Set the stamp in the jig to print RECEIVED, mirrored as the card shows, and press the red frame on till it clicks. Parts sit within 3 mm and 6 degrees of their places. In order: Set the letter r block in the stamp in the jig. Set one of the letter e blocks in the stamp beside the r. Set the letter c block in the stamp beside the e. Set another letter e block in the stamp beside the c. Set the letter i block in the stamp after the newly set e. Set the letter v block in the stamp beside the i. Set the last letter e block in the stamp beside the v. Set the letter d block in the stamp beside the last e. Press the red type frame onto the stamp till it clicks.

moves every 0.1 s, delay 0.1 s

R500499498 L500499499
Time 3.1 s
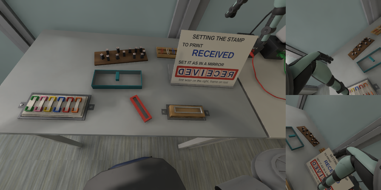C559 R556529311500600500475500597080t513490603i518589604m503590605e620501243 L449523300500600500525500403081t513510603i518411604m503410605e391502244

R500497498 L500496498
R500491497e497489496 L500491497e501491495
R501485497501500500500e496479492 L500485497501500500500e502482491
R501480496e497472492 L500480496e502476490
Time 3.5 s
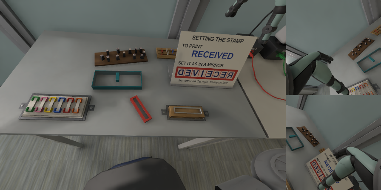C559 R556529312500600500475500597080t513490603i518589604m503590605e619501243 L449523300500600500525500403081t513510603i518411604m503410605e391502244

R500477496e497470494 L500477496e503474491
R500474498e496469495 L500474498e504474492
R500475499e496470496 L500475499e504475493
R500477500e497472496 L499478500501500500500e503476493
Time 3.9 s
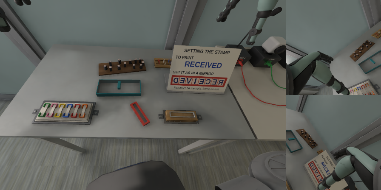C556 R554530318500600501475499597080t513490603i518589604m503590605e615500246 L447524306500600501525501403081t513510603i518411604m503410605e391502246

R500479499e498473496 L499480500e503478494
R500481499e498474497 L500481498e503479495
R500480499e498474497 L500480498500500500500e503479496
R500479499e497474497 L500478499e504478496
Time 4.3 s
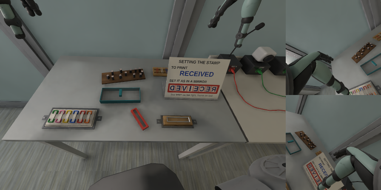C553 R553533324500600500475500597080t513490603i518589604m503590605e613499250 L445527312499600501525501403081t513510603i518411604m503410605e391503248

R500480499e497474497 L499480500e503479496
R500480499e497474497 L499480499e503479496
R499480499e497474497 L500480499e503479496
R499479499e496474497 L500480499e503480497
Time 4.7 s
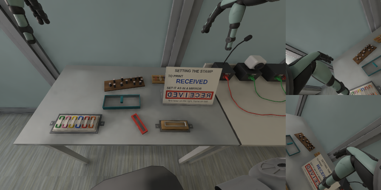C551 R551535330500600500474500597080t513490603i518589604m503590605e610498254 L444528318500600501526501403081t513510603i518411604m503410605e391504250

R500479499e496475497 L499480499e503480497
R500481499e497476498 L499481499e503480497
R500480499e497476498 L500480499500500500500e503480497
R500480499e497476498 L500481500e503480498
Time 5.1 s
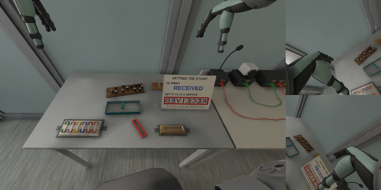C549 R550537335500600500474500597080t513490603i518589604m503590605e607497258 L442530322500600501526501403081t513510603i518411604m503410605e392505253

R500480500e496476499 L499480500e503480498
R500480500e496476499 L499479500e503479497
R499481499e497477499 L499481499500500500500e503480498
R499482499e497477500 L500483499e502481498
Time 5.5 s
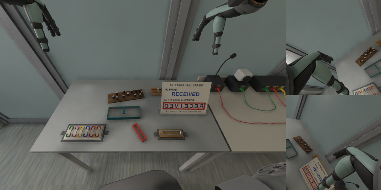C547 R548538339500600500474500597080t513490603i518589604m503590605e604497261 L441532327499600501526501403081t513510603i518411604m503410605e392505256

R500485499500500500500e497477501 L500486499e501482499
R500490500e498484501 L499491500e500488499
hold
hold
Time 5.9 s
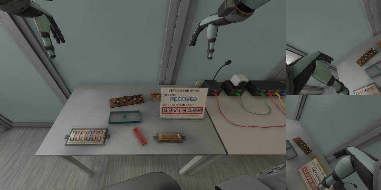C546 R548541342500600500474500597080t513490603i518589604m503590605e603495264 L440535330500600500526501403081t513510603i518411604m503410605e391506258

R499498499500500500500
L500497499500500500500
hold
hold
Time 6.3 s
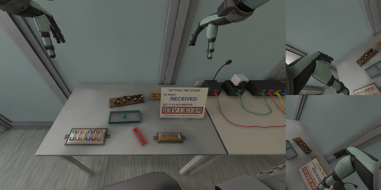C546 R547541342500600500474500597080t513490603i518589604m503590605e603495263 L440535330500600500526500403081t513510603i518411604m503410605e392506257

B500500494
L500498498 B501500484
B501499474
B501499463
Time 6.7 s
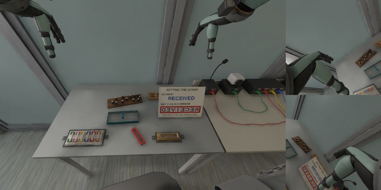C546 R547541342500600500474500597080t513490603i518589604m503590605e602495265 L440535330500600500526500403081t513510603i518411604m503410605e392506256

B501499453
B502499445
R501498498 B502498438
B502498432
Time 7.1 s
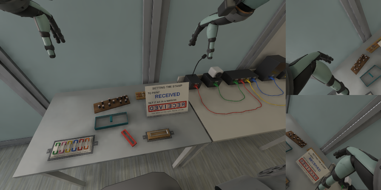C546 R548541342500600500474500597080t513490603i518589604m503590605e602495266 L440535330500600500526500403081t513510603i518411604m503410605e391506254

B503498428
B503498425
B502498423
L500498498 B502498423
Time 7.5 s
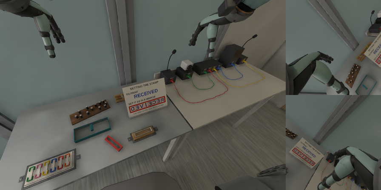C546 R548541342500600500474500597080t513490603i518589604m503590605e602495266 L440535330500600500526500403081t513510603i518411604m503410605e391506254

B503498426
B503498429
B502498434
B502498441
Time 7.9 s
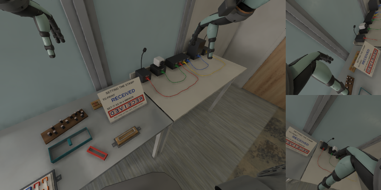C546 R548541342500600500474500597080t513490603i518589604m503590605e602495266 L440535329499600500526500403081t513510603i518411604m503410605e391505254

B502499449
B501499458
B501499468
B501499478
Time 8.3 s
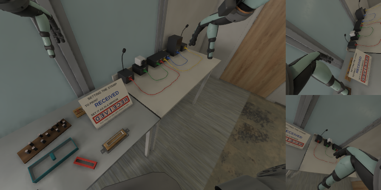C546 R548541342500600500474500597080t513490603i518589604m503590605e602495264 L440535329499600500526500403081t513510603i518411604m503410605e391505256

B500500488
hold
hold
hold
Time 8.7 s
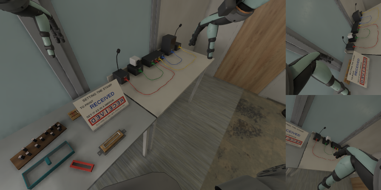C546 R548541342500600500474500597080t513490603i518589604m503590605e603495263 L440535329499600500526500403081t513510603i518411604m503410605e392505257

hold
hold
hold
Lm500501500
Li498500500m500516499
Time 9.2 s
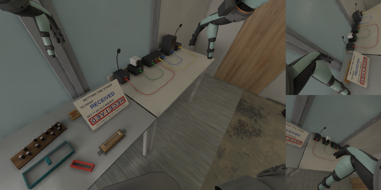C546 R548541342500600500474500597080t513490603i518589604m503590605e603495263 L440535329500600500526500403081t513510603i518411604m503410605e392506257

Li496500500m500537488
Li496500500m501548468
Li497500500m502537463
Lm501517472
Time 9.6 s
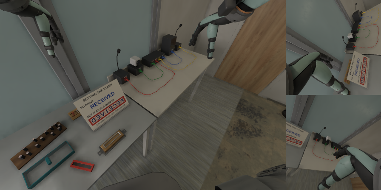C546 R548541342500600500474500597080t513490603i518589604m503590605e603495263 L440535329500600500526500403069t513510603i515411604m504446594e392506257

hold
Lm500502494
Lm500501495
L494504499500502500500t500494501i500505501
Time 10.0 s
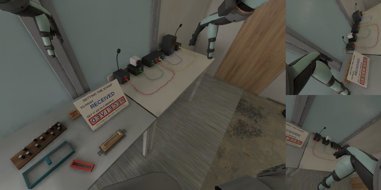C546 R548541342500600500474500597080t513490603i518589604m503590605e603495263 L440535329500600500526500403061t513511603i513411604m505463566e392506257

L484513499500505500500t500489501i500511501
L472522499500508500500t500488501i500512501
L462531500500512500500t500487500i500513500
L457536500500514500500t500488500i500513500
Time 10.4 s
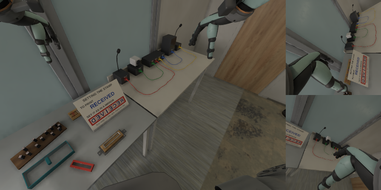C546 R548541342500600500474500597080t513490603i518589604m503590605e602495263 L434541330499600500519500402046t513501605i513421605m505464562e385511254

L456537500500514500500t500488500i500513500
L456538500500514500500t500487500i500512500
L456538500500514500500t500489500i500511500
L457538500500514500500t500491500i500505500
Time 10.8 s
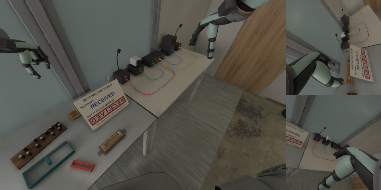C546 R548541342500600500474500597080t513490603i518589604m503590605e603495263 L415558330500600500497500400025t513487605i513436605m505464562e375525245

L457538501500514500500t500498500i499505500
L458539501500514500500t500497500
L459540500501513501500t500494499i500507499
L464543500501512501500t502475492i504524491m500499498
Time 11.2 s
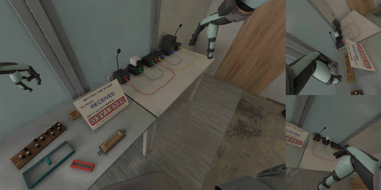C546 R548541342500600500474500597080t513490603i518589604m503590605e603495263 L395576331501600499476500403014t513480605i513443605m505464562e370535238

L471548500500510501500t500495499i501506499m500499500
L478552500500508501500t499504501i498494501m500500501
L483554500500506501500t499511503i498487504e500525506
L487555499500504501500i498492502e502525508
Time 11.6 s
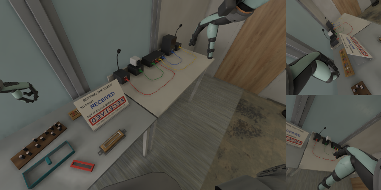C546 R548541342500600500474500597080t513490603i518589604m503590605e603495263 L382598332501600500461500408000t513470603i515452603m505463562e369546239

L491555499500503501500e503529508
L494556499501502501500e505531509
L496559499501502500500e507536510
L497554500
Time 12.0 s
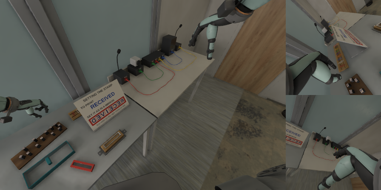C546 R548541342500600500474500597080t513490603i518589604m503590605e603495264 L377624332500600500457500410010t513477604i513445605m505464562e370559242

L499552499
L500542499500500501500
L501530499
L501516499
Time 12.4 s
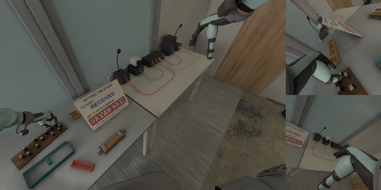C546 R548541342500600500474500597080t513490603i518589604m503590605e603495263 L376647332501600500455500411011t513477604i513445605m505464562e375574246

L501505499
hold
hold
hold
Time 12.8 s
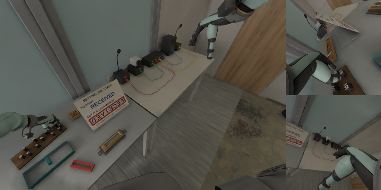C546 R548541342500600500474500597080t513490603i518589604m503590605e603495263 L376652332500600500455500410011t513477604i513445605m505464562e376577247

hold
L501497499
L501496499
hold
hold
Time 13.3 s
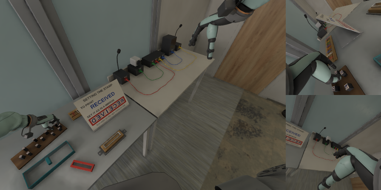C546 R548541342500600500474500597080t513490603i518589604m503590605e603495263 L376651332500600500455500410011t513477604i513445605m505464562e376577247

hold
L502507501
L504515502
L504515502
L501512500
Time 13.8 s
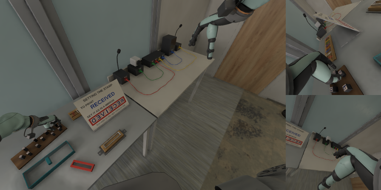C546 R548541342500600500474500597080t513490603i518589604m503590605e603495263 L377655332500600500455500410011t513477604i513445605m505464562e378580248

L501509499
L501505499
L500501499
L500499499
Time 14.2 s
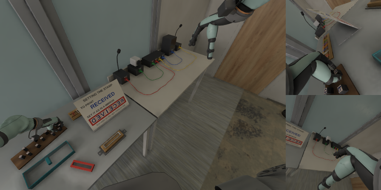C546 R548541342500600500474500597080t513490603i518589604m503590605e603495263 L377660333500600500455500410011t513477604i513445605m505464562e380583250

hold
hold
Lt500495500i500505500
hold
Lt500495500i500506500
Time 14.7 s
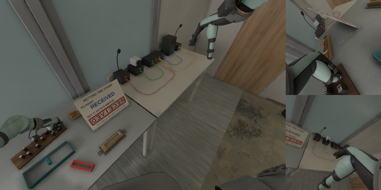C546 R548541342500600500474500597080t513490603i518589604m503590605e603495263 L377660333500600500455500410008t513476605i513446606m505464562e380583250

Lt500495500i501506500
Lt500495500i501506500
Lt500497499i500504499
Lt501494498i501507497m500500498
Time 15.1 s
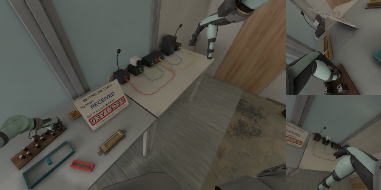C546 R548541342500600500474500597080t513490603i518589604m503590605e603495263 L377660333500600500455500410003t513472605i513451606m505464562e380583250

Lt501493497i501508496m500500497
L501493499t501490497i502509497
L501482499m500500497
L506474499500497500500e487477494
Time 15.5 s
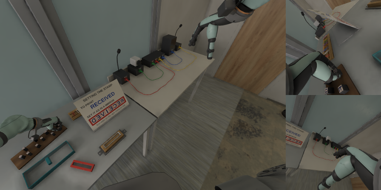C546 R548541342500600500474500597080t513490603i518589604m503590605e603495263 L377658333500600500455500410002t513472604i514452605m505464560e380583249

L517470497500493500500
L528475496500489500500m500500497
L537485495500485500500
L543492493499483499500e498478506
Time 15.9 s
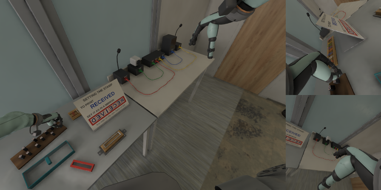C546 R548540342500600500474500597080t513490603i518589604m503590605e603495263 L386647332499600500468500405002t513472604i514451606m505463557e374569246

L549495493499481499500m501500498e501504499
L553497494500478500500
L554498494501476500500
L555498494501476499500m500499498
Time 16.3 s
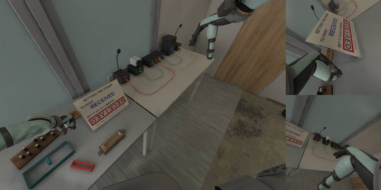C546 R548541342500600500474500597080t513490603i518589604m503590605e603495263 L407646329499600499497499400002t513472604i514451606m506463555e374569247

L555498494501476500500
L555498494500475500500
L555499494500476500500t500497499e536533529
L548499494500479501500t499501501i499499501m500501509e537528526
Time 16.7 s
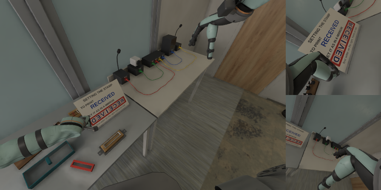C546 R548541342500600500474500597080t513490603i518589604m503590605e603495264 L432646327501600499534499406000t513466603i515457604m506462553e383585254

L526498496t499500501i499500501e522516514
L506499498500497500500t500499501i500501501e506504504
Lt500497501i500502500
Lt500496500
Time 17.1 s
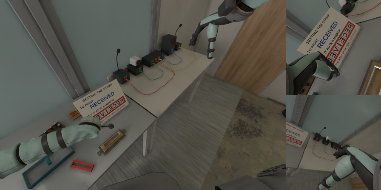C546 R548541342500600500474500597080t513490603i518589604m503590605e602495263 L442646326500600500547500412000t512467604i514456606m506464562e392592261

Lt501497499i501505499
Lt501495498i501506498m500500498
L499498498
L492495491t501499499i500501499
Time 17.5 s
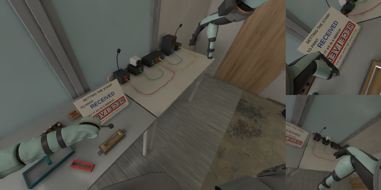C546 R548541342500600500474500597080t513490603i518589604m503590605e603495263 L442646326500600499547499412000t512467605i514458605m506463561e392592261

L482491483t501505500i499491501m500500501
L473488475t500510500i498485501m500500502
L469486472
L474489476i499490499
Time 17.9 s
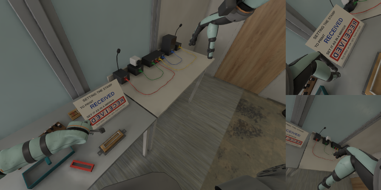C546 R548541342500600500474500597080t513490603i518589604m503590605e603495263 L433642317500600500547500412003t513473605i513451607m506463562e385589254

L483492484
L492495492
hold
L500499499
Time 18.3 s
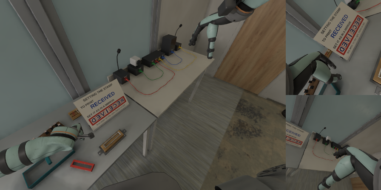C546 R548541342500600500474500597080t513490603i518589604m503590605e603495264 L427639312500600500547500412011t512477605i513444605m506463562e378584246

hold
hold
hold
L499499499
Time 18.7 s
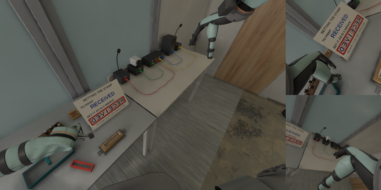C546 R548541342500600500474500597080t513490603i518589604m503590605e603495263 L427639312500600500547499412011t512477605i513444605m506463562e378584246

L499500499e499497501
hold
hold
L495502504505496494500
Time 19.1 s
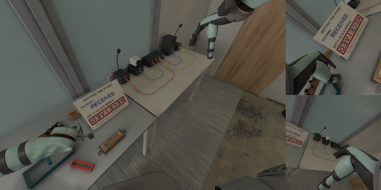C546 R548541342500600500474500597080t513490603i518589604m503590605e603495263 L426640312500600499547499412011t512477605i513444605m506463562e378583246

L490507510509491486500
L485513515514486479500
L481517519519483475500
L479519521523481474500
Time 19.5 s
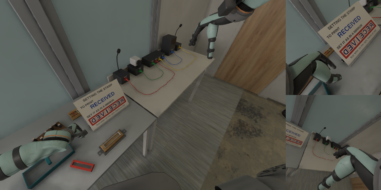C546 R548541342500600500474500597080t513490603i518589604m503590605e603495263 L422644318523596517561500421011t512477605i513444605m506463562e376585239

L480520522525481475500e512531472
L485521520524483479500e520538478
L490522518520486484500e531545481
L497521514513491491500e532540488
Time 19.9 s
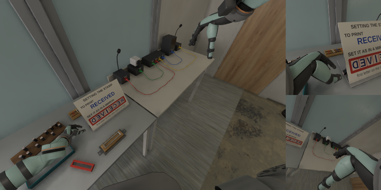C546 R548541342500600500474500597080t513490603i518589604m503590605e603495264 L415653329543571555579500439011t512477605i513444605m506463562e381597228

L503517509506496497500e524525497
L504509504
L502502501
hold
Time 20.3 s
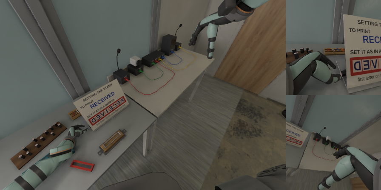C546 R548541342500600500474500597080t513490603i518589604m503590605e603495263 L415659333543564563583500444011t512477605i513444605m506463562e391609226

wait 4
L500498500
hold
hold
hold
L503504503501500499500
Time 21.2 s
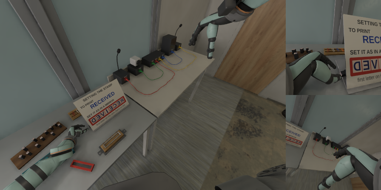C546 R548541342500600500474500597080t513490603i518589604m503590605e603495264 L415659333543564564583501444011t512477605i513444605m506463562e391609226

L506509508502500498500
L506509509502500498500
L505507508502500498500
L504504506
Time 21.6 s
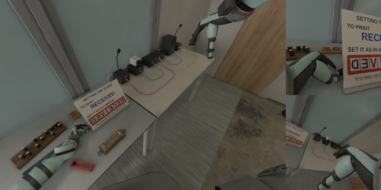C546 R548541342500600500474500597080t513490603i518589604m503590605e603495264 L417662336544562565583500444011t512477605i513444605m506463562e395612228

L503502503501500499500
L502500501
hold
hold
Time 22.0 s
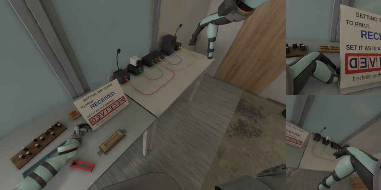C546 R548541342500600500474500597080t513490603i518589604m503590605e603495264 L418664338545560566583499444011t513477605i513444605m506463562e397613230

hold
L500500500t499494500i500505500
L499500500
L499500500t499494500i500505500
Lt499494500i500506500
Lt499494500i500506500
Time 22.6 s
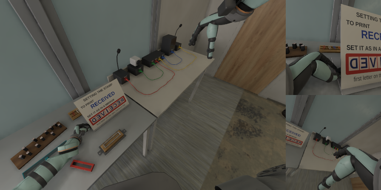C546 R548541342500600500474500597080t513490603i518589604m503590605e602495264 L418664339545560566583499444005t514473605i513448606m506463562e397613230

L500500498t499498499i500503499
L496498493t500494498i501505498
L492495487t500490496i502509496m500500498e497501485
L491492482498501502500t500489496i501510496m500500497e491496483
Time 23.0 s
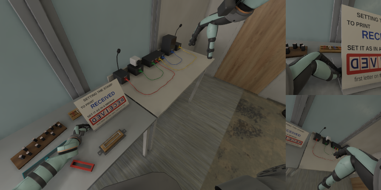C546 R548541342500600500474500597080t513490603i518589604m503590605e602495264 L417664338545560566583499444002t513471605i513450606m506463562e397613229

L492489480495503504500t500493498i501506498e481486489
L498486481487507511500t500494498m500500497e470472504
L506484483478511518500t500493498e467463520
L510486483474513522500t500492498i501508498m500500497e475464528
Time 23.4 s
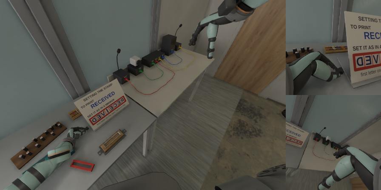C546 R548541342500600500474500597080t513490603i518589604m503590605e603495264 L415660330543570557580501439001t513471605i513450605m506463559e389607225

L512487483473514525500t501491497i501509497e486472532
L514491486474515527500t501490497i501510497m500500497e498483536
L516495489475515528500t502489496i502511496
L517498490477515530500t501489496m500500498
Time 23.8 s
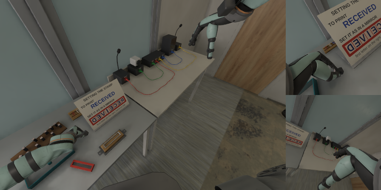C546 R548541342500600500474500597080t513490603i518589604m503590605e603495263 L419656321519597517565501424001t513470605i513450605m506463556e382596238

L517500491479515531500m500500498
L516501492481515532500
L516501492484514532500e531512528
L514503493488512527500
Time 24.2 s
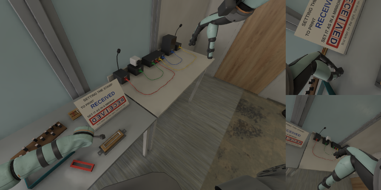C546 R548541342500600500474500597080t513490603i518589604m503590605e603495263 L424657316473595486546500411001t513470604i513450605m506463554e392599252

L510506494492509519500
L505509496496505510500t501492498i501507498m500499499
L501509498499501504500t501495499i501504499m500499500
L500506499m500500501
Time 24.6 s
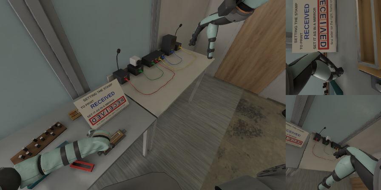C546 R548541342500600500474500597080t513490603i518589604m503590605e602495263 L427660314444580480533500406001t513470604i513450605m506463553e401603258

L499503499m500500502
Lm499501502
Li500506498
Lt501493498i500507498
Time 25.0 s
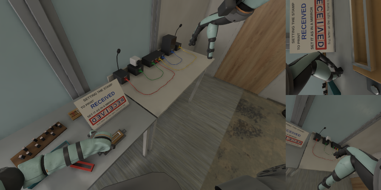C546 R548541342500600500474500597080t513490603i518589604m503590605e602495263 L427662314443580480534500406002t513471605i514450605m505463555e402604258

Lt501492497i501508497
Lt501493498i501506498m500499499
Lt500498500i500502500m500500499
Lt500501500i500499500m500501500
L500500499t500502500i500499500m500501501
Lt500502500i500498500
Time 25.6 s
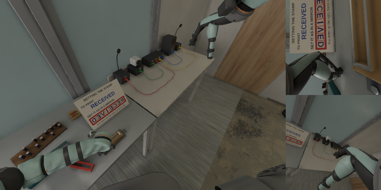C546 R548541342500600500474500597080t513490603i518589604m503590605e603495263 L427662314443580480534500406003t513471605i513449606m505463554e402604258

Lt501503500i500497500
Lt501505500i500495500m500500501
Lt500505500i500497500m500499503
hold
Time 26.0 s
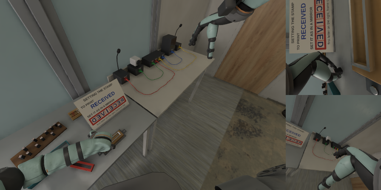C546 R548541342500600500474500597080t513490603i518589604m503590605e603495263 L428662314443580480534500406007t513475605i513446606m505464556e402604258

Lt499501500m500499503
Lm500499503
L500498499m500500502
Lm500500502
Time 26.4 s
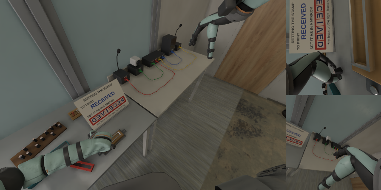C546 R548541342500600500474500597080t513490603i518589604m503590605e603495263 L428662314443580480534500406012t513478605i513444606m505463560e402604258

L499497499
L499495499m500500502
L499487499500500499500
L499481498501501496500e489493499
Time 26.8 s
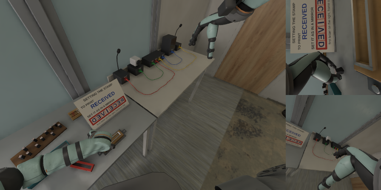C546 R548541342500600500474500597080t513490603i518589604m503590605e603495263 L427660314443580480534500406011t513477605i513444606m505463561e402604258

L497483497505501486500e475484493
L494488497509500474500
L494491497511499469500
L494493496511500469500
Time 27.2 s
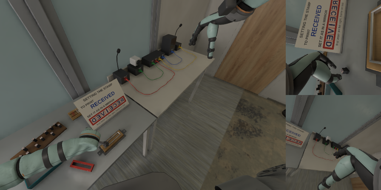C546 R548541342500600500474500597080t513490603i518589604m503590605e602495263 L427655313467594489533500406011t513477605i513444606m505463562e392598254

L495495497508500475500
L497496498506500483500
L499497499503500491500
hold
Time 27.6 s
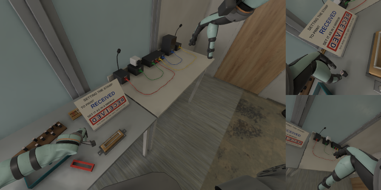C546 R548541342500600500474500597080t513490603i518589604m503590605e603495264 L426653313499600500533500406011t513477605i513444606m505463562e381591243

hold
hold
hold
hold
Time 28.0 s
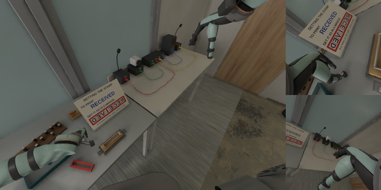C546 R548541342500600500474500597080t513490603i518589604m503590605e603495263 L426653313500600500533500406011t513477605i513444606m505463562e380590242

L500500498
hold
hold
L499499499
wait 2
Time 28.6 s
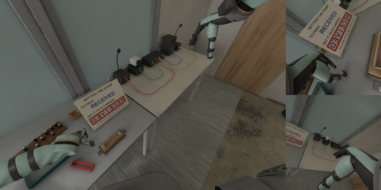C546 R548541342500600500474500597080t513490603i518589604m503590605e603495263 L426653313500600500533500406011t513477605i513444606m505463562e380590242

L499502500503500492500e495496493
L499506500506499485500
L499507500505499487500
L498508500504499491500
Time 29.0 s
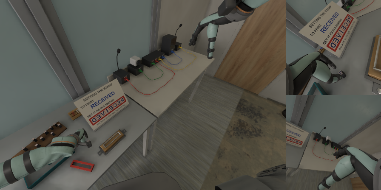C546 R548541342500600500474500597080t513490603i518589604m503590605e603495263 L426655313511599504534500406011t513477605i513444606m505463562e378589238

L499509500
L500511499
L501509499
L501505499
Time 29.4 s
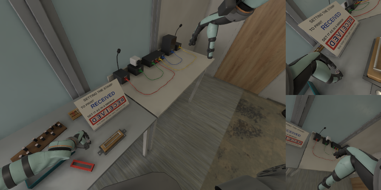C546 R548541342500600500474500597080t513490603i518589604m503590605e603495264 L426660314519598508535500406011t513477605i513444606m505463562e379591236

L500502499
hold
hold
hold
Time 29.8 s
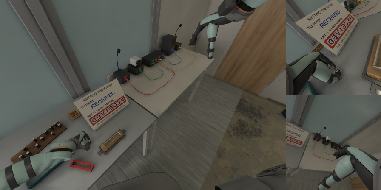C546 R548541342500600500474500597080t513490603i518589604m503590605e603495263 L426662314519598508535500406011t513477605i513444606m505463562e379592236

hold
hold
L501498500
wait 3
Lt500494500i500506500
hold
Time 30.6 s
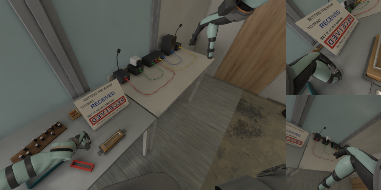C546 R548541342500600500474500597080t513490603i518589604m503590605e603495263 L426661314519598508535500406011t513477605i513444606m505463562e380593236

Lt500494500i500506500
Lt500494500i500507500
Lt500498499i500503499
Lt500494498i501506498m500501499
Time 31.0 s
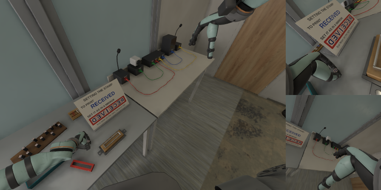C546 R548541342500600500474500597080t513490603i518589604m503590605e603495263 L426661314519598508535500406003t513472605i513450606m505463562e380593236

Lt501492497i502508496m500500497
Lt501491497
L500492499t501491497i501509497m500500497
L500481499m500500497e494488503
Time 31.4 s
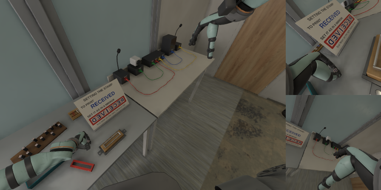C546 R548541342500600500474500597080t513490603i518589604m503590605e603495263 L426661314519598508535500406002t513471605i514451605m505463560e380593236

L506472500500498500500
L515467503500495500500
L530471506500490499500m500500498
L545480510500484499500e530528530
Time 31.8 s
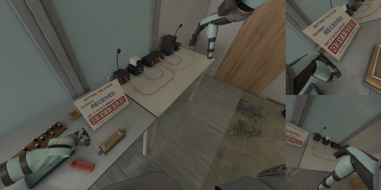C546 R548541342500600500474500597080t513490603i518589604m503590605e603495264 L429651315519598508538501407002t513471604i513451605m505463557e378589238

L554489512500481500500
L556495512500480501500m500500498
L552500511500482501500e563536525
L545505509500484500500e558526519
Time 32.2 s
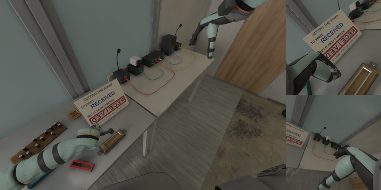C546 R548541342500600500474500597080t513490603i518589604m503590605e603495263 L451646320517598513561500421002t513471604i513451605m505463555e397605251

L531509505500489500500e542516511
L514514501500495500500e519507504
L503513499
L499506499501500500500
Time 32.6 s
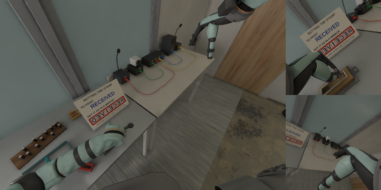C546 R547541342500600500474500597080t513490603i518589604m503590605e602495263 L465650323514598515574499433002t513471604i513451605m505463554e415613257

hold
hold
hold
L501502500500498500500
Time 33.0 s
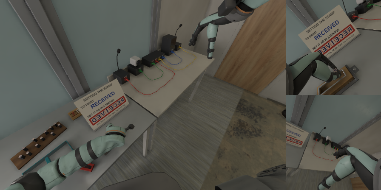C546 R548541342500600500474500597080t513490603i518589604m503590605e603495263 L465652323514598515574500433002t513471604i513451605m505463554e415613257

L503505502500496500500
L502505502
L500505500
L499505499
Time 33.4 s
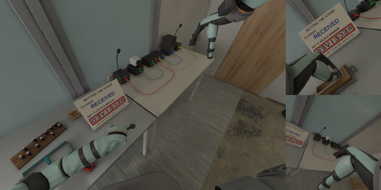C546 R548541342500600500474500597080t513490603i518589604m503590605e602495263 L466654324514598516576500435002t513471604i513451605m505463554e418614257

L499504499
L500502499
L501500500
hold
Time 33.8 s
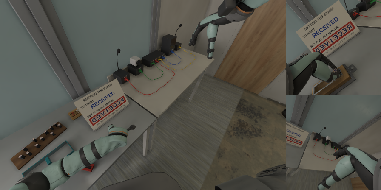C546 R548541342500600500474500597080t513490603i518589604m503590605e602495263 L466656324514598516576500435002t513471604i513451605m505463554e418614257

hold
hold
hold
hold
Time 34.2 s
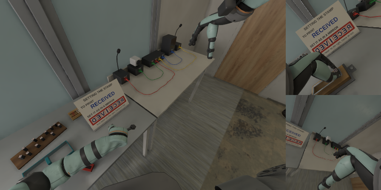C546 R548541342500600500474500597080t513490603i518589604m503590605e602495263 L466657324514598516576500435002t513471604i513451605m505463554e418614257

L499498498
hold
L499499499
hold
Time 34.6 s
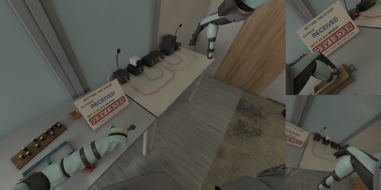C546 R548541342500600500474500597080t513490603i518589604m503590605e602495263 L466656324514598516576500435002t513471604i513451605m505463554e418614257

hold
L499499499t501494498i501507498m500500499
Lt500498500i500502500m500500499
Lt500501500i500499500m500500501
Lt500501500i500499500m500500501
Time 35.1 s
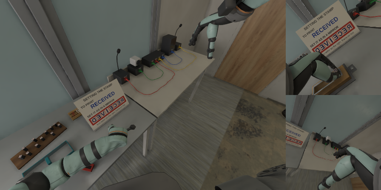C546 R548541342500600500474500597080t513490603i518589604m503590605e602495263 L466657324514598516576500435003t512472605i513450606m505463554e418614257

L500498499t500502500i500498500
L500495499t500502500i499497500
L499487499t500505500i499494500m500500501
L495479498500501500500t501503500m500499503e494497501
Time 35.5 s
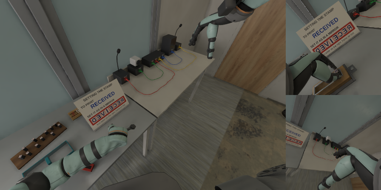C546 R548541342500600500474500597080t513490603i518589604m503590605e602495263 L466655324513598516576500435007t512474605i513448606m505463555e418614257

L479477496499506501500t500502500i500497500m500501506e475490498
L461479494498511502500e456482493
L450486492498514502500e445474487
L446493491498515502500m500500502e443467482
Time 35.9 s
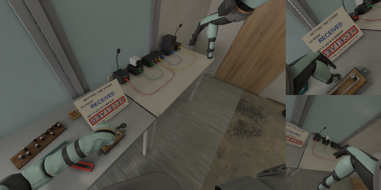C546 R547541342500600500474500597080t513490603i518589604m503590605e602495263 L454646322513598513568500427011t512477605i513444606m505464560e407609255

L445497491498516502500m500500502e447463478
L445498491498516502500e452461474
L445498491498516503500e459461472
L445498491499516503500e466460472
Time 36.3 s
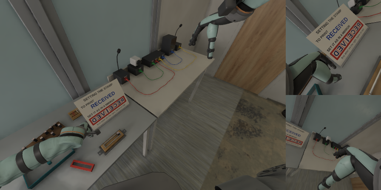C546 R548541342500600500474500597080t513490603i518589604m503590605e603495263 L430646318512599507548500412011t512477605i513444606m505464562e384594246

L446498491499515503500
L446499491498516503500
L446499490499516502500
L446499491499516502500
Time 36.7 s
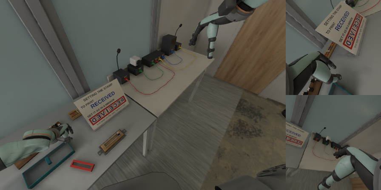C546 R548541342500600500474500597080t513490603i518589604m503590605e603495263 L406646315508600502526500403011t512477605i513444606m505464562e371576234

L446499491499516503500
L448498491500516503500
L455498492500514503500
L462498494500512502500
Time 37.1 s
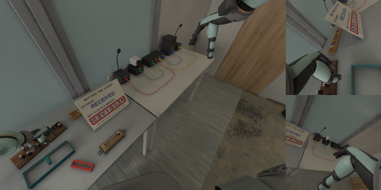C546 R548541342500600500474500597080t513490603i518589604m503590605e603495264 L382646310505600499502499400011t512477605i513444606m505464562e367562228

L465499494500510502500
L462501494501510503500
L463504494501512503500
L475509494501509502500
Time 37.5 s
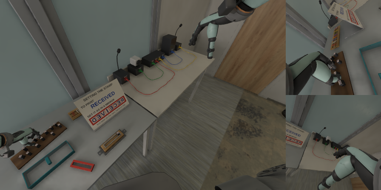C546 R548541342500600500474500597080t513490603i518589604m503590605e603495263 L365647308501600499486500401011t512477605i513444606m505464562e367558228

L489512496501504501500
L497508499
hold
hold
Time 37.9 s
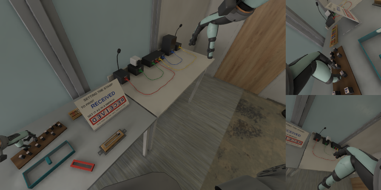C546 R548540342500600500474500597080t513490603i518589604m503590605e603495264 L360651307500600500480500402011t512477605i513444606m505464562e368566226

hold
hold
hold
hold
L502498500
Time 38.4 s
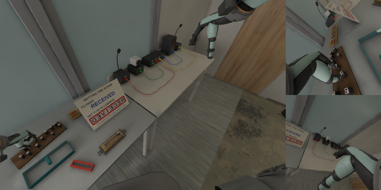C546 R548541342500600500474500597080t513490603i518589604m503590605e603495264 L360651307500600500480500402011t512477605i513444606m505464562e368566226

hold
hold
hold
L501507500500501500500
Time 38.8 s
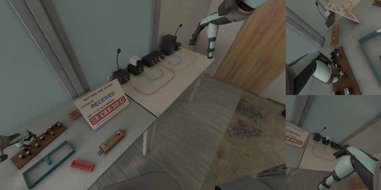C546 R548541342500600500474500597080t513490603i518589604m503590605e603495263 L360651307500600500480500402011t512477605i513444606m505464562e368566226

L501515500499502500500
L501515500
L500512500
L500508499
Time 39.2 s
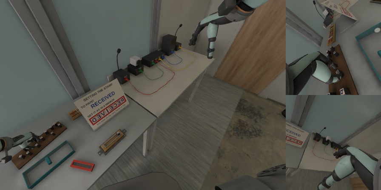C546 R548541342500600500474500597080t513490603i518589604m503590605e603495263 L360657308500600499478499402011t512477605i513444606m505464562e369571228

L501505499
hold
hold
hold
Lt500494500i500507500
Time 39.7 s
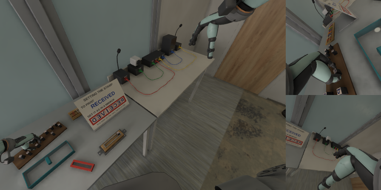C546 R548541342500600500474500597080t513490603i518589604m503590605e603495264 L360659308500600499479499402011t512477605i513444606m505464562e370574229

hold
Li501508500
Lt500495500i501508500
Lt501497499i501505498
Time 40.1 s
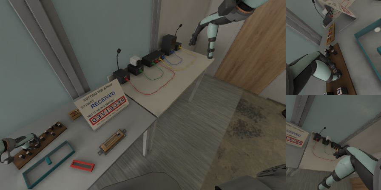C546 R548541342500600500474500597080t513490603i518589604m503590605e603495263 L360659308500600499479499402003t512473605i513450606m505464562e370573229

Lt501493498i501508497m500500499
L501499499t501491497i501508497m500500497
Lt501490497i501509497
L501492499m500500497
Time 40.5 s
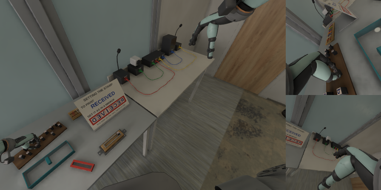C546 R548541342500600500474500597080t513490603i518589604m503590605e603495264 L360659308500600499479499402002t513472605i513451606m505464561e370573228

L501481499m500500497
L507473501500498500500
L519470502500495500500
L528475503500493500500m500500497e496462507
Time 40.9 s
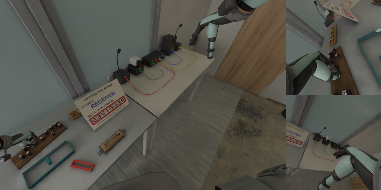C546 R548541342500600500474500597080t513490603i518589604m503590605e603495264 L362651308500600499481499402002t513472605i513451606m506463557e368567227

L530486503500492500500e499468514
L530493502500492499500e500484509
L531496502500492498500
L537497503500490499500m500499498
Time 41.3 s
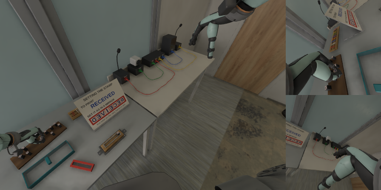C546 R548540342500600500474500597080t513490603i518589604m503590605e603495263 L375646309500600499492499400002t513472605i513451606m506463555e367554231

L547497504500486500500
L554497506500483500500
L557498508501483500500
L557498508501483500500
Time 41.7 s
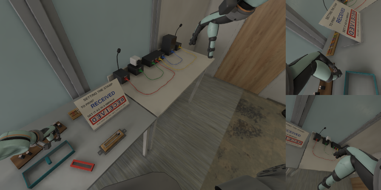C546 R548540342500600500474500597080t513490603i518589604m503590605e603495264 L396645312500600499514499401002t513472605i513451606m506462553e368565230

L557498507500483500500
L557499506500483500500
L556499506500483500500e530537535
L556499506500483501500e538537537
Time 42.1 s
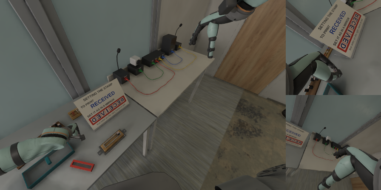C546 R548540342500600500474500597080t513490603i518589604m503590605e603495263 L421645315501600500539499408002t513472605i513451606m506462553e375581241

L557498506500484501500e545538536
L557499506500484501500e552537532
L556500506500483501500e558535528
L552502505501484500500e559530521
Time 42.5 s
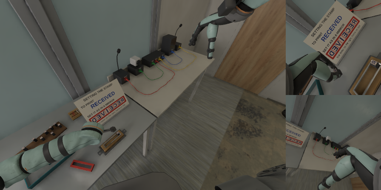C546 R548541342500600500474500597080t513490603i518589604m503590605e603495263 L446646319501600500561499420002t513472605i513451606m506462553e395598257

L545505504501487500500e554524514
L531509502501491501500e539514508
L514514500
L503512499
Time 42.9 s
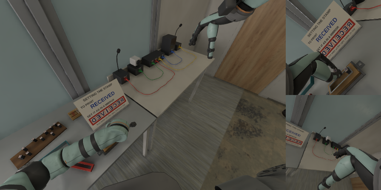C546 R548541342500600500474500597080t513490603i518589604m503590605e602495263 L463649321500600500574501432002t513472605i513451606m506462553e417609263

L499505499500500499500
hold
hold
hold
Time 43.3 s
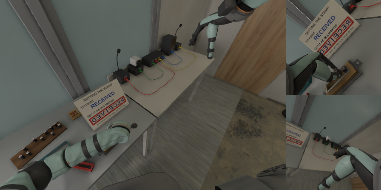C546 R548541342500600500474500597080t513490603i518589604m503590605e603495263 L464652321500600500574500432002t513472605i513451606m506462553e418609264

hold
L499499499
L498499499
hold
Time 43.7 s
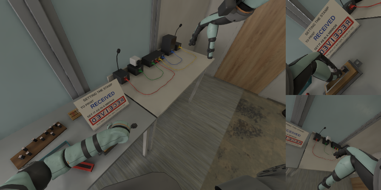C546 R548541342500600500474500597080t513490603i518589604m503590605e602495263 L463652321500600500574500432002t513472605i513451606m506462553e418609264

hold
hold
L500502501500499500500
L501505503500498500500
L501505502
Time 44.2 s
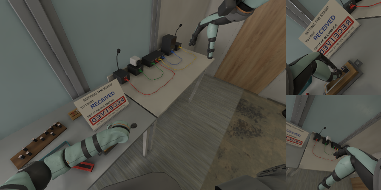C546 R548541342500600500474500597080t513490603i518589604m503590605e602495263 L463653321500600500574500433002t513472605i513451606m506462553e418609264

L500505500
L499505499
L499504499
hold
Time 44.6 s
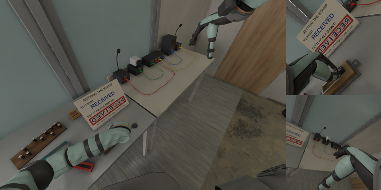C546 R548541342500600500474500597080t513490603i518589604m503590605e602495263 L464656322500600500575500434002t513472605i513451606m506462553e419609264

L500500500
hold
hold
hold
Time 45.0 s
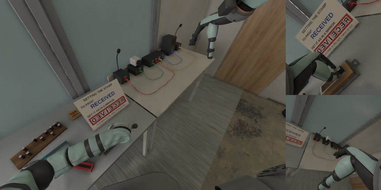C546 R548541342500600500474500597080t513490603i518589604m503590605e602495263 L464657322500600500575500434002t513472605i513451606m506462553e419609265

L500499499t500496499i501505499
Lt500501500i500501500
Li500499500
Lt500502500i500498500
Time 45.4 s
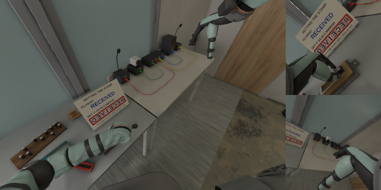C546 R548541342500600500474500597080t513490603i518589604m503590605e602495263 L464656322500600500575500434004t512473605i513451606m506462553e420609265

L499498499t500502500
L499495499t500503500i499497500
L498486499t500505500i499494499m500500502
L493477500t500503500m500501506e494497501
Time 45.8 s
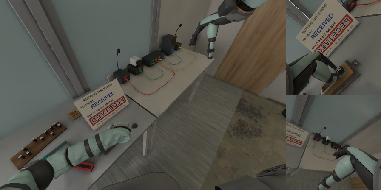C546 R548541342500600500474500597080t513490603i518589604m503590605e602495263 L464655322500600500575500434008t512475605i513448606m506462553e419609264

L475476503m500500504e479491500
L456480507i500499500m500500502e465485496
L445487508500501500500m500501503e459481493
L442494509m500501504e458478490
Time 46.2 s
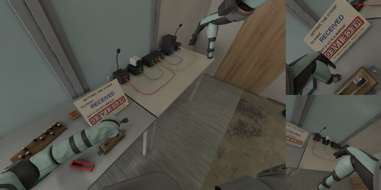C546 R547541342500600500474500597080t513490603i518589604m503590605e602495263 L450646325500600500575500433012t512478605i512444605m506463557e410605263

L441497509e461478488
L440498509e465478486
L441498509500501501500m499499502e469479485
L441498509e473479486
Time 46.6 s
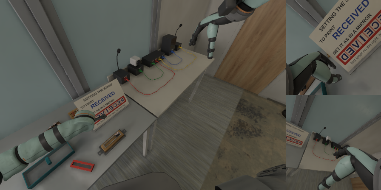C546 R548541342500600500474500597080t513490603i518589604m503590605e603495263 L424646329500600500574500433012t512478605i513444605m506464561e393596258

L441499508e477480486
L441498508
L440498509500501500500
L441500509
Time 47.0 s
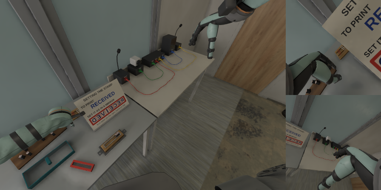C546 R548541342500600500474500597080t513490603i518589604m503590605e603495263 L398646333500600500573500432012t512478605i513444605m505463562e383587252

L446501508
L454504507
L471509504
L487512501501501501500
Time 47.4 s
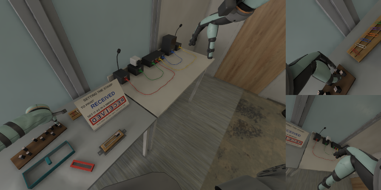C546 R548541342500600500474500597080t513490603i518589604m503590605e603495263 L376648337500600499573499432012t512478605i513444605m505463562e380583250

L497509500
hold
hold
hold
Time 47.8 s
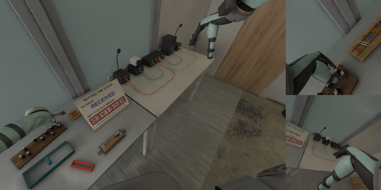C546 R548541342500600500474500597080t513490603i518589604m503590605e603495263 L374651337499600500572500431012t512478605i513444605m505463562e380584250

hold
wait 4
L501506501
L501514502500499499500
L500515501
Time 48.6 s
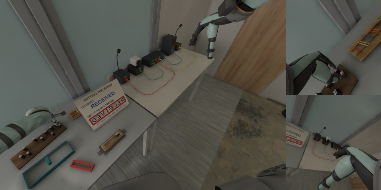C546 R548541342500600500474500597080t513490603i518589604m503590605e603495263 L374652338500600500572500431012t512478605i513444605m505463562e381585251

L500513499
L500509499
L501504499
L500501499
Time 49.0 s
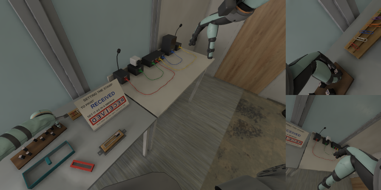C546 R548541342500600500474500597080t513490603i518589604m503590605e603495263 L374659338501600500573500431012t512478605i513444605m505463562e384588252

hold
hold
hold
Lt500494500i500506500
hold
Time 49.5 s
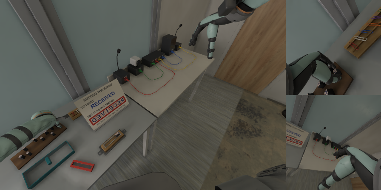C546 R548541342500600500474500597080t513490603i518589604m503590605e603495263 L374660338500600500573500432012t512478605i513444605m505463562e384588252

Lt500494500i500506500
Lt501494500i501506500
Lt501494500i501506500
Lt501496499i501504499m500500499
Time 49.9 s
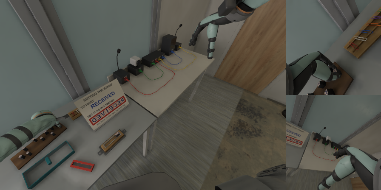C546 R548541342500600500474500597080t513490603i518589604m503590605e603495263 L374659338500600500573500431003t512472605i513450606m505463563e384588252

Lt500493497i501508497m500500497
Lt500492496i501508496
L501493499t501489497i502511497e497494501
L501481499m501500497
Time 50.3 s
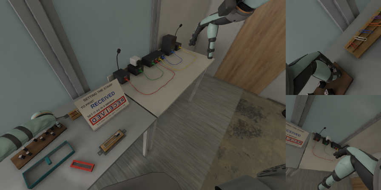C546 R548541342500600500474500597080t513490603i518589604m503590605e603495263 L374659338500600500573500431002t512472604i513451605m505463560e384588252

L505473497500506500500
L515470496500515500500
L525475494500525500500m500500497
L533484492500533500500
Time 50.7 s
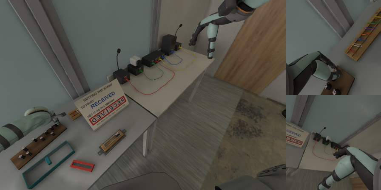C546 R548541342500600500474500597080t513490603i518589604m503590605e603495263 L379648337500600500561500421002t512471605i514451606m506463558e379582249

L537492490500538500500
L538496490499540499500m500500498
L539498491499540499500
L539499491500540499500
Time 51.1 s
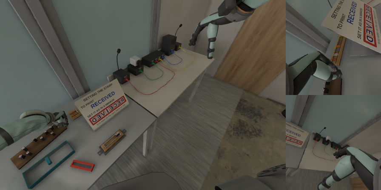C546 R548541342500600500474500597080t513490603i518589604m503590605e603495263 L395645333499600499508499400002t512471605i514451606m506463555e375577244

L539499491500540499500
L539498491500539499500
L539499491500539499500
L539499491500540500500
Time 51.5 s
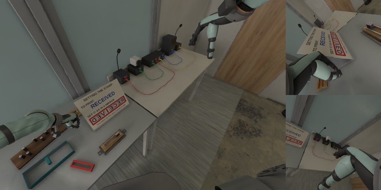C546 R548541342500600500474500597080t513490603i518589604m503590605e603495263 L411646330499600500451499413002t512471605i514451606m506463554e374573247

L540499491500540500500
L540498491500540499500
L540498491500540499500t503490497
L539499491499539499500
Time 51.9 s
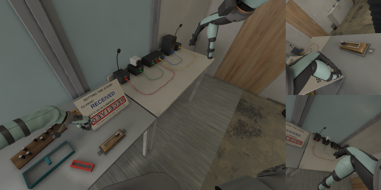C546 R548541342500600500474500597080t513490603i518589604m503590605e603495263 L429646326499600500410499457002t512471605i514451606m506463554e379577254

L538499491499539500500
L539499490500539500500
L539499490500539500500
L538499491500539500500e535501533
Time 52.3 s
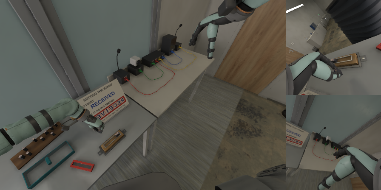C546 R548541342500600500474500597080t513490603i518589604m503590605e603495263 L446646322500600501401500516002t514471605i514451606m506463554e389581265

L535502491500536500500
L531505492500532500500
L522509494500523501500
L510514496500510501500
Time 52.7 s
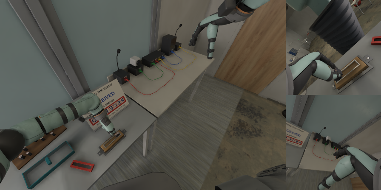C546 R548541342500600500474500597080t513490603i518589604m503590605e602495263 L460648319500600500423500564002t514471605i514451606m506463554e404583277

L502512498500502500500
L498505499500500500500
hold
L500499499
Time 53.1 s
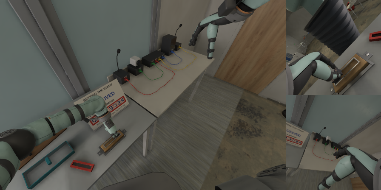C546 R548541342500600500474500597080t513490603i518589604m503590605e603495263 L462653319500600500426500568002t514471605i514451606m506463554e409585279

hold
L500500499
L501502501500501500500
L502504502
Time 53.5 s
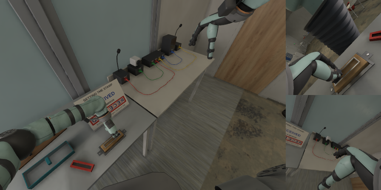C546 R548541342500600500474500597080t513490603i518589604m503590605e603495263 L462653319500600500426500568002t514471605i514451606m506463554e410586279

L501505500
L500505499
L499504499
L500503499
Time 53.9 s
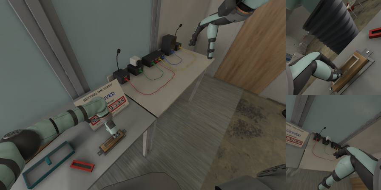C546 R548541342500600500474500597080t513490603i518589604m503590605e603495263 L462656319500600500427500568002t514471605i514451606m506463554e412587280

L501501500
hold
hold
hold
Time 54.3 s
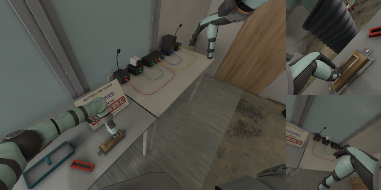C546 R548541342500600500474500597080t513490603i518589604m503590605e603495263 L463657320500600500427500568002t514471605i514451606m506463554e413588280

L500500499t500495499i500505498
Lt499500500i500501500
L500500499t500501500i500499500
Lt500501500i500498500
L500498499t500502500i500498500
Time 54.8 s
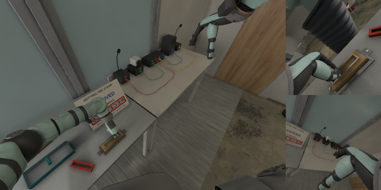C546 R548541342500600500474500597080t513490603i518589604m503590605e603495263 L463657320500600500427500568004t514473605i514450607m506463554e413588280

L500494499t500503500i500497500
L498485499500499499500t500507499i500493499m500501502
L493477497500496499500t499504499i499494499m500501504
L475477493500485500500t499502499i499496499m500501506
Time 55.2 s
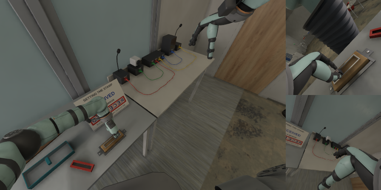C546 R548541342500600500474500597080t513490603i518589604m503590605e603495263 L463654320500600500427500568008t514476605i514447606m506463554e411586280

L456481489500473500500i499499500m500500505
L445488487500467500500m500499504e444489459
L441495485499464499500m500500502e450489454
L441498485499463499500i500501500m500500502
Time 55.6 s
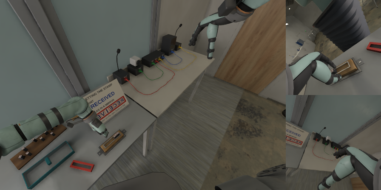C546 R548541342500600500474500597080t513490603i518589604m503590605e603495263 L446646316499600501408499538012t513478604i513443606m506464560e391581267

L442499486500464500500
L443499486500464500500
L443499486500464500500
L443499486500464500500
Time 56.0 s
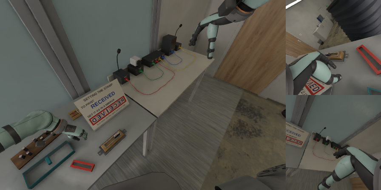C546 R548541342500600500474500597080t513490603i518589604m503590605e603495263 L421646310500600500402500482012t513478604i513444606m506464562e375576245

L442500485500463500500e486481462
L442500485500463500500e489478466
L442499486500464500500
L443499486500464500500
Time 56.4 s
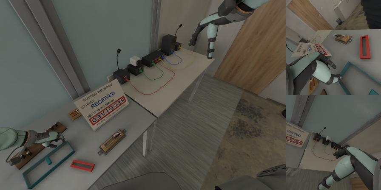C546 R548541342500600500474500597080t513490603i518589604m503590605e603495264 L395646304501600500427501432011t513478604i513444606m506464562e368567227

L443499486500463501500
L443499486500464501500
L444500486500464501500
L448502487500466501500
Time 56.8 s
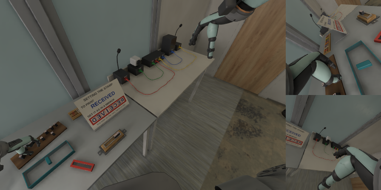C546 R548540342500600500474500597080t513490603i518589604m503590605e603495264 L369646298501600500475500403011t513478604i513444606m506464562e367560217

L455504489500471501500e499489508
L471509493500482500500e500497510
L486513497500492500500e501505508
L495509498499497501500e500506507
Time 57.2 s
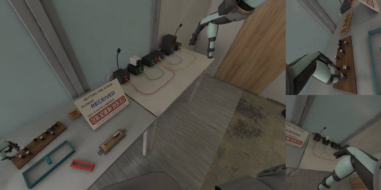C546 R548540342500600500474500597080t513490603i518589604m503590605e603495264 L350649293502600500517500401011t513478604i513444606m506464562e366555219

hold
hold
hold
L502504502501501501500
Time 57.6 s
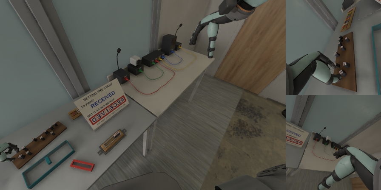C546 R548540342500600500474500597080t513490603i518589604m503590605e603495263 L348652293501600500520499402011t513478604i513444606m506464562e367556220

L503510503
L502512502500500501500
L501511501
L500508499
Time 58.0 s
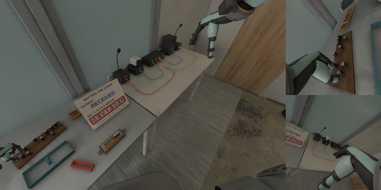C546 R548540342500600500474500597080t513490603i518589604m503590605e603495264 L349656294500600500519500402011t513478604i513444606m506464562e367559222

L500505499
hold
L501499499
hold
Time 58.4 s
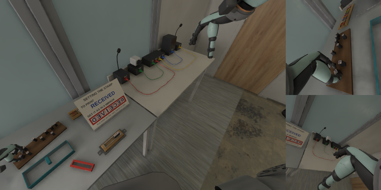C546 R548540342500600500474500597080t513490603i518589604m503590605e603495263 L349659294500600500519500402011t513478604i513444606m506464562e367562223

hold
Lt500498500i500504500
Lt500495500i500506500
Li500506500
Li500507500
Lt500496500i501507500
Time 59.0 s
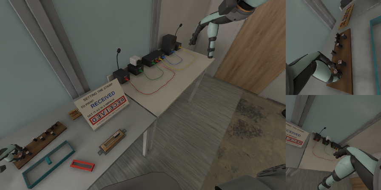C546 R548540342500600500474500597080t513490603i518589604m503590605e603495263 L349659294500600500519500402006t513474604i513449606m506464562e367562223

Lt500496500
Lt500497499i501505498
Lt500492497i501508496m500500498
L501497499m500500497
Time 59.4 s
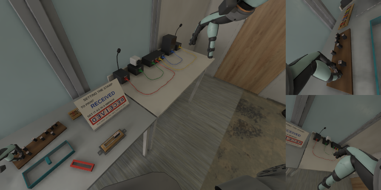C546 R548540342500600500474500597080t513490603i518589604m503590605e603495263 L349659294500600500519500402003t513474605i514452607m506464562e367562223

L501487499t501490497i502509497
L502477500t501491498i501509498m500500497
L509477501500499500500m500500497
L516481502500498500500e499492492
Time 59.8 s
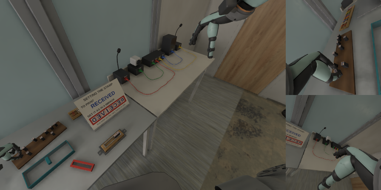C546 R548540342500600500474500597080t513490603i518589604m503590605e603495263 L349654294500600500519500402002t513473604i514452606m506464559e367558222

L519484502500497500500m500500497e500497488
L521485503500497500500
L534489506500494499500
L551493510500491499500m500499498
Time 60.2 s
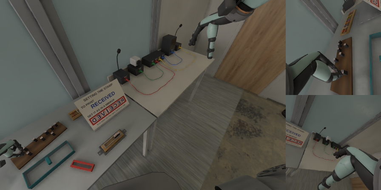C546 R548541342500600500474500597080t513490603i518589604m503590605e603495264 L356648295499600500523500403002t513473604i513452606m506464556e366556217

L558494512501490500500
L560496512501490500500
L560498511500490500500
L559498511500490500500
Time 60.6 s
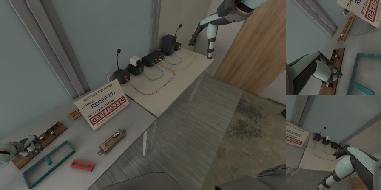C546 R548541342500600500474500597080t513490603i518589604m503590605e603495264 L380646301500600500536500407003t513473604i513453606m506463554e367566217

L559499511500490500500e513538528
L559499511500490500500e518540533
L559499511500491500500e525543535
L560498511500491500500e532544536
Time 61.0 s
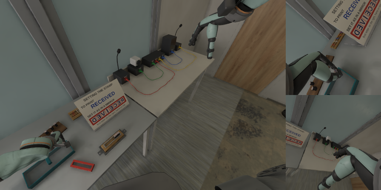C546 R548541342500600500474500597080t513490603i518589604m503590605e603495264 L406646306500600500550500414003t513473604i513453606m506463554e373583228

L560498511500490500500e540543537
L559499511500490500500e547540535
L559499511500490501500e554538532
L558500511500491501500e560534528
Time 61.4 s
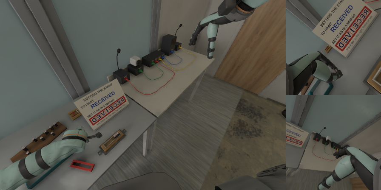C546 R548541342500600500474500597080t513490603i518589604m503590605e603495263 L433646311501600500563500422003t513473604i513453606m506463554e390602244

L553503509500492500500e557527521
L545505507500492500500e550519515
L527510504
L510515501501499500500
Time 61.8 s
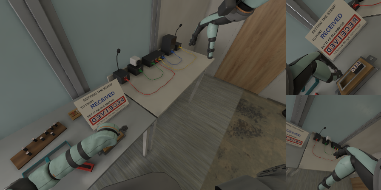C546 R548541342500600500474500597080t513490603i518589604m503590605e602495263 L456647316500600499573500431003t513473604i513453606m506463554e414614254

L501511500
hold
Lt502491498
hold
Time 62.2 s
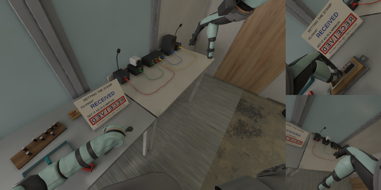C546 R547541342500600500474500597080t513490603i518589604m503590605e602495263 L459652317500600500573500432003t513473604i513453606m506463554e417614255

hold
hold
L499499498
hold
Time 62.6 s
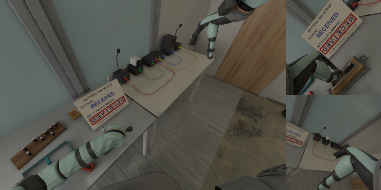C546 R548541342500600500474500597080t513490603i518589604m503590605e602495263 L459652317500600500573500432003t514473605i513452606m506463554e416614255

hold
hold
L500501501
L502504503
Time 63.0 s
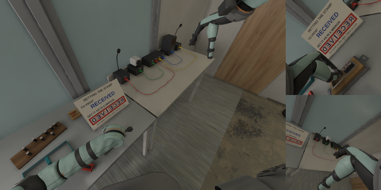C546 R548541342500600500474500597080t513490603i518589604m503590605e602495263 L459652317500600500573500432003t514473605i513452606m506463554e416614255

L501505502
L500505500
L499505499
L500504499
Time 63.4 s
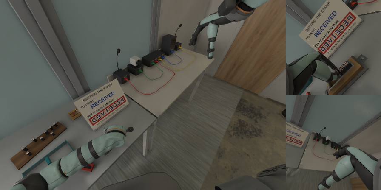C546 R548541342500600500474500597080t513490603i518589604m503590605e602495263 L459655318500600500573500432003t514473605i513452606m506463554e417614256

L500502500
L500500500
hold
hold
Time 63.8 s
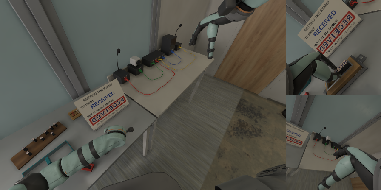C546 R548541342500600500474500597080t513490603i518589604m503590605e602495263 L459656318500600500573500432003t514473605i513453606m506463554e417614257

L500500499t501496499i501505499
Lt500499500i500501500
Lt500501500i500499500
Lt500502500i500498500
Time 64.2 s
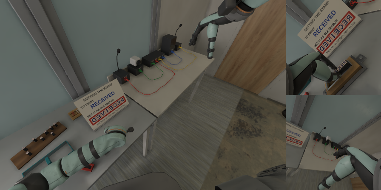C546 R548541342500600500474500597080t513490603i518589604m503590605e602495263 L460656318500600500573500432004t513474605i513452607m506463554e417614257

L499498499t500502500
L499495499t500503500i499497500
L498486499t500506500i499492499m500500502
L494478499500499500500t500504500m500500504e498499499
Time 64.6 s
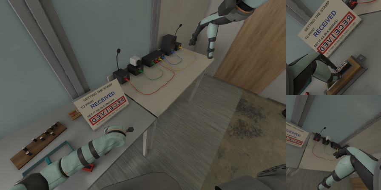C546 R548541342500600500474500597080t513490603i518589604m503590605e602495263 L459655318500600500573500432008t513476605i513449607m506463554e417614256

L477477499500498500500t500500499i500495499e485496496
L459481499500498500500m500502504e470491491
L448488498500498500500m500501504e461487487
L442494498500497500500m499500504e458482485
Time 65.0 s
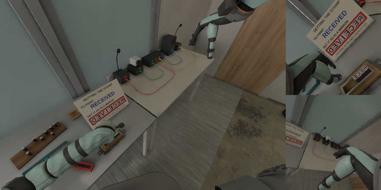C546 R547541342500600500474500597080t513490603i518589604m503590605e602495263 L447647318500600500575500434011t513478604i513444605m506464559e410612254

L441498498500497500500t499500500m499500502e459480483
L442499498500497500500i500501500m500500502e463478482
L443499498500497500500m500500501e466477481
L443498498500497500500e470476481
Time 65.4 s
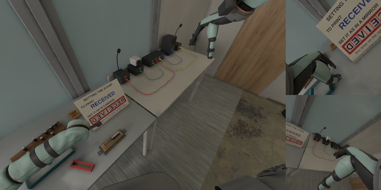C546 R548541342500600500474500597080t513490603i518589604m503590605e603495263 L421646317501600500578499437011t513477604i513444605m505464562e393603246

L443499498500497501500e474477482
L443499498500498501500
L442499498500497500500
L442498498500497500500
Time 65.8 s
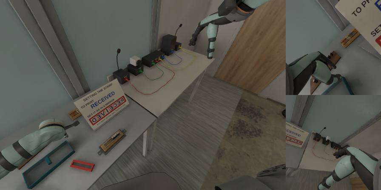C546 R548541342500600500474500597080t513490603i518589604m503590605e603495263 L396646317500600500580499440011t513477604i513444605m505464562e380593238

L443499498500497500500
L444500498500497500500
L449502498e493488494
L457505498501498501500e496491498
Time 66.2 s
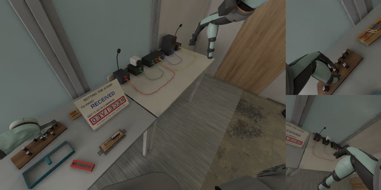C546 R548541342500600500474500597080t513490603i518589604m503590605e603495263 L371647316501600499583499444011t513477604i513444605m505464562e375585232

L473509499
L489512499
L497508499
hold
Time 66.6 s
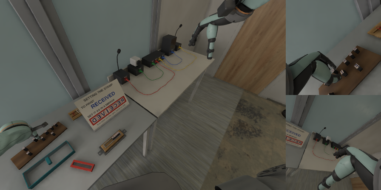C546 R548541342500600500474500597080t513490603i518589604m503590605e603495264 L360652316501600500583499445011t513477604i513444605m505464562e374584232

hold
hold
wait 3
L502498499
hold
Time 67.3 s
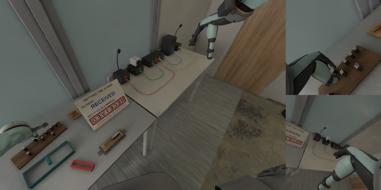C546 R548541342500600500474500597080t513490603i518589604m503590605e603495264 L360652316500600500583500445011t513477604i513444605m505464562e375585232

hold
hold
L499505502
L499512504
L500513503
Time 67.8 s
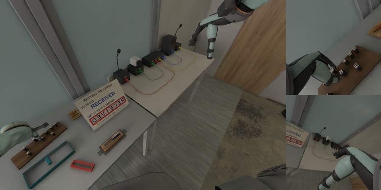C546 R548541342500600500474500597080t513490603i518589604m503590605e603495264 L360653317500600500583500445011t513477604i513444605m505464562e375585232

L500511500
L500508499
L501505499
L501502499
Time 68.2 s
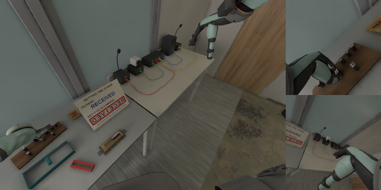C546 R548541342500600500474500597080t513490603i518589604m503590605e603495263 L360659318501600500583500445011t513477604i513444605m505464562e377589234

hold
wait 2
Lt500496500i500505500
hold
L500498499t500496500i500506500
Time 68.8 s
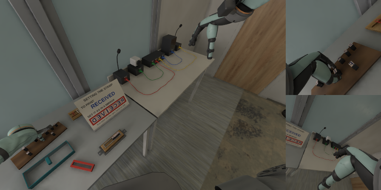C546 R548541342500600500474500597080t513490603i518589604m503590605e603495263 L360660318500600500583500445010t513477604i513445606m505464562e377589234

Lt500496500i500506500
Li501506500
Lt500500501i501504500
Lt501497499i501505498
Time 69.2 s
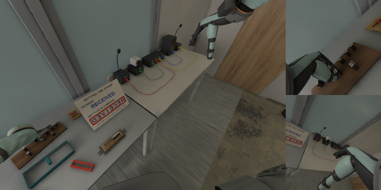C546 R548541342500600500474500597080t513490603i518589604m503590605e603495264 L360660318500600500583500445003t513473604i513451606m505464562e377589234

Lt501492498i501507497m500500497
L501493499t501491497
L501481499t501490497i501508497
L508472499i501508498m500500497
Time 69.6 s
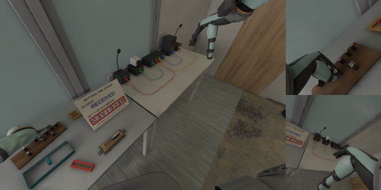C546 R548541342500600500474500597080t513490603i518589604m503590605e603495263 L360659318500600500583500445003t513473605i513452605m505464560e377589234

L523470499500501500500t500492498
L538475498500502500500m500500497
L551485498499502500500e502503504
L558492498499502500500t501492498m500500497e506509509
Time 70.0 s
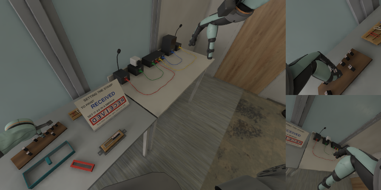C546 R548541342500600500474500597080t513490603i518589604m503590605e603495264 L369647317500600500583500444002t513472604i513452606m505463557e375585232

L561497498500503500500
L561498498500503500500
L561499497500503499500
L561499497500503499500m500499499e521522518
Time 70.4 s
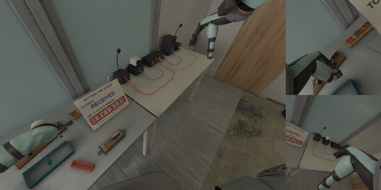C546 R548541342500600500474500597080t513490603i518589604m503590605e603495263 L395645316499600500580500441002t513473604i513452606m505463555e379592236

L560499497499503500500e525523520
L560499497499503500500e531525520
L560499498500503500500e535525519
L560499498e539524518
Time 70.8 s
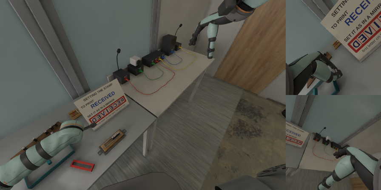C546 R548541342500600500474500597080t513490603i518589604m503590605e603495263 L422645316500600500578500437003t513473604i513452606m505462554e391602244

L560499497500502499500e543524516
L556502497500503499500e542520513
L548505497500503500500e537515510
L534509497e525508508
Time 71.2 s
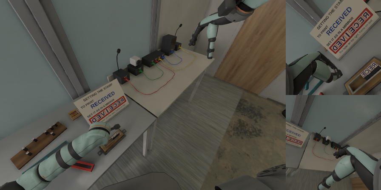C546 R548541342500600500474500597080t513490603i518589604m503590605e602495263 L448646315500600500575500434003t513473604i513452606m505462554e409613252

L516514498
L503513499
L499506499
hold
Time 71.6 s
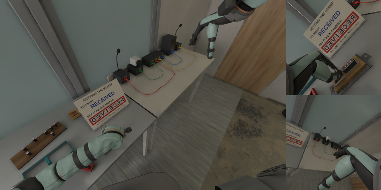C546 R547541342500600500474500597080t513490603i518589604m503590605e602495263 L457652315500600500574500433003t513473604i513452606m505462554e415614254

hold
hold
hold
hold
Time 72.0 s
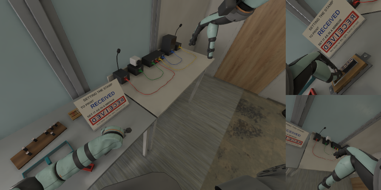C546 R548541342500600500474500597080t513490603i518589604m503590605e602495263 L457652315500600500574500433003t513473604i513452606m505462554e415614254

L499499499
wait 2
L499502501501497500500
L499505502501495500500
L500505501500496500500
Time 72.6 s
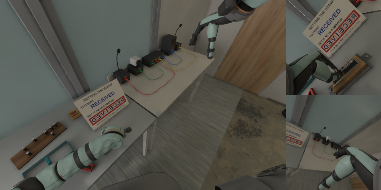C546 R548541342500600500474500597080t513490603i518589604m503590605e602495263 L457653315500600500576500435003t513473604i513452606m505462554e416615254

L500505500
L499505499
L499504499
L500502500
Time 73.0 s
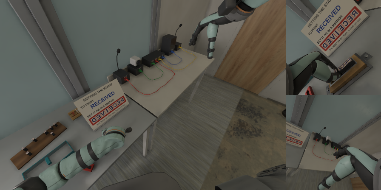C546 R548541342500600500474500597080t513490603i518589604m503590605e602495263 L457656316500600500578500437003t513473604i513452606m505462554e417615254

hold
L500499500
hold
hold
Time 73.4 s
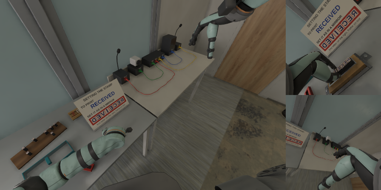C546 R548541342500600500474500597080t513490603i518589604m503590605e602495264 L457656316500600500578500437003t513473604i513452606m505462554e417615255

hold
L499500499t501496499i501504499
L499501499t500499500i500499500
Lt500501500
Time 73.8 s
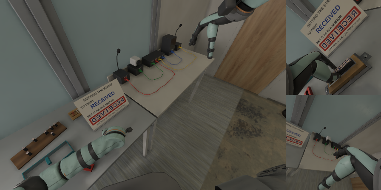C546 R548541342500600500474500597080t513490603i518589604m503590605e602495264 L457656316500600500578500437003t512473605i513452606m505462554e417615255

L500499499t500502500i500498500
L500497499t500502500i499498500
L499495499t500503500i499497500
L498487499t500505500i499493500m500500502
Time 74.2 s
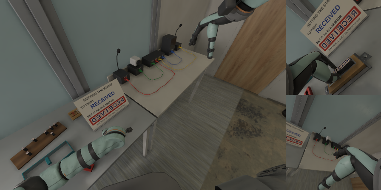C546 R548541342500600500474500597080t513490603i518589604m503590605e602495263 L457656316500600500578500437007t512475605i513450606m505462554e417615254

L495479499t501503500m500499503e498500499
L479477499500498500500t501500500m500501505e488497495
L462480499500496500500m500500504e477495490
L451487498500494500500t500499500m500500502e469491488
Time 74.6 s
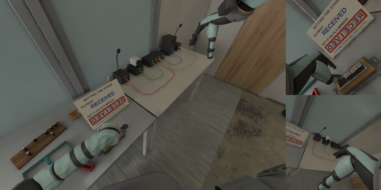C546 R548541342500600500474500597080t513490603i518589604m503590605e602495263 L451648316500600500579500439012t513478605i512444606m505463558e415615253

L445494498500494500500i500501499m500500502e464487487
L443497499500494500500m500500502e463483486
L444498499500494501500e466481486
L445499499500493501500m500500502e469480486
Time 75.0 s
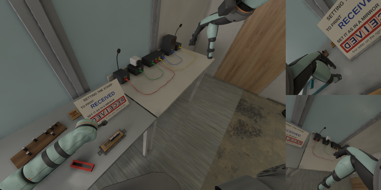C546 R548541342500600500474500597080t513490603i518589604m503590605e603495263 L427646316501600500584499446011t513478605i513444605m505463560e400609247

L445499499500493500500e471480486
L445498499500494500500e474480485
L444498499501494500500e477481486
L444499499501494500500m500501501e480481487
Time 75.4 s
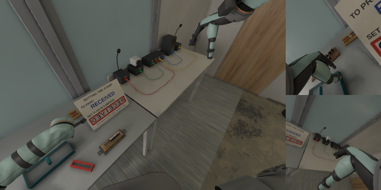C546 R548541342500600500474500597080t513490603i518589604m503590605e603495263 L403646316501600500589499455011t513478605i513444605m505463562e387600241

L445499498500494501500e484483489
L445498499500494501500e487483491
L445499499500494500500e489485493
L445499499500493500500e491487496
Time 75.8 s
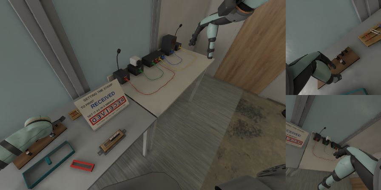C546 R548541342500600500474500597080t513490603i518589604m503590605e603495263 L378646316501600500593499463011t513478605i513444605m505464562e379592235

L446500499500494501500e493489499
L451501499501495501500
L459504498501495501500
L475509499
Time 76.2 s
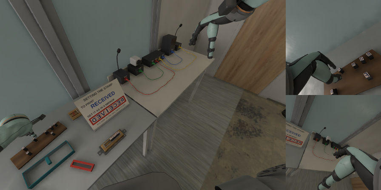C546 R548540342500600500474500597080t513490603i518589604m503590605e603495263 L355647315501600500596499472011t513478605i513444605m505464562e376587234

L491512499500499500500
L499508499
hold
hold
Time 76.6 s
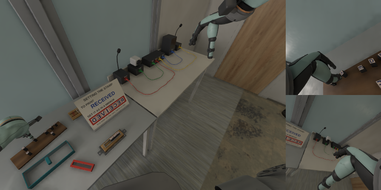C546 R548540342500600500474500597080t513490603i518589604m503590605e603495263 L350651315501600500596499474011t513478605i513444605m505464562e377588236

hold
hold
hold
L501498500
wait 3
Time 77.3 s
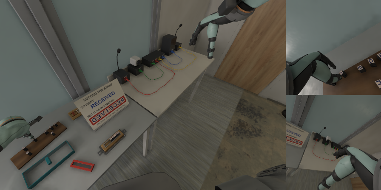C546 R548540342500600500474500597080t513490603i518589604m503590605e603495263 L350651315501600500596499474011t513478605i513444605m505464562e377588236

L500505500500500501500
L500512500
L500514500
L500512499
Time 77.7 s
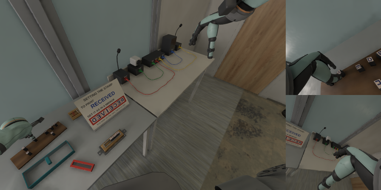C546 R548540342500600500474500597080t513490603i518589604m503590605e603495263 L350655316500600500596500474011t513478605i513444605m505464562e378590237

L501508499
L501505499
hold
hold
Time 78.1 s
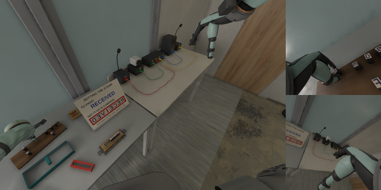C546 R548540342500600500474500597080t513490603i518589604m503590605e603495263 L350659315500600500596500474011t513478605i513444605m505464562e380592238

hold
Lt500494500i501504500
hold
Lt500494500i500504500
Lt500494499i500504500
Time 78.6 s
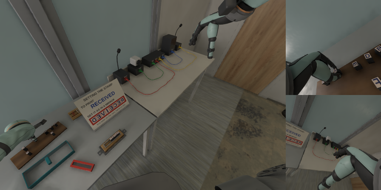C546 R548540342500600500474500597080t513490603i518589604m503590605e603495263 L350659315500600500596500474005t513473605i513447605m505464562e380592238

Lt500495499i500504500
Lt500499500i500501500
Lt501495498i501505498m500500499
Lt501493497i501507497m500500497
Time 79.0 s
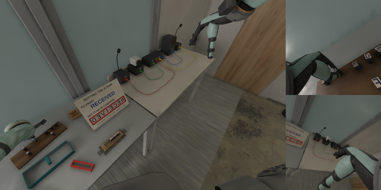C546 R548540342500600500474500597080t513490603i518589604m503590605e603495263 L350659316500600500596500474002t513471605i513449606m505464562e380592238

L500492499
L500481499t500492498i501507498m500500497
L507473499500506500500m500500497
L518470499500517500500
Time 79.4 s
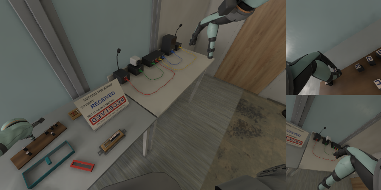C546 R548540342500600500474500597080t513490603i518589604m503590605e603495263 L350654315500600500596500472001t513470604i513449605m506464559e379590237

L529474499500528500500m500500497e486480479
L537485498500536500500e487481479
L541493498500540499500
L543497497499541499500t501493498m500500498
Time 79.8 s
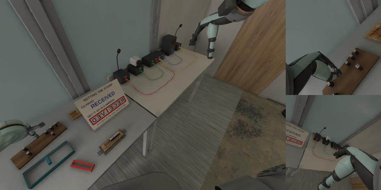C546 R548541342500600500474500597080t513490603i518589604m503590605e603495263 L364646315499600500574501433001t513470604i513449605m506464556e373583229

L543498498500542499500
L542499498500542499500
L542499498500542499500m500499499
L543499498500542499500
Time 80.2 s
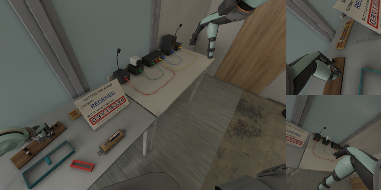C546 R548540342500600500474500597080t513490603i518589604m503590605e603495264 L382645315499600500520500402001t513470604i513449605m506464555e370577224

L543498498500542499500
L542498499500541499500
L542498499500541499500
L542498499500541499500
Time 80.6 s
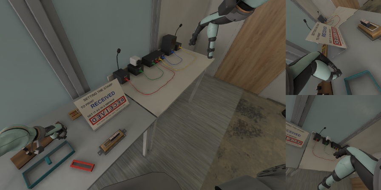C546 R548540342500600500474500597080t513490603i518589604m503590605e603495264 L401646314499600500459499409001t513470604i513449605m506463554e369572229

L543499498500542499500
L543499498500542499500
L543498499500542499500
L543498499500541500500
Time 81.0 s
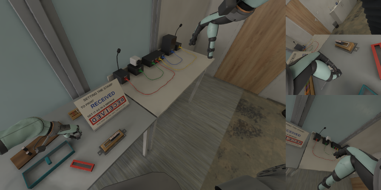C546 R548540342500600500474500597080t513490603i518589604m503590605e603495263 L419646314500600500412500452001t513470604i513449605m506463554e373576239

L543498498499541500500
L542498498499541500500
L542499498500541500500
L542500498500541500500
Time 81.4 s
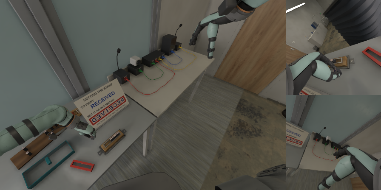C546 R548540342500600500474500597080t513490603i518589604m503590605e603495263 L438645313500600500401500513001t513470604i513449605m506463554e382582255

L539501498500538500500
L533504498500532500500
L523508498500523501500
L512514498500512501500
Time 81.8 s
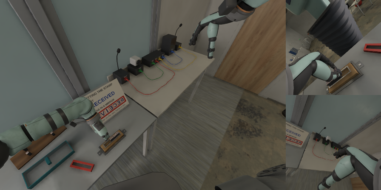C546 R548541342500600500474500597080t513490603i518589604m503590605e603495263 L454647313500600500422500562001t513470604i513449605m506463554e396585270

L503513498500504500500
L499506498
hold
hold
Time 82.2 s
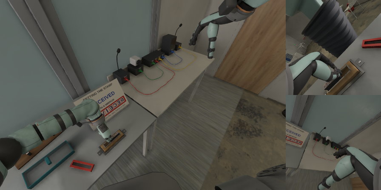C546 R548540342500600500474500597080t513490603i518589604m503590605e603495263 L456652312500600500426500568001t513470604i513449605m506463554e402587273

hold
hold
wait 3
L499501500
L500504501501499500500
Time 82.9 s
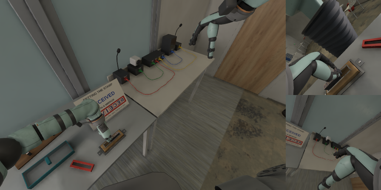C546 R548540342500600500474500597080t513490603i518589604m503590605e603495263 L456652312500600500426500568001t513470604i513449605m506463554e402587273

L500505500
L500505499500499500500
L500505499
L500504499
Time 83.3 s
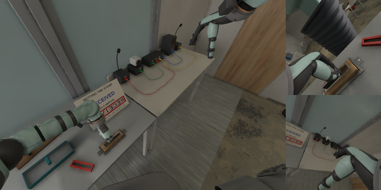C546 R548540342500600500474500597080t513490603i518589604m503590605e603495263 L456655313500600500425500567001t513470604i513449605m506463554e403589273

L500502500
hold
hold
hold
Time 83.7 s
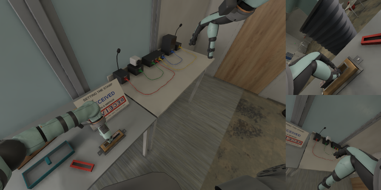C546 R548540342500600500474500597080t513490603i518589604m503590605e603495263 L456656313500600500425500566001t513470604i513449605m506463554e404590273

L500499499t501497499i501504499
L500500499t499500500i500501500
Lt500501500i500499500
L500499499t500501500i500498500
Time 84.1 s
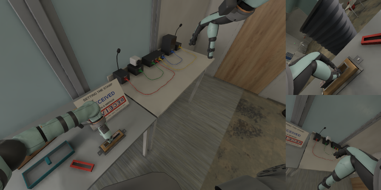C546 R548540342500600500474500597080t513490603i518589604m503590605e603495263 L456656313500600500425500566002t513471604i513449605m506463554e404590273

L500497499t500502500i500497500
L500494499t500503500i500497500
L499487499t500504500i499497500
L494479500501498500500t500504500m500501504
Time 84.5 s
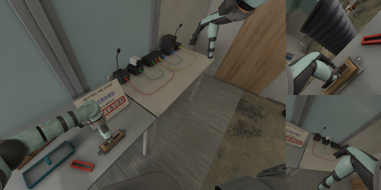C546 R548540342500600500474500597080t513490603i518589604m503590605e603495263 L456655313500600500425500566006t513473605i513446605m506463554e404589273

L478477502501489499500t500503500m500500505
L461480503502480498500t500502500m500500503
L450487504503475498500m500500502
L445493505503473498500m500500502e468490469
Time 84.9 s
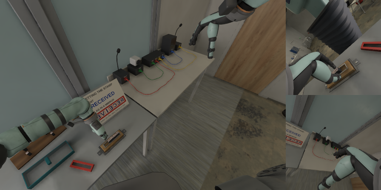C546 R548541342500600500474500597080t513490603i518589604m503590605e602495263 L447647314501600502415499553010t512476605i512444605m506463558e393584267

L444497506503472498500m499499503
L445499506503472499500m499500502
L445500506503472500500m500500502
L446499506504472500500
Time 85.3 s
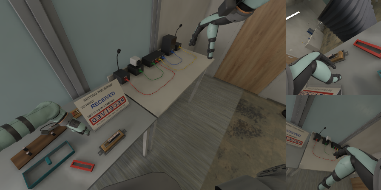C546 R548541342500600500474500597080t513490603i518589604m503590605e603495263 L423646318501600507401500513011t512477605i512444605m505463560e381581254

L446499506504471501500m500500502
L445499506504471501500
L446499506504472501500
L446499506504472502500e493493487
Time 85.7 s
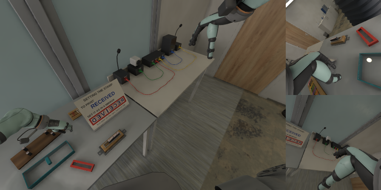C546 R548541342500600500474500597080t513490603i518589604m503590605e603495263 L398646321497599512405501469011t512477605i512444605m505463562e375580242

L446499507503472503500
L448500507503472503500
L453503506503475503500
L460506505502479502500
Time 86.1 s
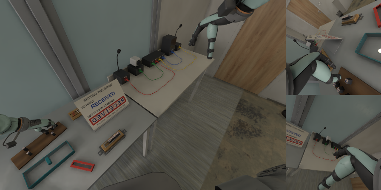C546 R548541342500600500474500597080t513490603i518589604m503590605e603495264 L373646324488598513426501432011t512477605i512444605m505463562e373577238

L476510503501486502500
L491512501501493502500
L498508500
hold
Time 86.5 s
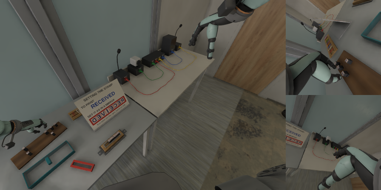C546 R548541342500600500474500597080t513490603i518589604m503590605e603495263 L361651326483598512443501418011t512477605i512444605m505463562e374580239

hold
hold
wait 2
L501498500
L502498500
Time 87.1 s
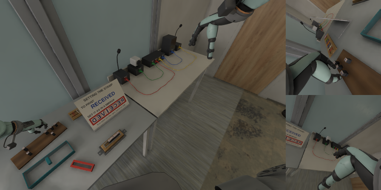C546 R548541342500600500474500597080t513490603i518589604m503590605e603495263 L361652326483598512444500417011t512477605i512444605m505463562e375581239

hold
hold
hold
L499506500
L497513501
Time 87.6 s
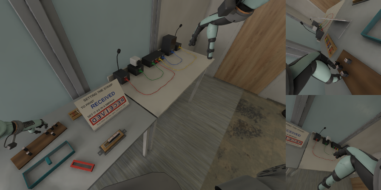C546 R548541342500600500474500597080t513490603i518589604m503590605e603495263 L361651326483598512443500418011t512477605i512444605m505463562e374580239

L499514501
L500512500499500500500
L500508499
L501505499
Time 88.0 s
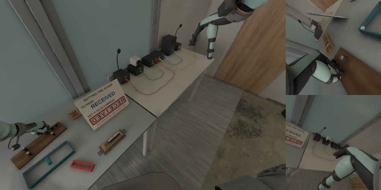C546 R548541342500600500474500597080t513490603i518589604m503590605e603495263 L360658326483598512443500418011t512477605i512444605m505463562e378585242

hold
hold
hold
Lt500495500i500505500
hold
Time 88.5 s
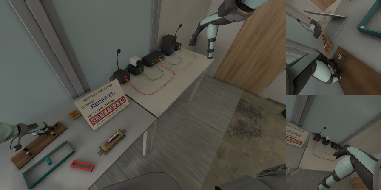C546 R548541342500600500474500597080t513490603i518589604m503590605e603495263 L360660326483598511444500417011t512477605i512444605m505463562e378586243

Lt500495500i500506500
Lt500495500i501506500
Lt500495500i501506500
Lt500498499i500503499
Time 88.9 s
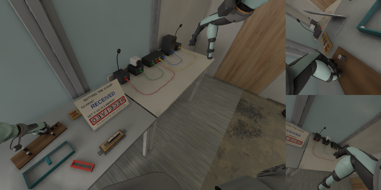C546 R548541342500600500474500597080t513490603i518589604m503590605e603495263 L360660326483598511444500417003t512472605i513449606m505463562e378586243

Lt501494497i501506497m500500498
Lt501492497i501507497m500500497
L501492500t501491497i501508497
L501481500i501508498m500500497
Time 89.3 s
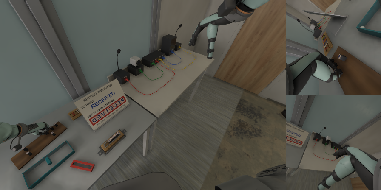C546 R548541342500600500474500597080t513490603i518589604m503590605e603495263 L360660326483598511444500417002t513471604i513451605m505463561e378586243

L507473497501504500500e488482491
L521470494501511500500t501492498m500500497
L535475492500518500500
L548484490499525499500
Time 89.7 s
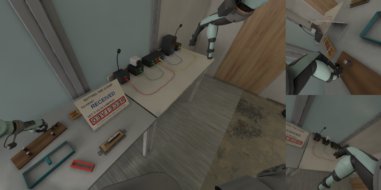C546 R548541342500600500474500597080t513490603i518589604m503590605e603495263 L364650326483598514437500422002t513471604i513451606m505463558e374579238

L556492489499530499500m500500498
L559497489500531500500
L559498489500531499500
L558498488500532499500m500500498e505505512
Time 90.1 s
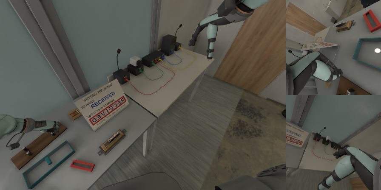C546 R548541342500600500474500597080t513490603i518589604m503590605e603495264 L387646322489598519411499454002t513471604i513451606m505463556e373578237

L558499488500532500500e507505517
L559499489499531499500e510508520
L559498489499531499500e512509523
L559499489500532500500e515509526
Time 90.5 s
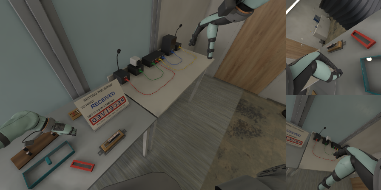C546 R548541342500600500474500597080t513490603i518589604m503590605e603495263 L413646317499598521400499499002t513471604i513451606m505463554e376581243

L558499489500531500500
L557500489499530499500
L553502490500529499500
L546504492500525500500
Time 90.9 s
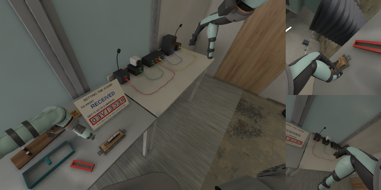C546 R548541342500600500474500597080t513490603i518589604m503590605e603495263 L439646312509598519411500545002t513471604i513451606m505463554e383585255

L533508494500517500500
L515514496500508500500
L504513498
hold
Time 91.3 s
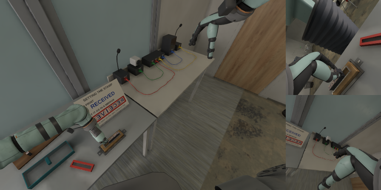C546 R548541342500600500474500597080t513490603i518589604m503590605e602495263 L453650310514598516426499568002t513471604i513451606m505463554e392589263

L499500498
L499499499500500500500
hold
hold
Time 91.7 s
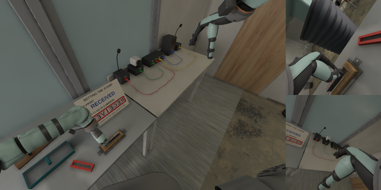C546 R548541342500600500474500597080t513490603i518589604m503590605e603495263 L453652310514598516427500568002t513471604i513451606m505463554e393590263

hold
hold
L499499498
hold
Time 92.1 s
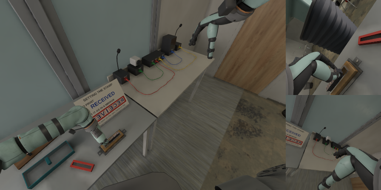C546 R548541342500600500474500597080t513490603i518589604m503590605e603495263 L453652310514598516427500568002t513471604i513451606m505463554e393590263

hold
hold
L501501500500499500500
L503504501
L502505501500499500500
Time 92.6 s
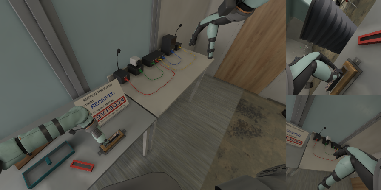C546 R548541342500600500474500597080t513490603i518589604m503590605e603495263 L453653310514598516426500567002t513471604i513451606m505463554e393590263

L501505500
L500505499
L500504499
hold
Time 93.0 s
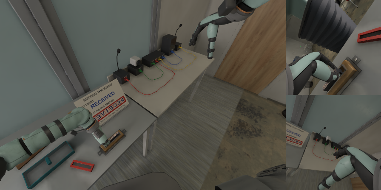C546 R548541342500600500474500597080t513490603i518589604m503590605e603495263 L454656311514598516426500567002t513471604i513451606m505463554e395592263

L501500500
hold
hold
hold
Lt501496499i501504499
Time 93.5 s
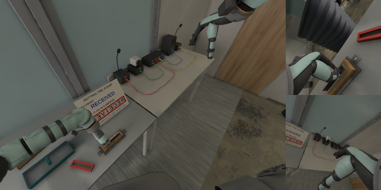C546 R548541342500600500474500597080t513490603i518589604m503590605e603495263 L454656311514598516426500567002t513471604i513451606m505463554e395592263

L500500499t500501500i500501500
Li500499500
L500499499t500501500i500498500
L500497499t500502500i500497500
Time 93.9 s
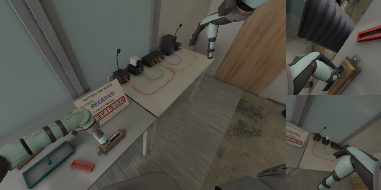C546 R548541342500600500474500597080t513490603i518589604m503590605e603495263 L454657311514598516426500567004t512473605i513450606m505463554e395593263

L500494500t500503500i499497500
L499486500500499500500t500505500i499495500m500500502
L495478500500495500500t500503500m500500504
L482477503499482500500
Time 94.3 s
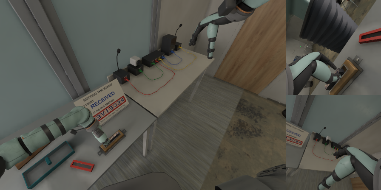C546 R548541342500600500474500597080t513490603i518589604m503590605e603495263 L454653311513598516424500565010t512476605i513446606m505463555e394591263

L469480507498469501500m500502504
L461488508497463501500m500501504
L459494509498461500500m500500504e476488472
L460497509498460500500
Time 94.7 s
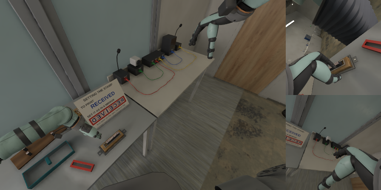C546 R548541342500600500474500597080t513490603i518589604m503590605e603495263 L440646315504599517403500523011t512477605i512443606m505464560e384586255

L460498509497460500500
L460499510497460500500m500500501
L460499510498460499500
L460499510498460499500
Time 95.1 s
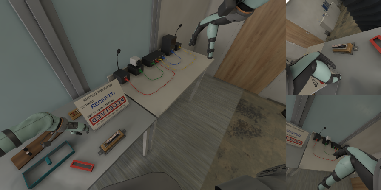C546 R548541342500600500474500597080t513490603i518589604m503590605e603495263 L421646319495599512407500462011t512477605i512443606m505464562e376581244

L460499510498460499500
L460499509499460499500
L459499509499460498500
L459499510499460498500
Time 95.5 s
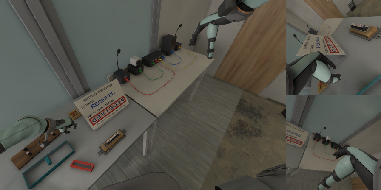C546 R548541342500600500474500597080t513490603i518589604m503590605e603495263 L403646323493600505446500416011t512477605i512443606m505464562e373576238

L459499510499460498500
L460499510500460498500
L459499510500460499500
L458499510500459499500
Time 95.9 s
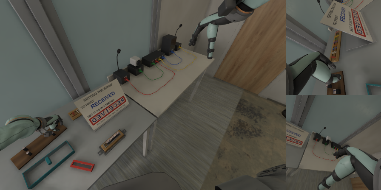C546 R548541342500600500474500597080t513490603i518589604m503590605e603495263 L385646328497600500505500400011t512477605i512443606m505464562e373578236

L460501509500460499500
L463503508501463499500
L469505507501468499500
L480510504500479500500
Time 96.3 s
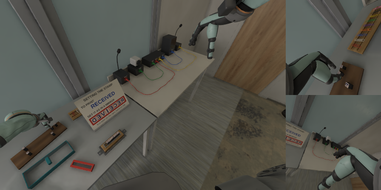C546 R548541342500600500474500597080t513490603i518589604m503590605e603495263 L367647332501600500559499419011t512477605i512443606m505464562e376583240

L491513502500490501500
L497508500
L500502499500499501500
hold
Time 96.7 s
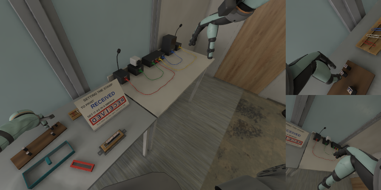C546 R548541342500600500474500597080t513490603i518589604m503590605e603495263 L363651333501600500570500428011t512477605i512443606m505464562e379587244

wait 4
L501498499
hold
L501498499
hold
hold
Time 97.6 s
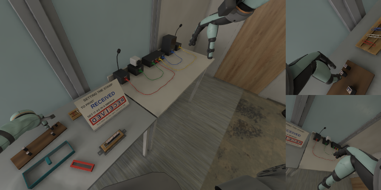C546 R548541342500600500474500597080t513490603i518589604m503590605e603495263 L364652333500600500570500429011t512477605i512443606m505464562e379587244

L501506501
L501513502500499501500
L501514501
L500512500
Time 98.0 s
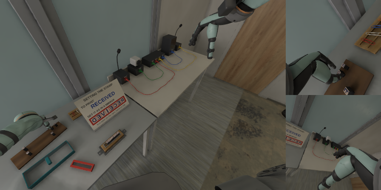C546 R548541342500600500474500597080t513490603i518589604m503590605e603495263 L364656334500600500571500429011t512477605i512443606m505464562e381589246

L500508499
L500505499
hold
L501499499
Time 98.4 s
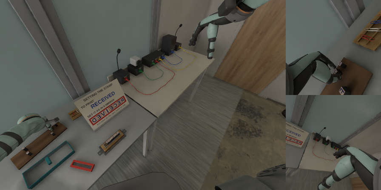C546 R548541342500600500474500597080t513490603i518589604m503590605e603495263 L363660334500600500571500429011t512477605i512443606m505464562e383591247

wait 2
Lt500497500i500505500
Lt500495500i501507500
Li501508500
Lt500495500i501508499
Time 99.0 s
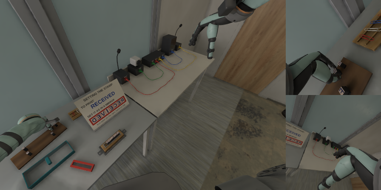C546 R548541342500600500474500597080t513490603i518589604m503590605e603495263 L363660334500600500571500429007t512475605i513447606m505464562e383591247

Lt500495500i501507499
Lt501497499i501505498
Lt501493497i501508497m500500498
Lt501492497i501508497m500500497
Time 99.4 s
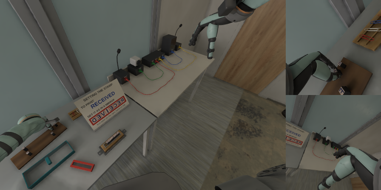C546 R548541342500600500474500597080t513490603i518589604m503590605e603495263 L363660334500600500571500429003t512473605i513451606m505464562e383591247

L500497499t501491497
L500487499i501508498m500500497
L502477499500501500500m500500497
L510471497500509500500
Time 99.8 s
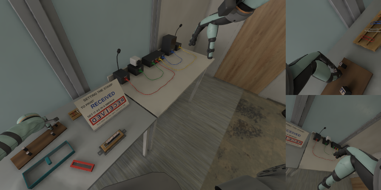C546 R548541342500600500474500597080t513490603i518589604m503590605e603495263 L363657334500600500571500429002t513472604i513452606m506464559e382590246

L520471494500520500500
L529479490500529499500m500500497e483479482
L536488488500536499500e486481483
L538494487500539499500
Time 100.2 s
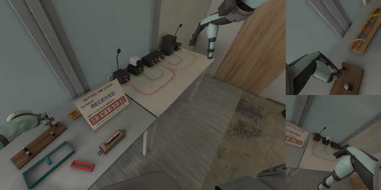C546 R548541342500600500474500597080t513490603i518589604m503590605e603495263 L371647332499600500549500413002t513472604i513452606m506463556e376583240

L539497487500540499500
L539498488500540499500m500499499
L539498488500540499500
L539498488500539499500
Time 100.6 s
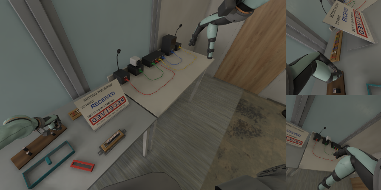C546 R548541342500600500474500597080t513490603i518589604m503590605e603495264 L388646327500600500492500400002t513472604i513452606m506463554e372577236

L539499488500539500500
L539499488500540500500
L540498488500540499500
L540498489499540499500
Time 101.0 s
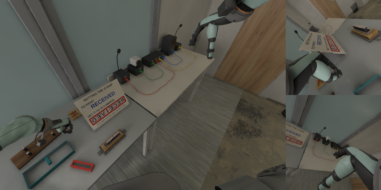C546 R548541342500600500474500597080t513490603i518589604m503590605e603495263 L405646322499600500437500422003t513472604i513452606m506462554e373577238

L540499489499540499500
L539499488500539499500
L540498488500540500500
L540498488500540500500
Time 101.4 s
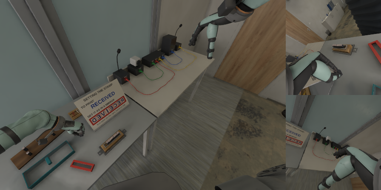C546 R548541342500600500474500597080t513490603i518589604m503590605e603495263 L422646317500600500404500472003t513472604i513452606m506462554e378582246

L539499488499539500500
L539499488499539500500
L538500488500538500500
L534503489500534500500
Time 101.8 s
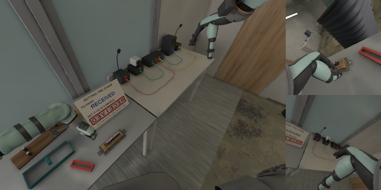C546 R548541342500600500474500597080t513490603i518589604m503590605e603495263 L439646312500600500405500531003t513472604i513452606m506462554e386584259

L528507491499528500500
L516512494500517500500
L506514497
L501509498500501500500
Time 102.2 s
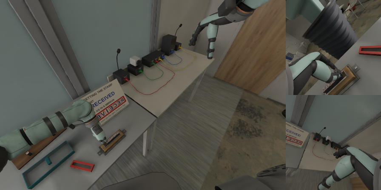C546 R548541342500600500474500597080t513490603i518589604m503590605e602495263 L451649308500600500426500567003t513472604i513452606m506462554e396587268

L499502499
hold
hold
L501502500500496500500
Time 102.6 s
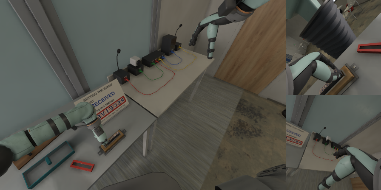C546 R548541342500600500474500597080t513490603i518589604m503590605e603495263 L452652308500600500427500568003t513472604i513452606m506462554e398589269

L502505500500494500500
L502505499500496500500
L500504499
L500504499
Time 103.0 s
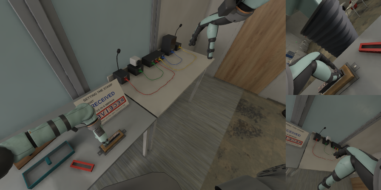C546 R548541342500600500474500597080t513490603i518589604m503590605e603495263 L452654309500600500423500564003t513472604i513452606m506462554e398590268

L500504499
L500504499i501509496
L500502500
hold
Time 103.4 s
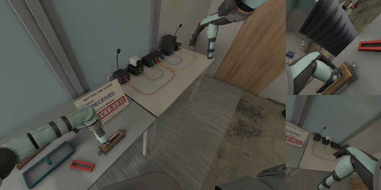C546 R548541342500600500474500597080t513490603i518589604m503590605e603495263 L452656309500600500423500564002t513472604i513452606m506462554e399592268

hold
hold
hold
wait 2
L499499498
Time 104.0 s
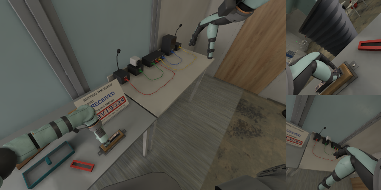C546 R548541342500600500474500597080t513490603i518589604m503590605e603495263 L452657309500600500423500563003t513472604i513452605m506462554e399592268

hold
hold
hold
Lt500496499i501504499
L500499499t501500500i500501500
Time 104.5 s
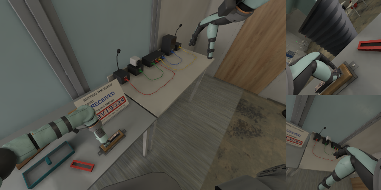C546 R548541342500600500474500597080t513490603i518589604m503590605e603495263 L452657309500600500423500563003t513472604i513452605m506462554e399592268

Lt500501500i500499500
Lt500502500i500498500
L500498499t500502500i500498500
L500495499t500503500i500497500
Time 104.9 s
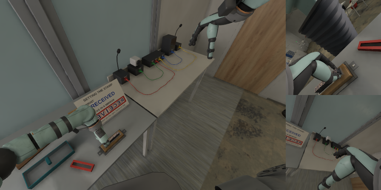C546 R548541342500600500474500597080t513490603i518589604m503590605e603495263 L452657309500600500423500563005t513474604i513450606m506462554e399592268

L499487499t500503500i499495500m500500501
L497479497500503500500t500502500i499495500m500499503
L488477488500515500500m500501506
L478479478500527500500m500500504
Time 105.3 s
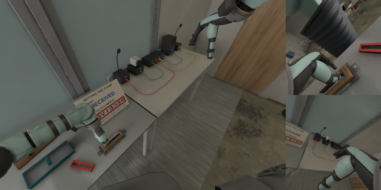C546 R548541342500600500474500597080t513490603i518589604m503590605e603495263 L452652308500600500424500565010t513477604i513446606m506462555e397589268

L472485473500533500500m500500503
L469493471499536500500m500500502
L469499470499538500500
L469503470499538500500m499500502
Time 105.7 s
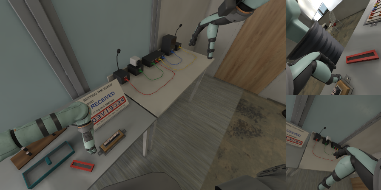C546 R548541342500600500474500597080t513490603i518589604m503590605e603495263 L440646298500600501461499592011t513477604i512444606m506463559e391583266

L472509473499534500500
L476515478500529500500m500500502
L485518486500518501500
L495516494
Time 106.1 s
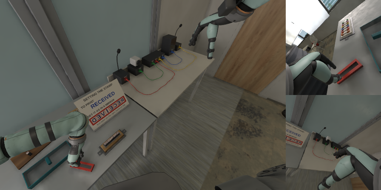C546 R548541342500600500474500597080t513490603i518589604m503590605e603495263 L428650286501600501512499599011t513477604i512444606m505463561e386583261

L499509498
L500502499500501500500
hold
L500499499500500500500
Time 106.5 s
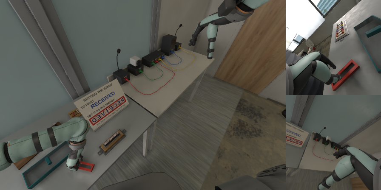C546 R548541342500600500474500597080t513490603i518589604m503590605e603495263 L427655285500600500518500598011t513477604i512444606m506463562e387586259

hold
Lt500504501i500495501m499500504
Lt500513502i500484501m499498517
Lt500525501i502474500m498481535
Lt500528498i502473498m498454538
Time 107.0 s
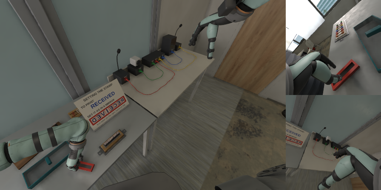C546 R548541342500600500474500597080t513490603i518589604m503590605e603495263 L427655285500600500518500598018t512481605i512439607m505464567e387586260

Lt500522497i502481497m498454526
Li504491498m500464509
Lm501483500
hold
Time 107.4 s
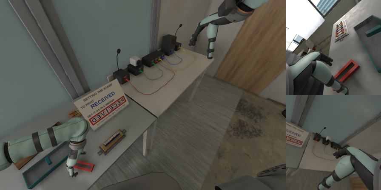C546 R548541342500600500474500597080t513490603i518589604m503590605e603495263 L427655285500600500518500598081t512509604i515412604m503418606e387586260

hold
L500501499t500498501i500502501m500503500
L500504499t500492501i500508501m500509500
L499506499t500489501i500512501m500513500
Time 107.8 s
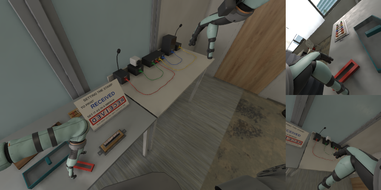C546 R548541342500600500474500597080t513490603i518589604m503590605e603495263 L427655285500600500518500598081t512510603i518411604m504412605e387586259

L499507499t500488501i500512500m500512500
L500508499i500510499m500512500
L500509499t500494499i500504500m500505500
L500509499t500497498i500505500m500505500
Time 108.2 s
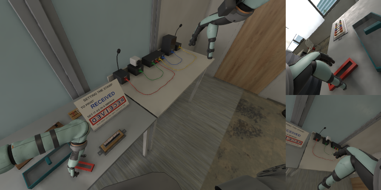C546 R548541342500600500474500597080t513490603i518589604m503590605e603495263 L427659285500600500518500598059t512497606i517426605m504426605e388589259

L500508499t500497499i500501500m499500500
L500506499t500499500i500506500m500504500
L500505499t500499500i500502500m500501500
Lt500498500
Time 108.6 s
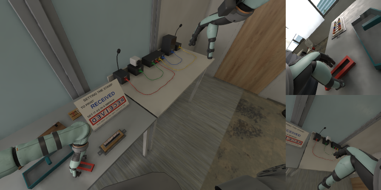C546 R548541342500600500474500597080t513490603i518589604m503590605e603495263 L427663285500600500518500598051t512494604i517430605m503430605e390591258

Lt500493500i500503500m500501500
Lt501500500i501500500m500501500
Lt500496500i500502500m500502500
Li500503500m500503500
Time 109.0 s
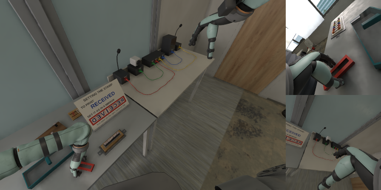C546 R548541342500600500474500597080t513490603i518589604m503590605e603495263 L427664285500600500518500598046t513491605i518433605m504432605e390592258

Lt500495500i500505500m500505500
Lt500495500i500505500m500505500
Lt500495500i500505500m500505500
Lt500496500i500505500m500505500
Lt500496500i500505500m500505500
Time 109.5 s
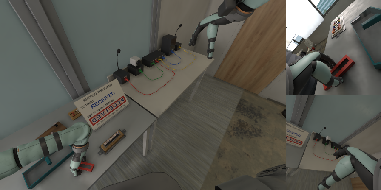C546 R548541342500600500474500597080t513490603i518589604m503590605e603495263 L427664285500600500518500598035t513485605i518438605m504437605e390592258

Lt500496500i500505500m500505500
Lt500501500i500501500m500505500
Lt500495499i500503499m500501499
Lt501485496i500508497m500503498
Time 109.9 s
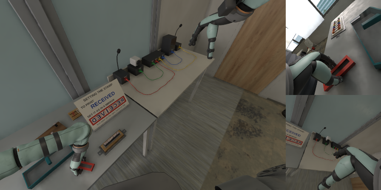C546 R548541342500600500474500597080t513490603i518589604m503590605e603495263 L427664285500600500518500598030t513484605i518442606m504442606e390592258

Lt502475493i500514496m500505498
Lt502475493i499515496m500507498
L500497499t502476493m500508498
L500487499i499516495m500509497
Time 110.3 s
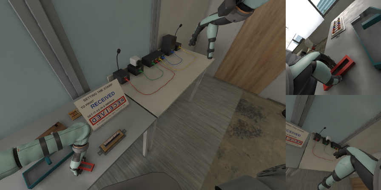C546 R548541342500600500474500597080t513490603i518589604m503590605e603495263 L427664285500600500518500598027t513481604i518442605m504441605e390592258

L500476499
L501469500500499500500
L505467504500496501500
L518470517500485502500
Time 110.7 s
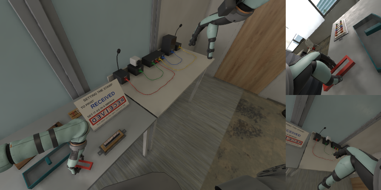C546 R548541342500600500474500597080t513490603i518589604m503590605e603495263 L427655285500600501517499599027t513481604i517443605m503442605e387586260

L531476530499473503500
L539485537499466503500
L543493539500463503500
L543499540499463503500
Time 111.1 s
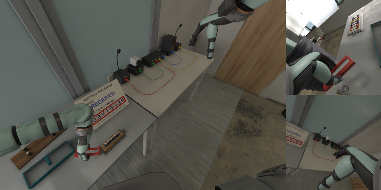C546 R548541342500600500474500597080t513490603i518589604m503590605e603495263 L439645297496600499481500598027t513481604i517443605m503442605e393580271

L541502539499464503500
L534505532499470502500
L525508523500477501500
L514514512501487501500
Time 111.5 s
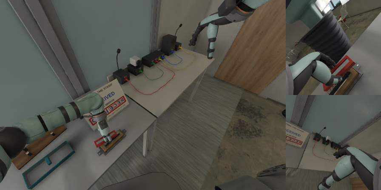C546 R548541342500600500474500597080t513490603i518589604m503590605e603495263 L456646313492599493435501576026t513481604i517443605m503442605e407582279

L504517503
L499511499
L499503499
L499500499
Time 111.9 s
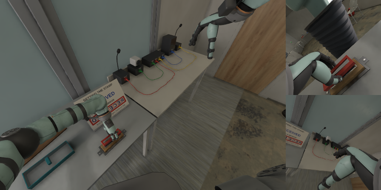C546 R548541342500600500474500597080t513490603i518589604m503590605e603495263 L460652317492599492427500568026t513481604i517443605m503442605e412586280

hold
hold
L500501498500499500500
L500503498500499499500
L500503498
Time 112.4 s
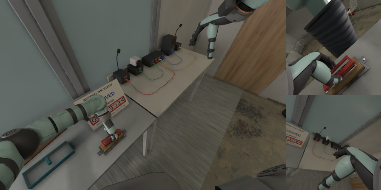C546 R548541342500600500474500597080t513490603i518589604m503590605e603495263 L459653317492599492426500568026t513481604i517443605m503442605e412586280

L500503498
L500504499
L499504499
L499502498
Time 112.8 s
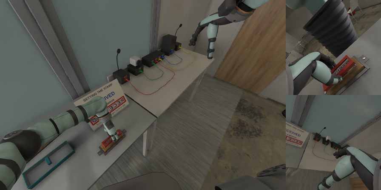C546 R548541342500600500474500597080t513490603i518589604m503590605e603495263 L460655317493599492426500568026t513481604i517443605m503442605e413588279

L499500497
L498499498
hold
hold
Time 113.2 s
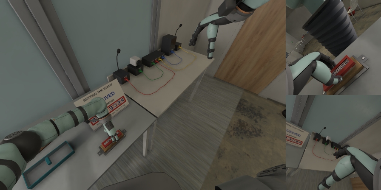C546 R548541342500600500474500597080t513490603i518589604m503590605e603495263 L459656316493599492426500568026t513481604i517443605m503442605e412588279

hold
L500499498501500500500
L499501498502501499500
L498503498503501497500
L499503498504500496500
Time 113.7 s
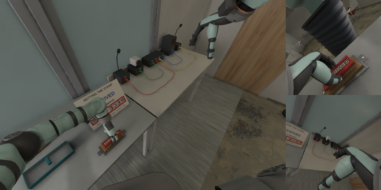C546 R548541342500600500474500597080t513490603i518589604m503590605e603495263 L459656316494600494427500568026t513481604i517443605m503442605e412588279

L499502498504500497500
L499501498
L500500499
hold
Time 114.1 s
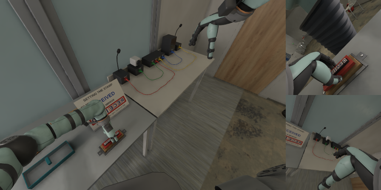C546 R548541342500600500474500597080t513490603i518589604m503590605e603495263 L459658316498600498427500568026t513481604i517443605m503442605e410590276

L500499499
hold
hold
L499500499t503463484i499525490m501513495
L499503499t507451469i499534481m501519491
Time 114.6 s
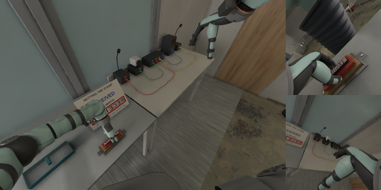C546 R548541342500600500474500597080t513490603i518589604m503590605e603495263 L459658316498600498427500568026t513482604i517443605m503442605e410590276

L500505499t507450468i498535481
L499507498t507449466i496536480m500521491
L499509498
L499510499t508449466m500520492
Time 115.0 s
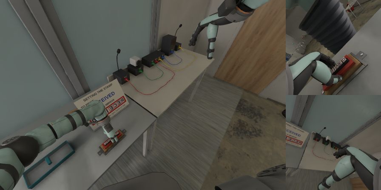C546 R548541342500600500474500597080t513490603i518589604m503590605e602495264 L459659316498600499427500568025t512481604i518444605m504443604e411591277

L499511499500500500500
L499511499
L499512499
hold
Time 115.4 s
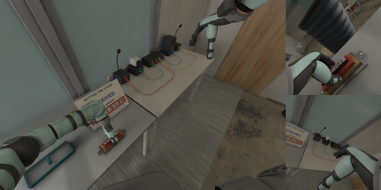C546 R547541342500600500474500597080t513490603i518589604m503590605e602495265 L459660317498600499427499568025t512481604i517444605m502443604e411591278

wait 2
L499499500t504469489i499520493m502510497
Lt499500500i500501500m500501500
L499501500t500501500i500499500m500500499
L499500498t500501500i501499500m499499500
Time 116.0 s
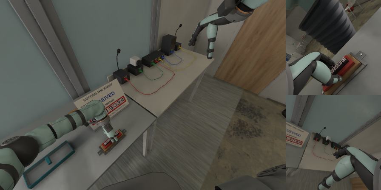C546 R548541342500600500474500597080t513490603i518589604m503590605e602495264 L459659316498600499427500568026t512482605i517443605m502443605e411591277

L499499498t500501500i500499500m499499500
Lt500502500i500498500m500498500
Lt501508499i500491500m501491500
L499497499t501510499i500487500m501487500
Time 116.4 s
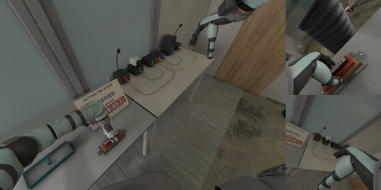C546 R548541342500600500474500597080t513490603i518589604m503590605e602495263 L459659316498600499427499568031t512484605i517440605m501440605e410591276

L500489499t501506500i500491500m501491501
L500481499t500502500i500497500m501497500
L499474499t500499500m501501500
L499468499
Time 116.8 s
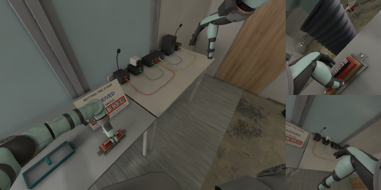C546 R548541342500600500474500597080t513490603i518589604m503590605e603495263 L459655316498600499427499568050t513492604i517430605m503430605e408589276

L495460498t500499500
L489455496
L481460494
L475469493
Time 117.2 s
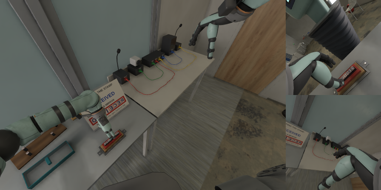C546 R548541342500600500474500597080t513490603i518589604m503590605e603495263 L457639315498600499427499568048t513491604i517431605m503431605e401580276

L477480493
L483489494
L492494497
hold
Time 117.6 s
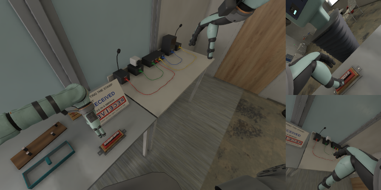C546 R548541342500600500474500597080t513490603i518589604m503590605e603495263 L448629313498600499427499568048t513491604i517431605m503431605e393574273

L500499499
hold
hold
L499499499
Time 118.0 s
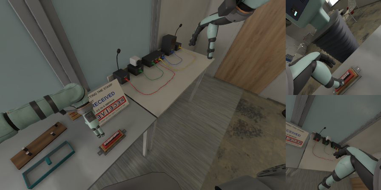C546 R548541342500600500474500597080t513490603i518589604m503590605e603495263 L447629313498600499427499568048t513491604i517431605m503431605e392574273

hold
hold
hold
hold
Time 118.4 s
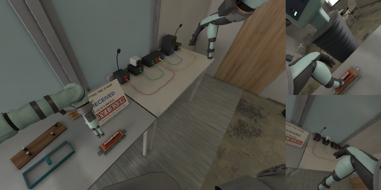C546 R548541342500600500474500597080t513490603i518589604m503590605e603495263 L447629313498600499427499568048t513491604i517431605m503431605e392574273

hold
hold
hold
hold
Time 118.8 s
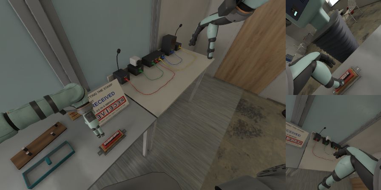C546 R548541342500600500474500597080t513490603i518589604m503590605e603495263 L447629313498600499427499568048t513491604i517431605m503431605e392574273

done
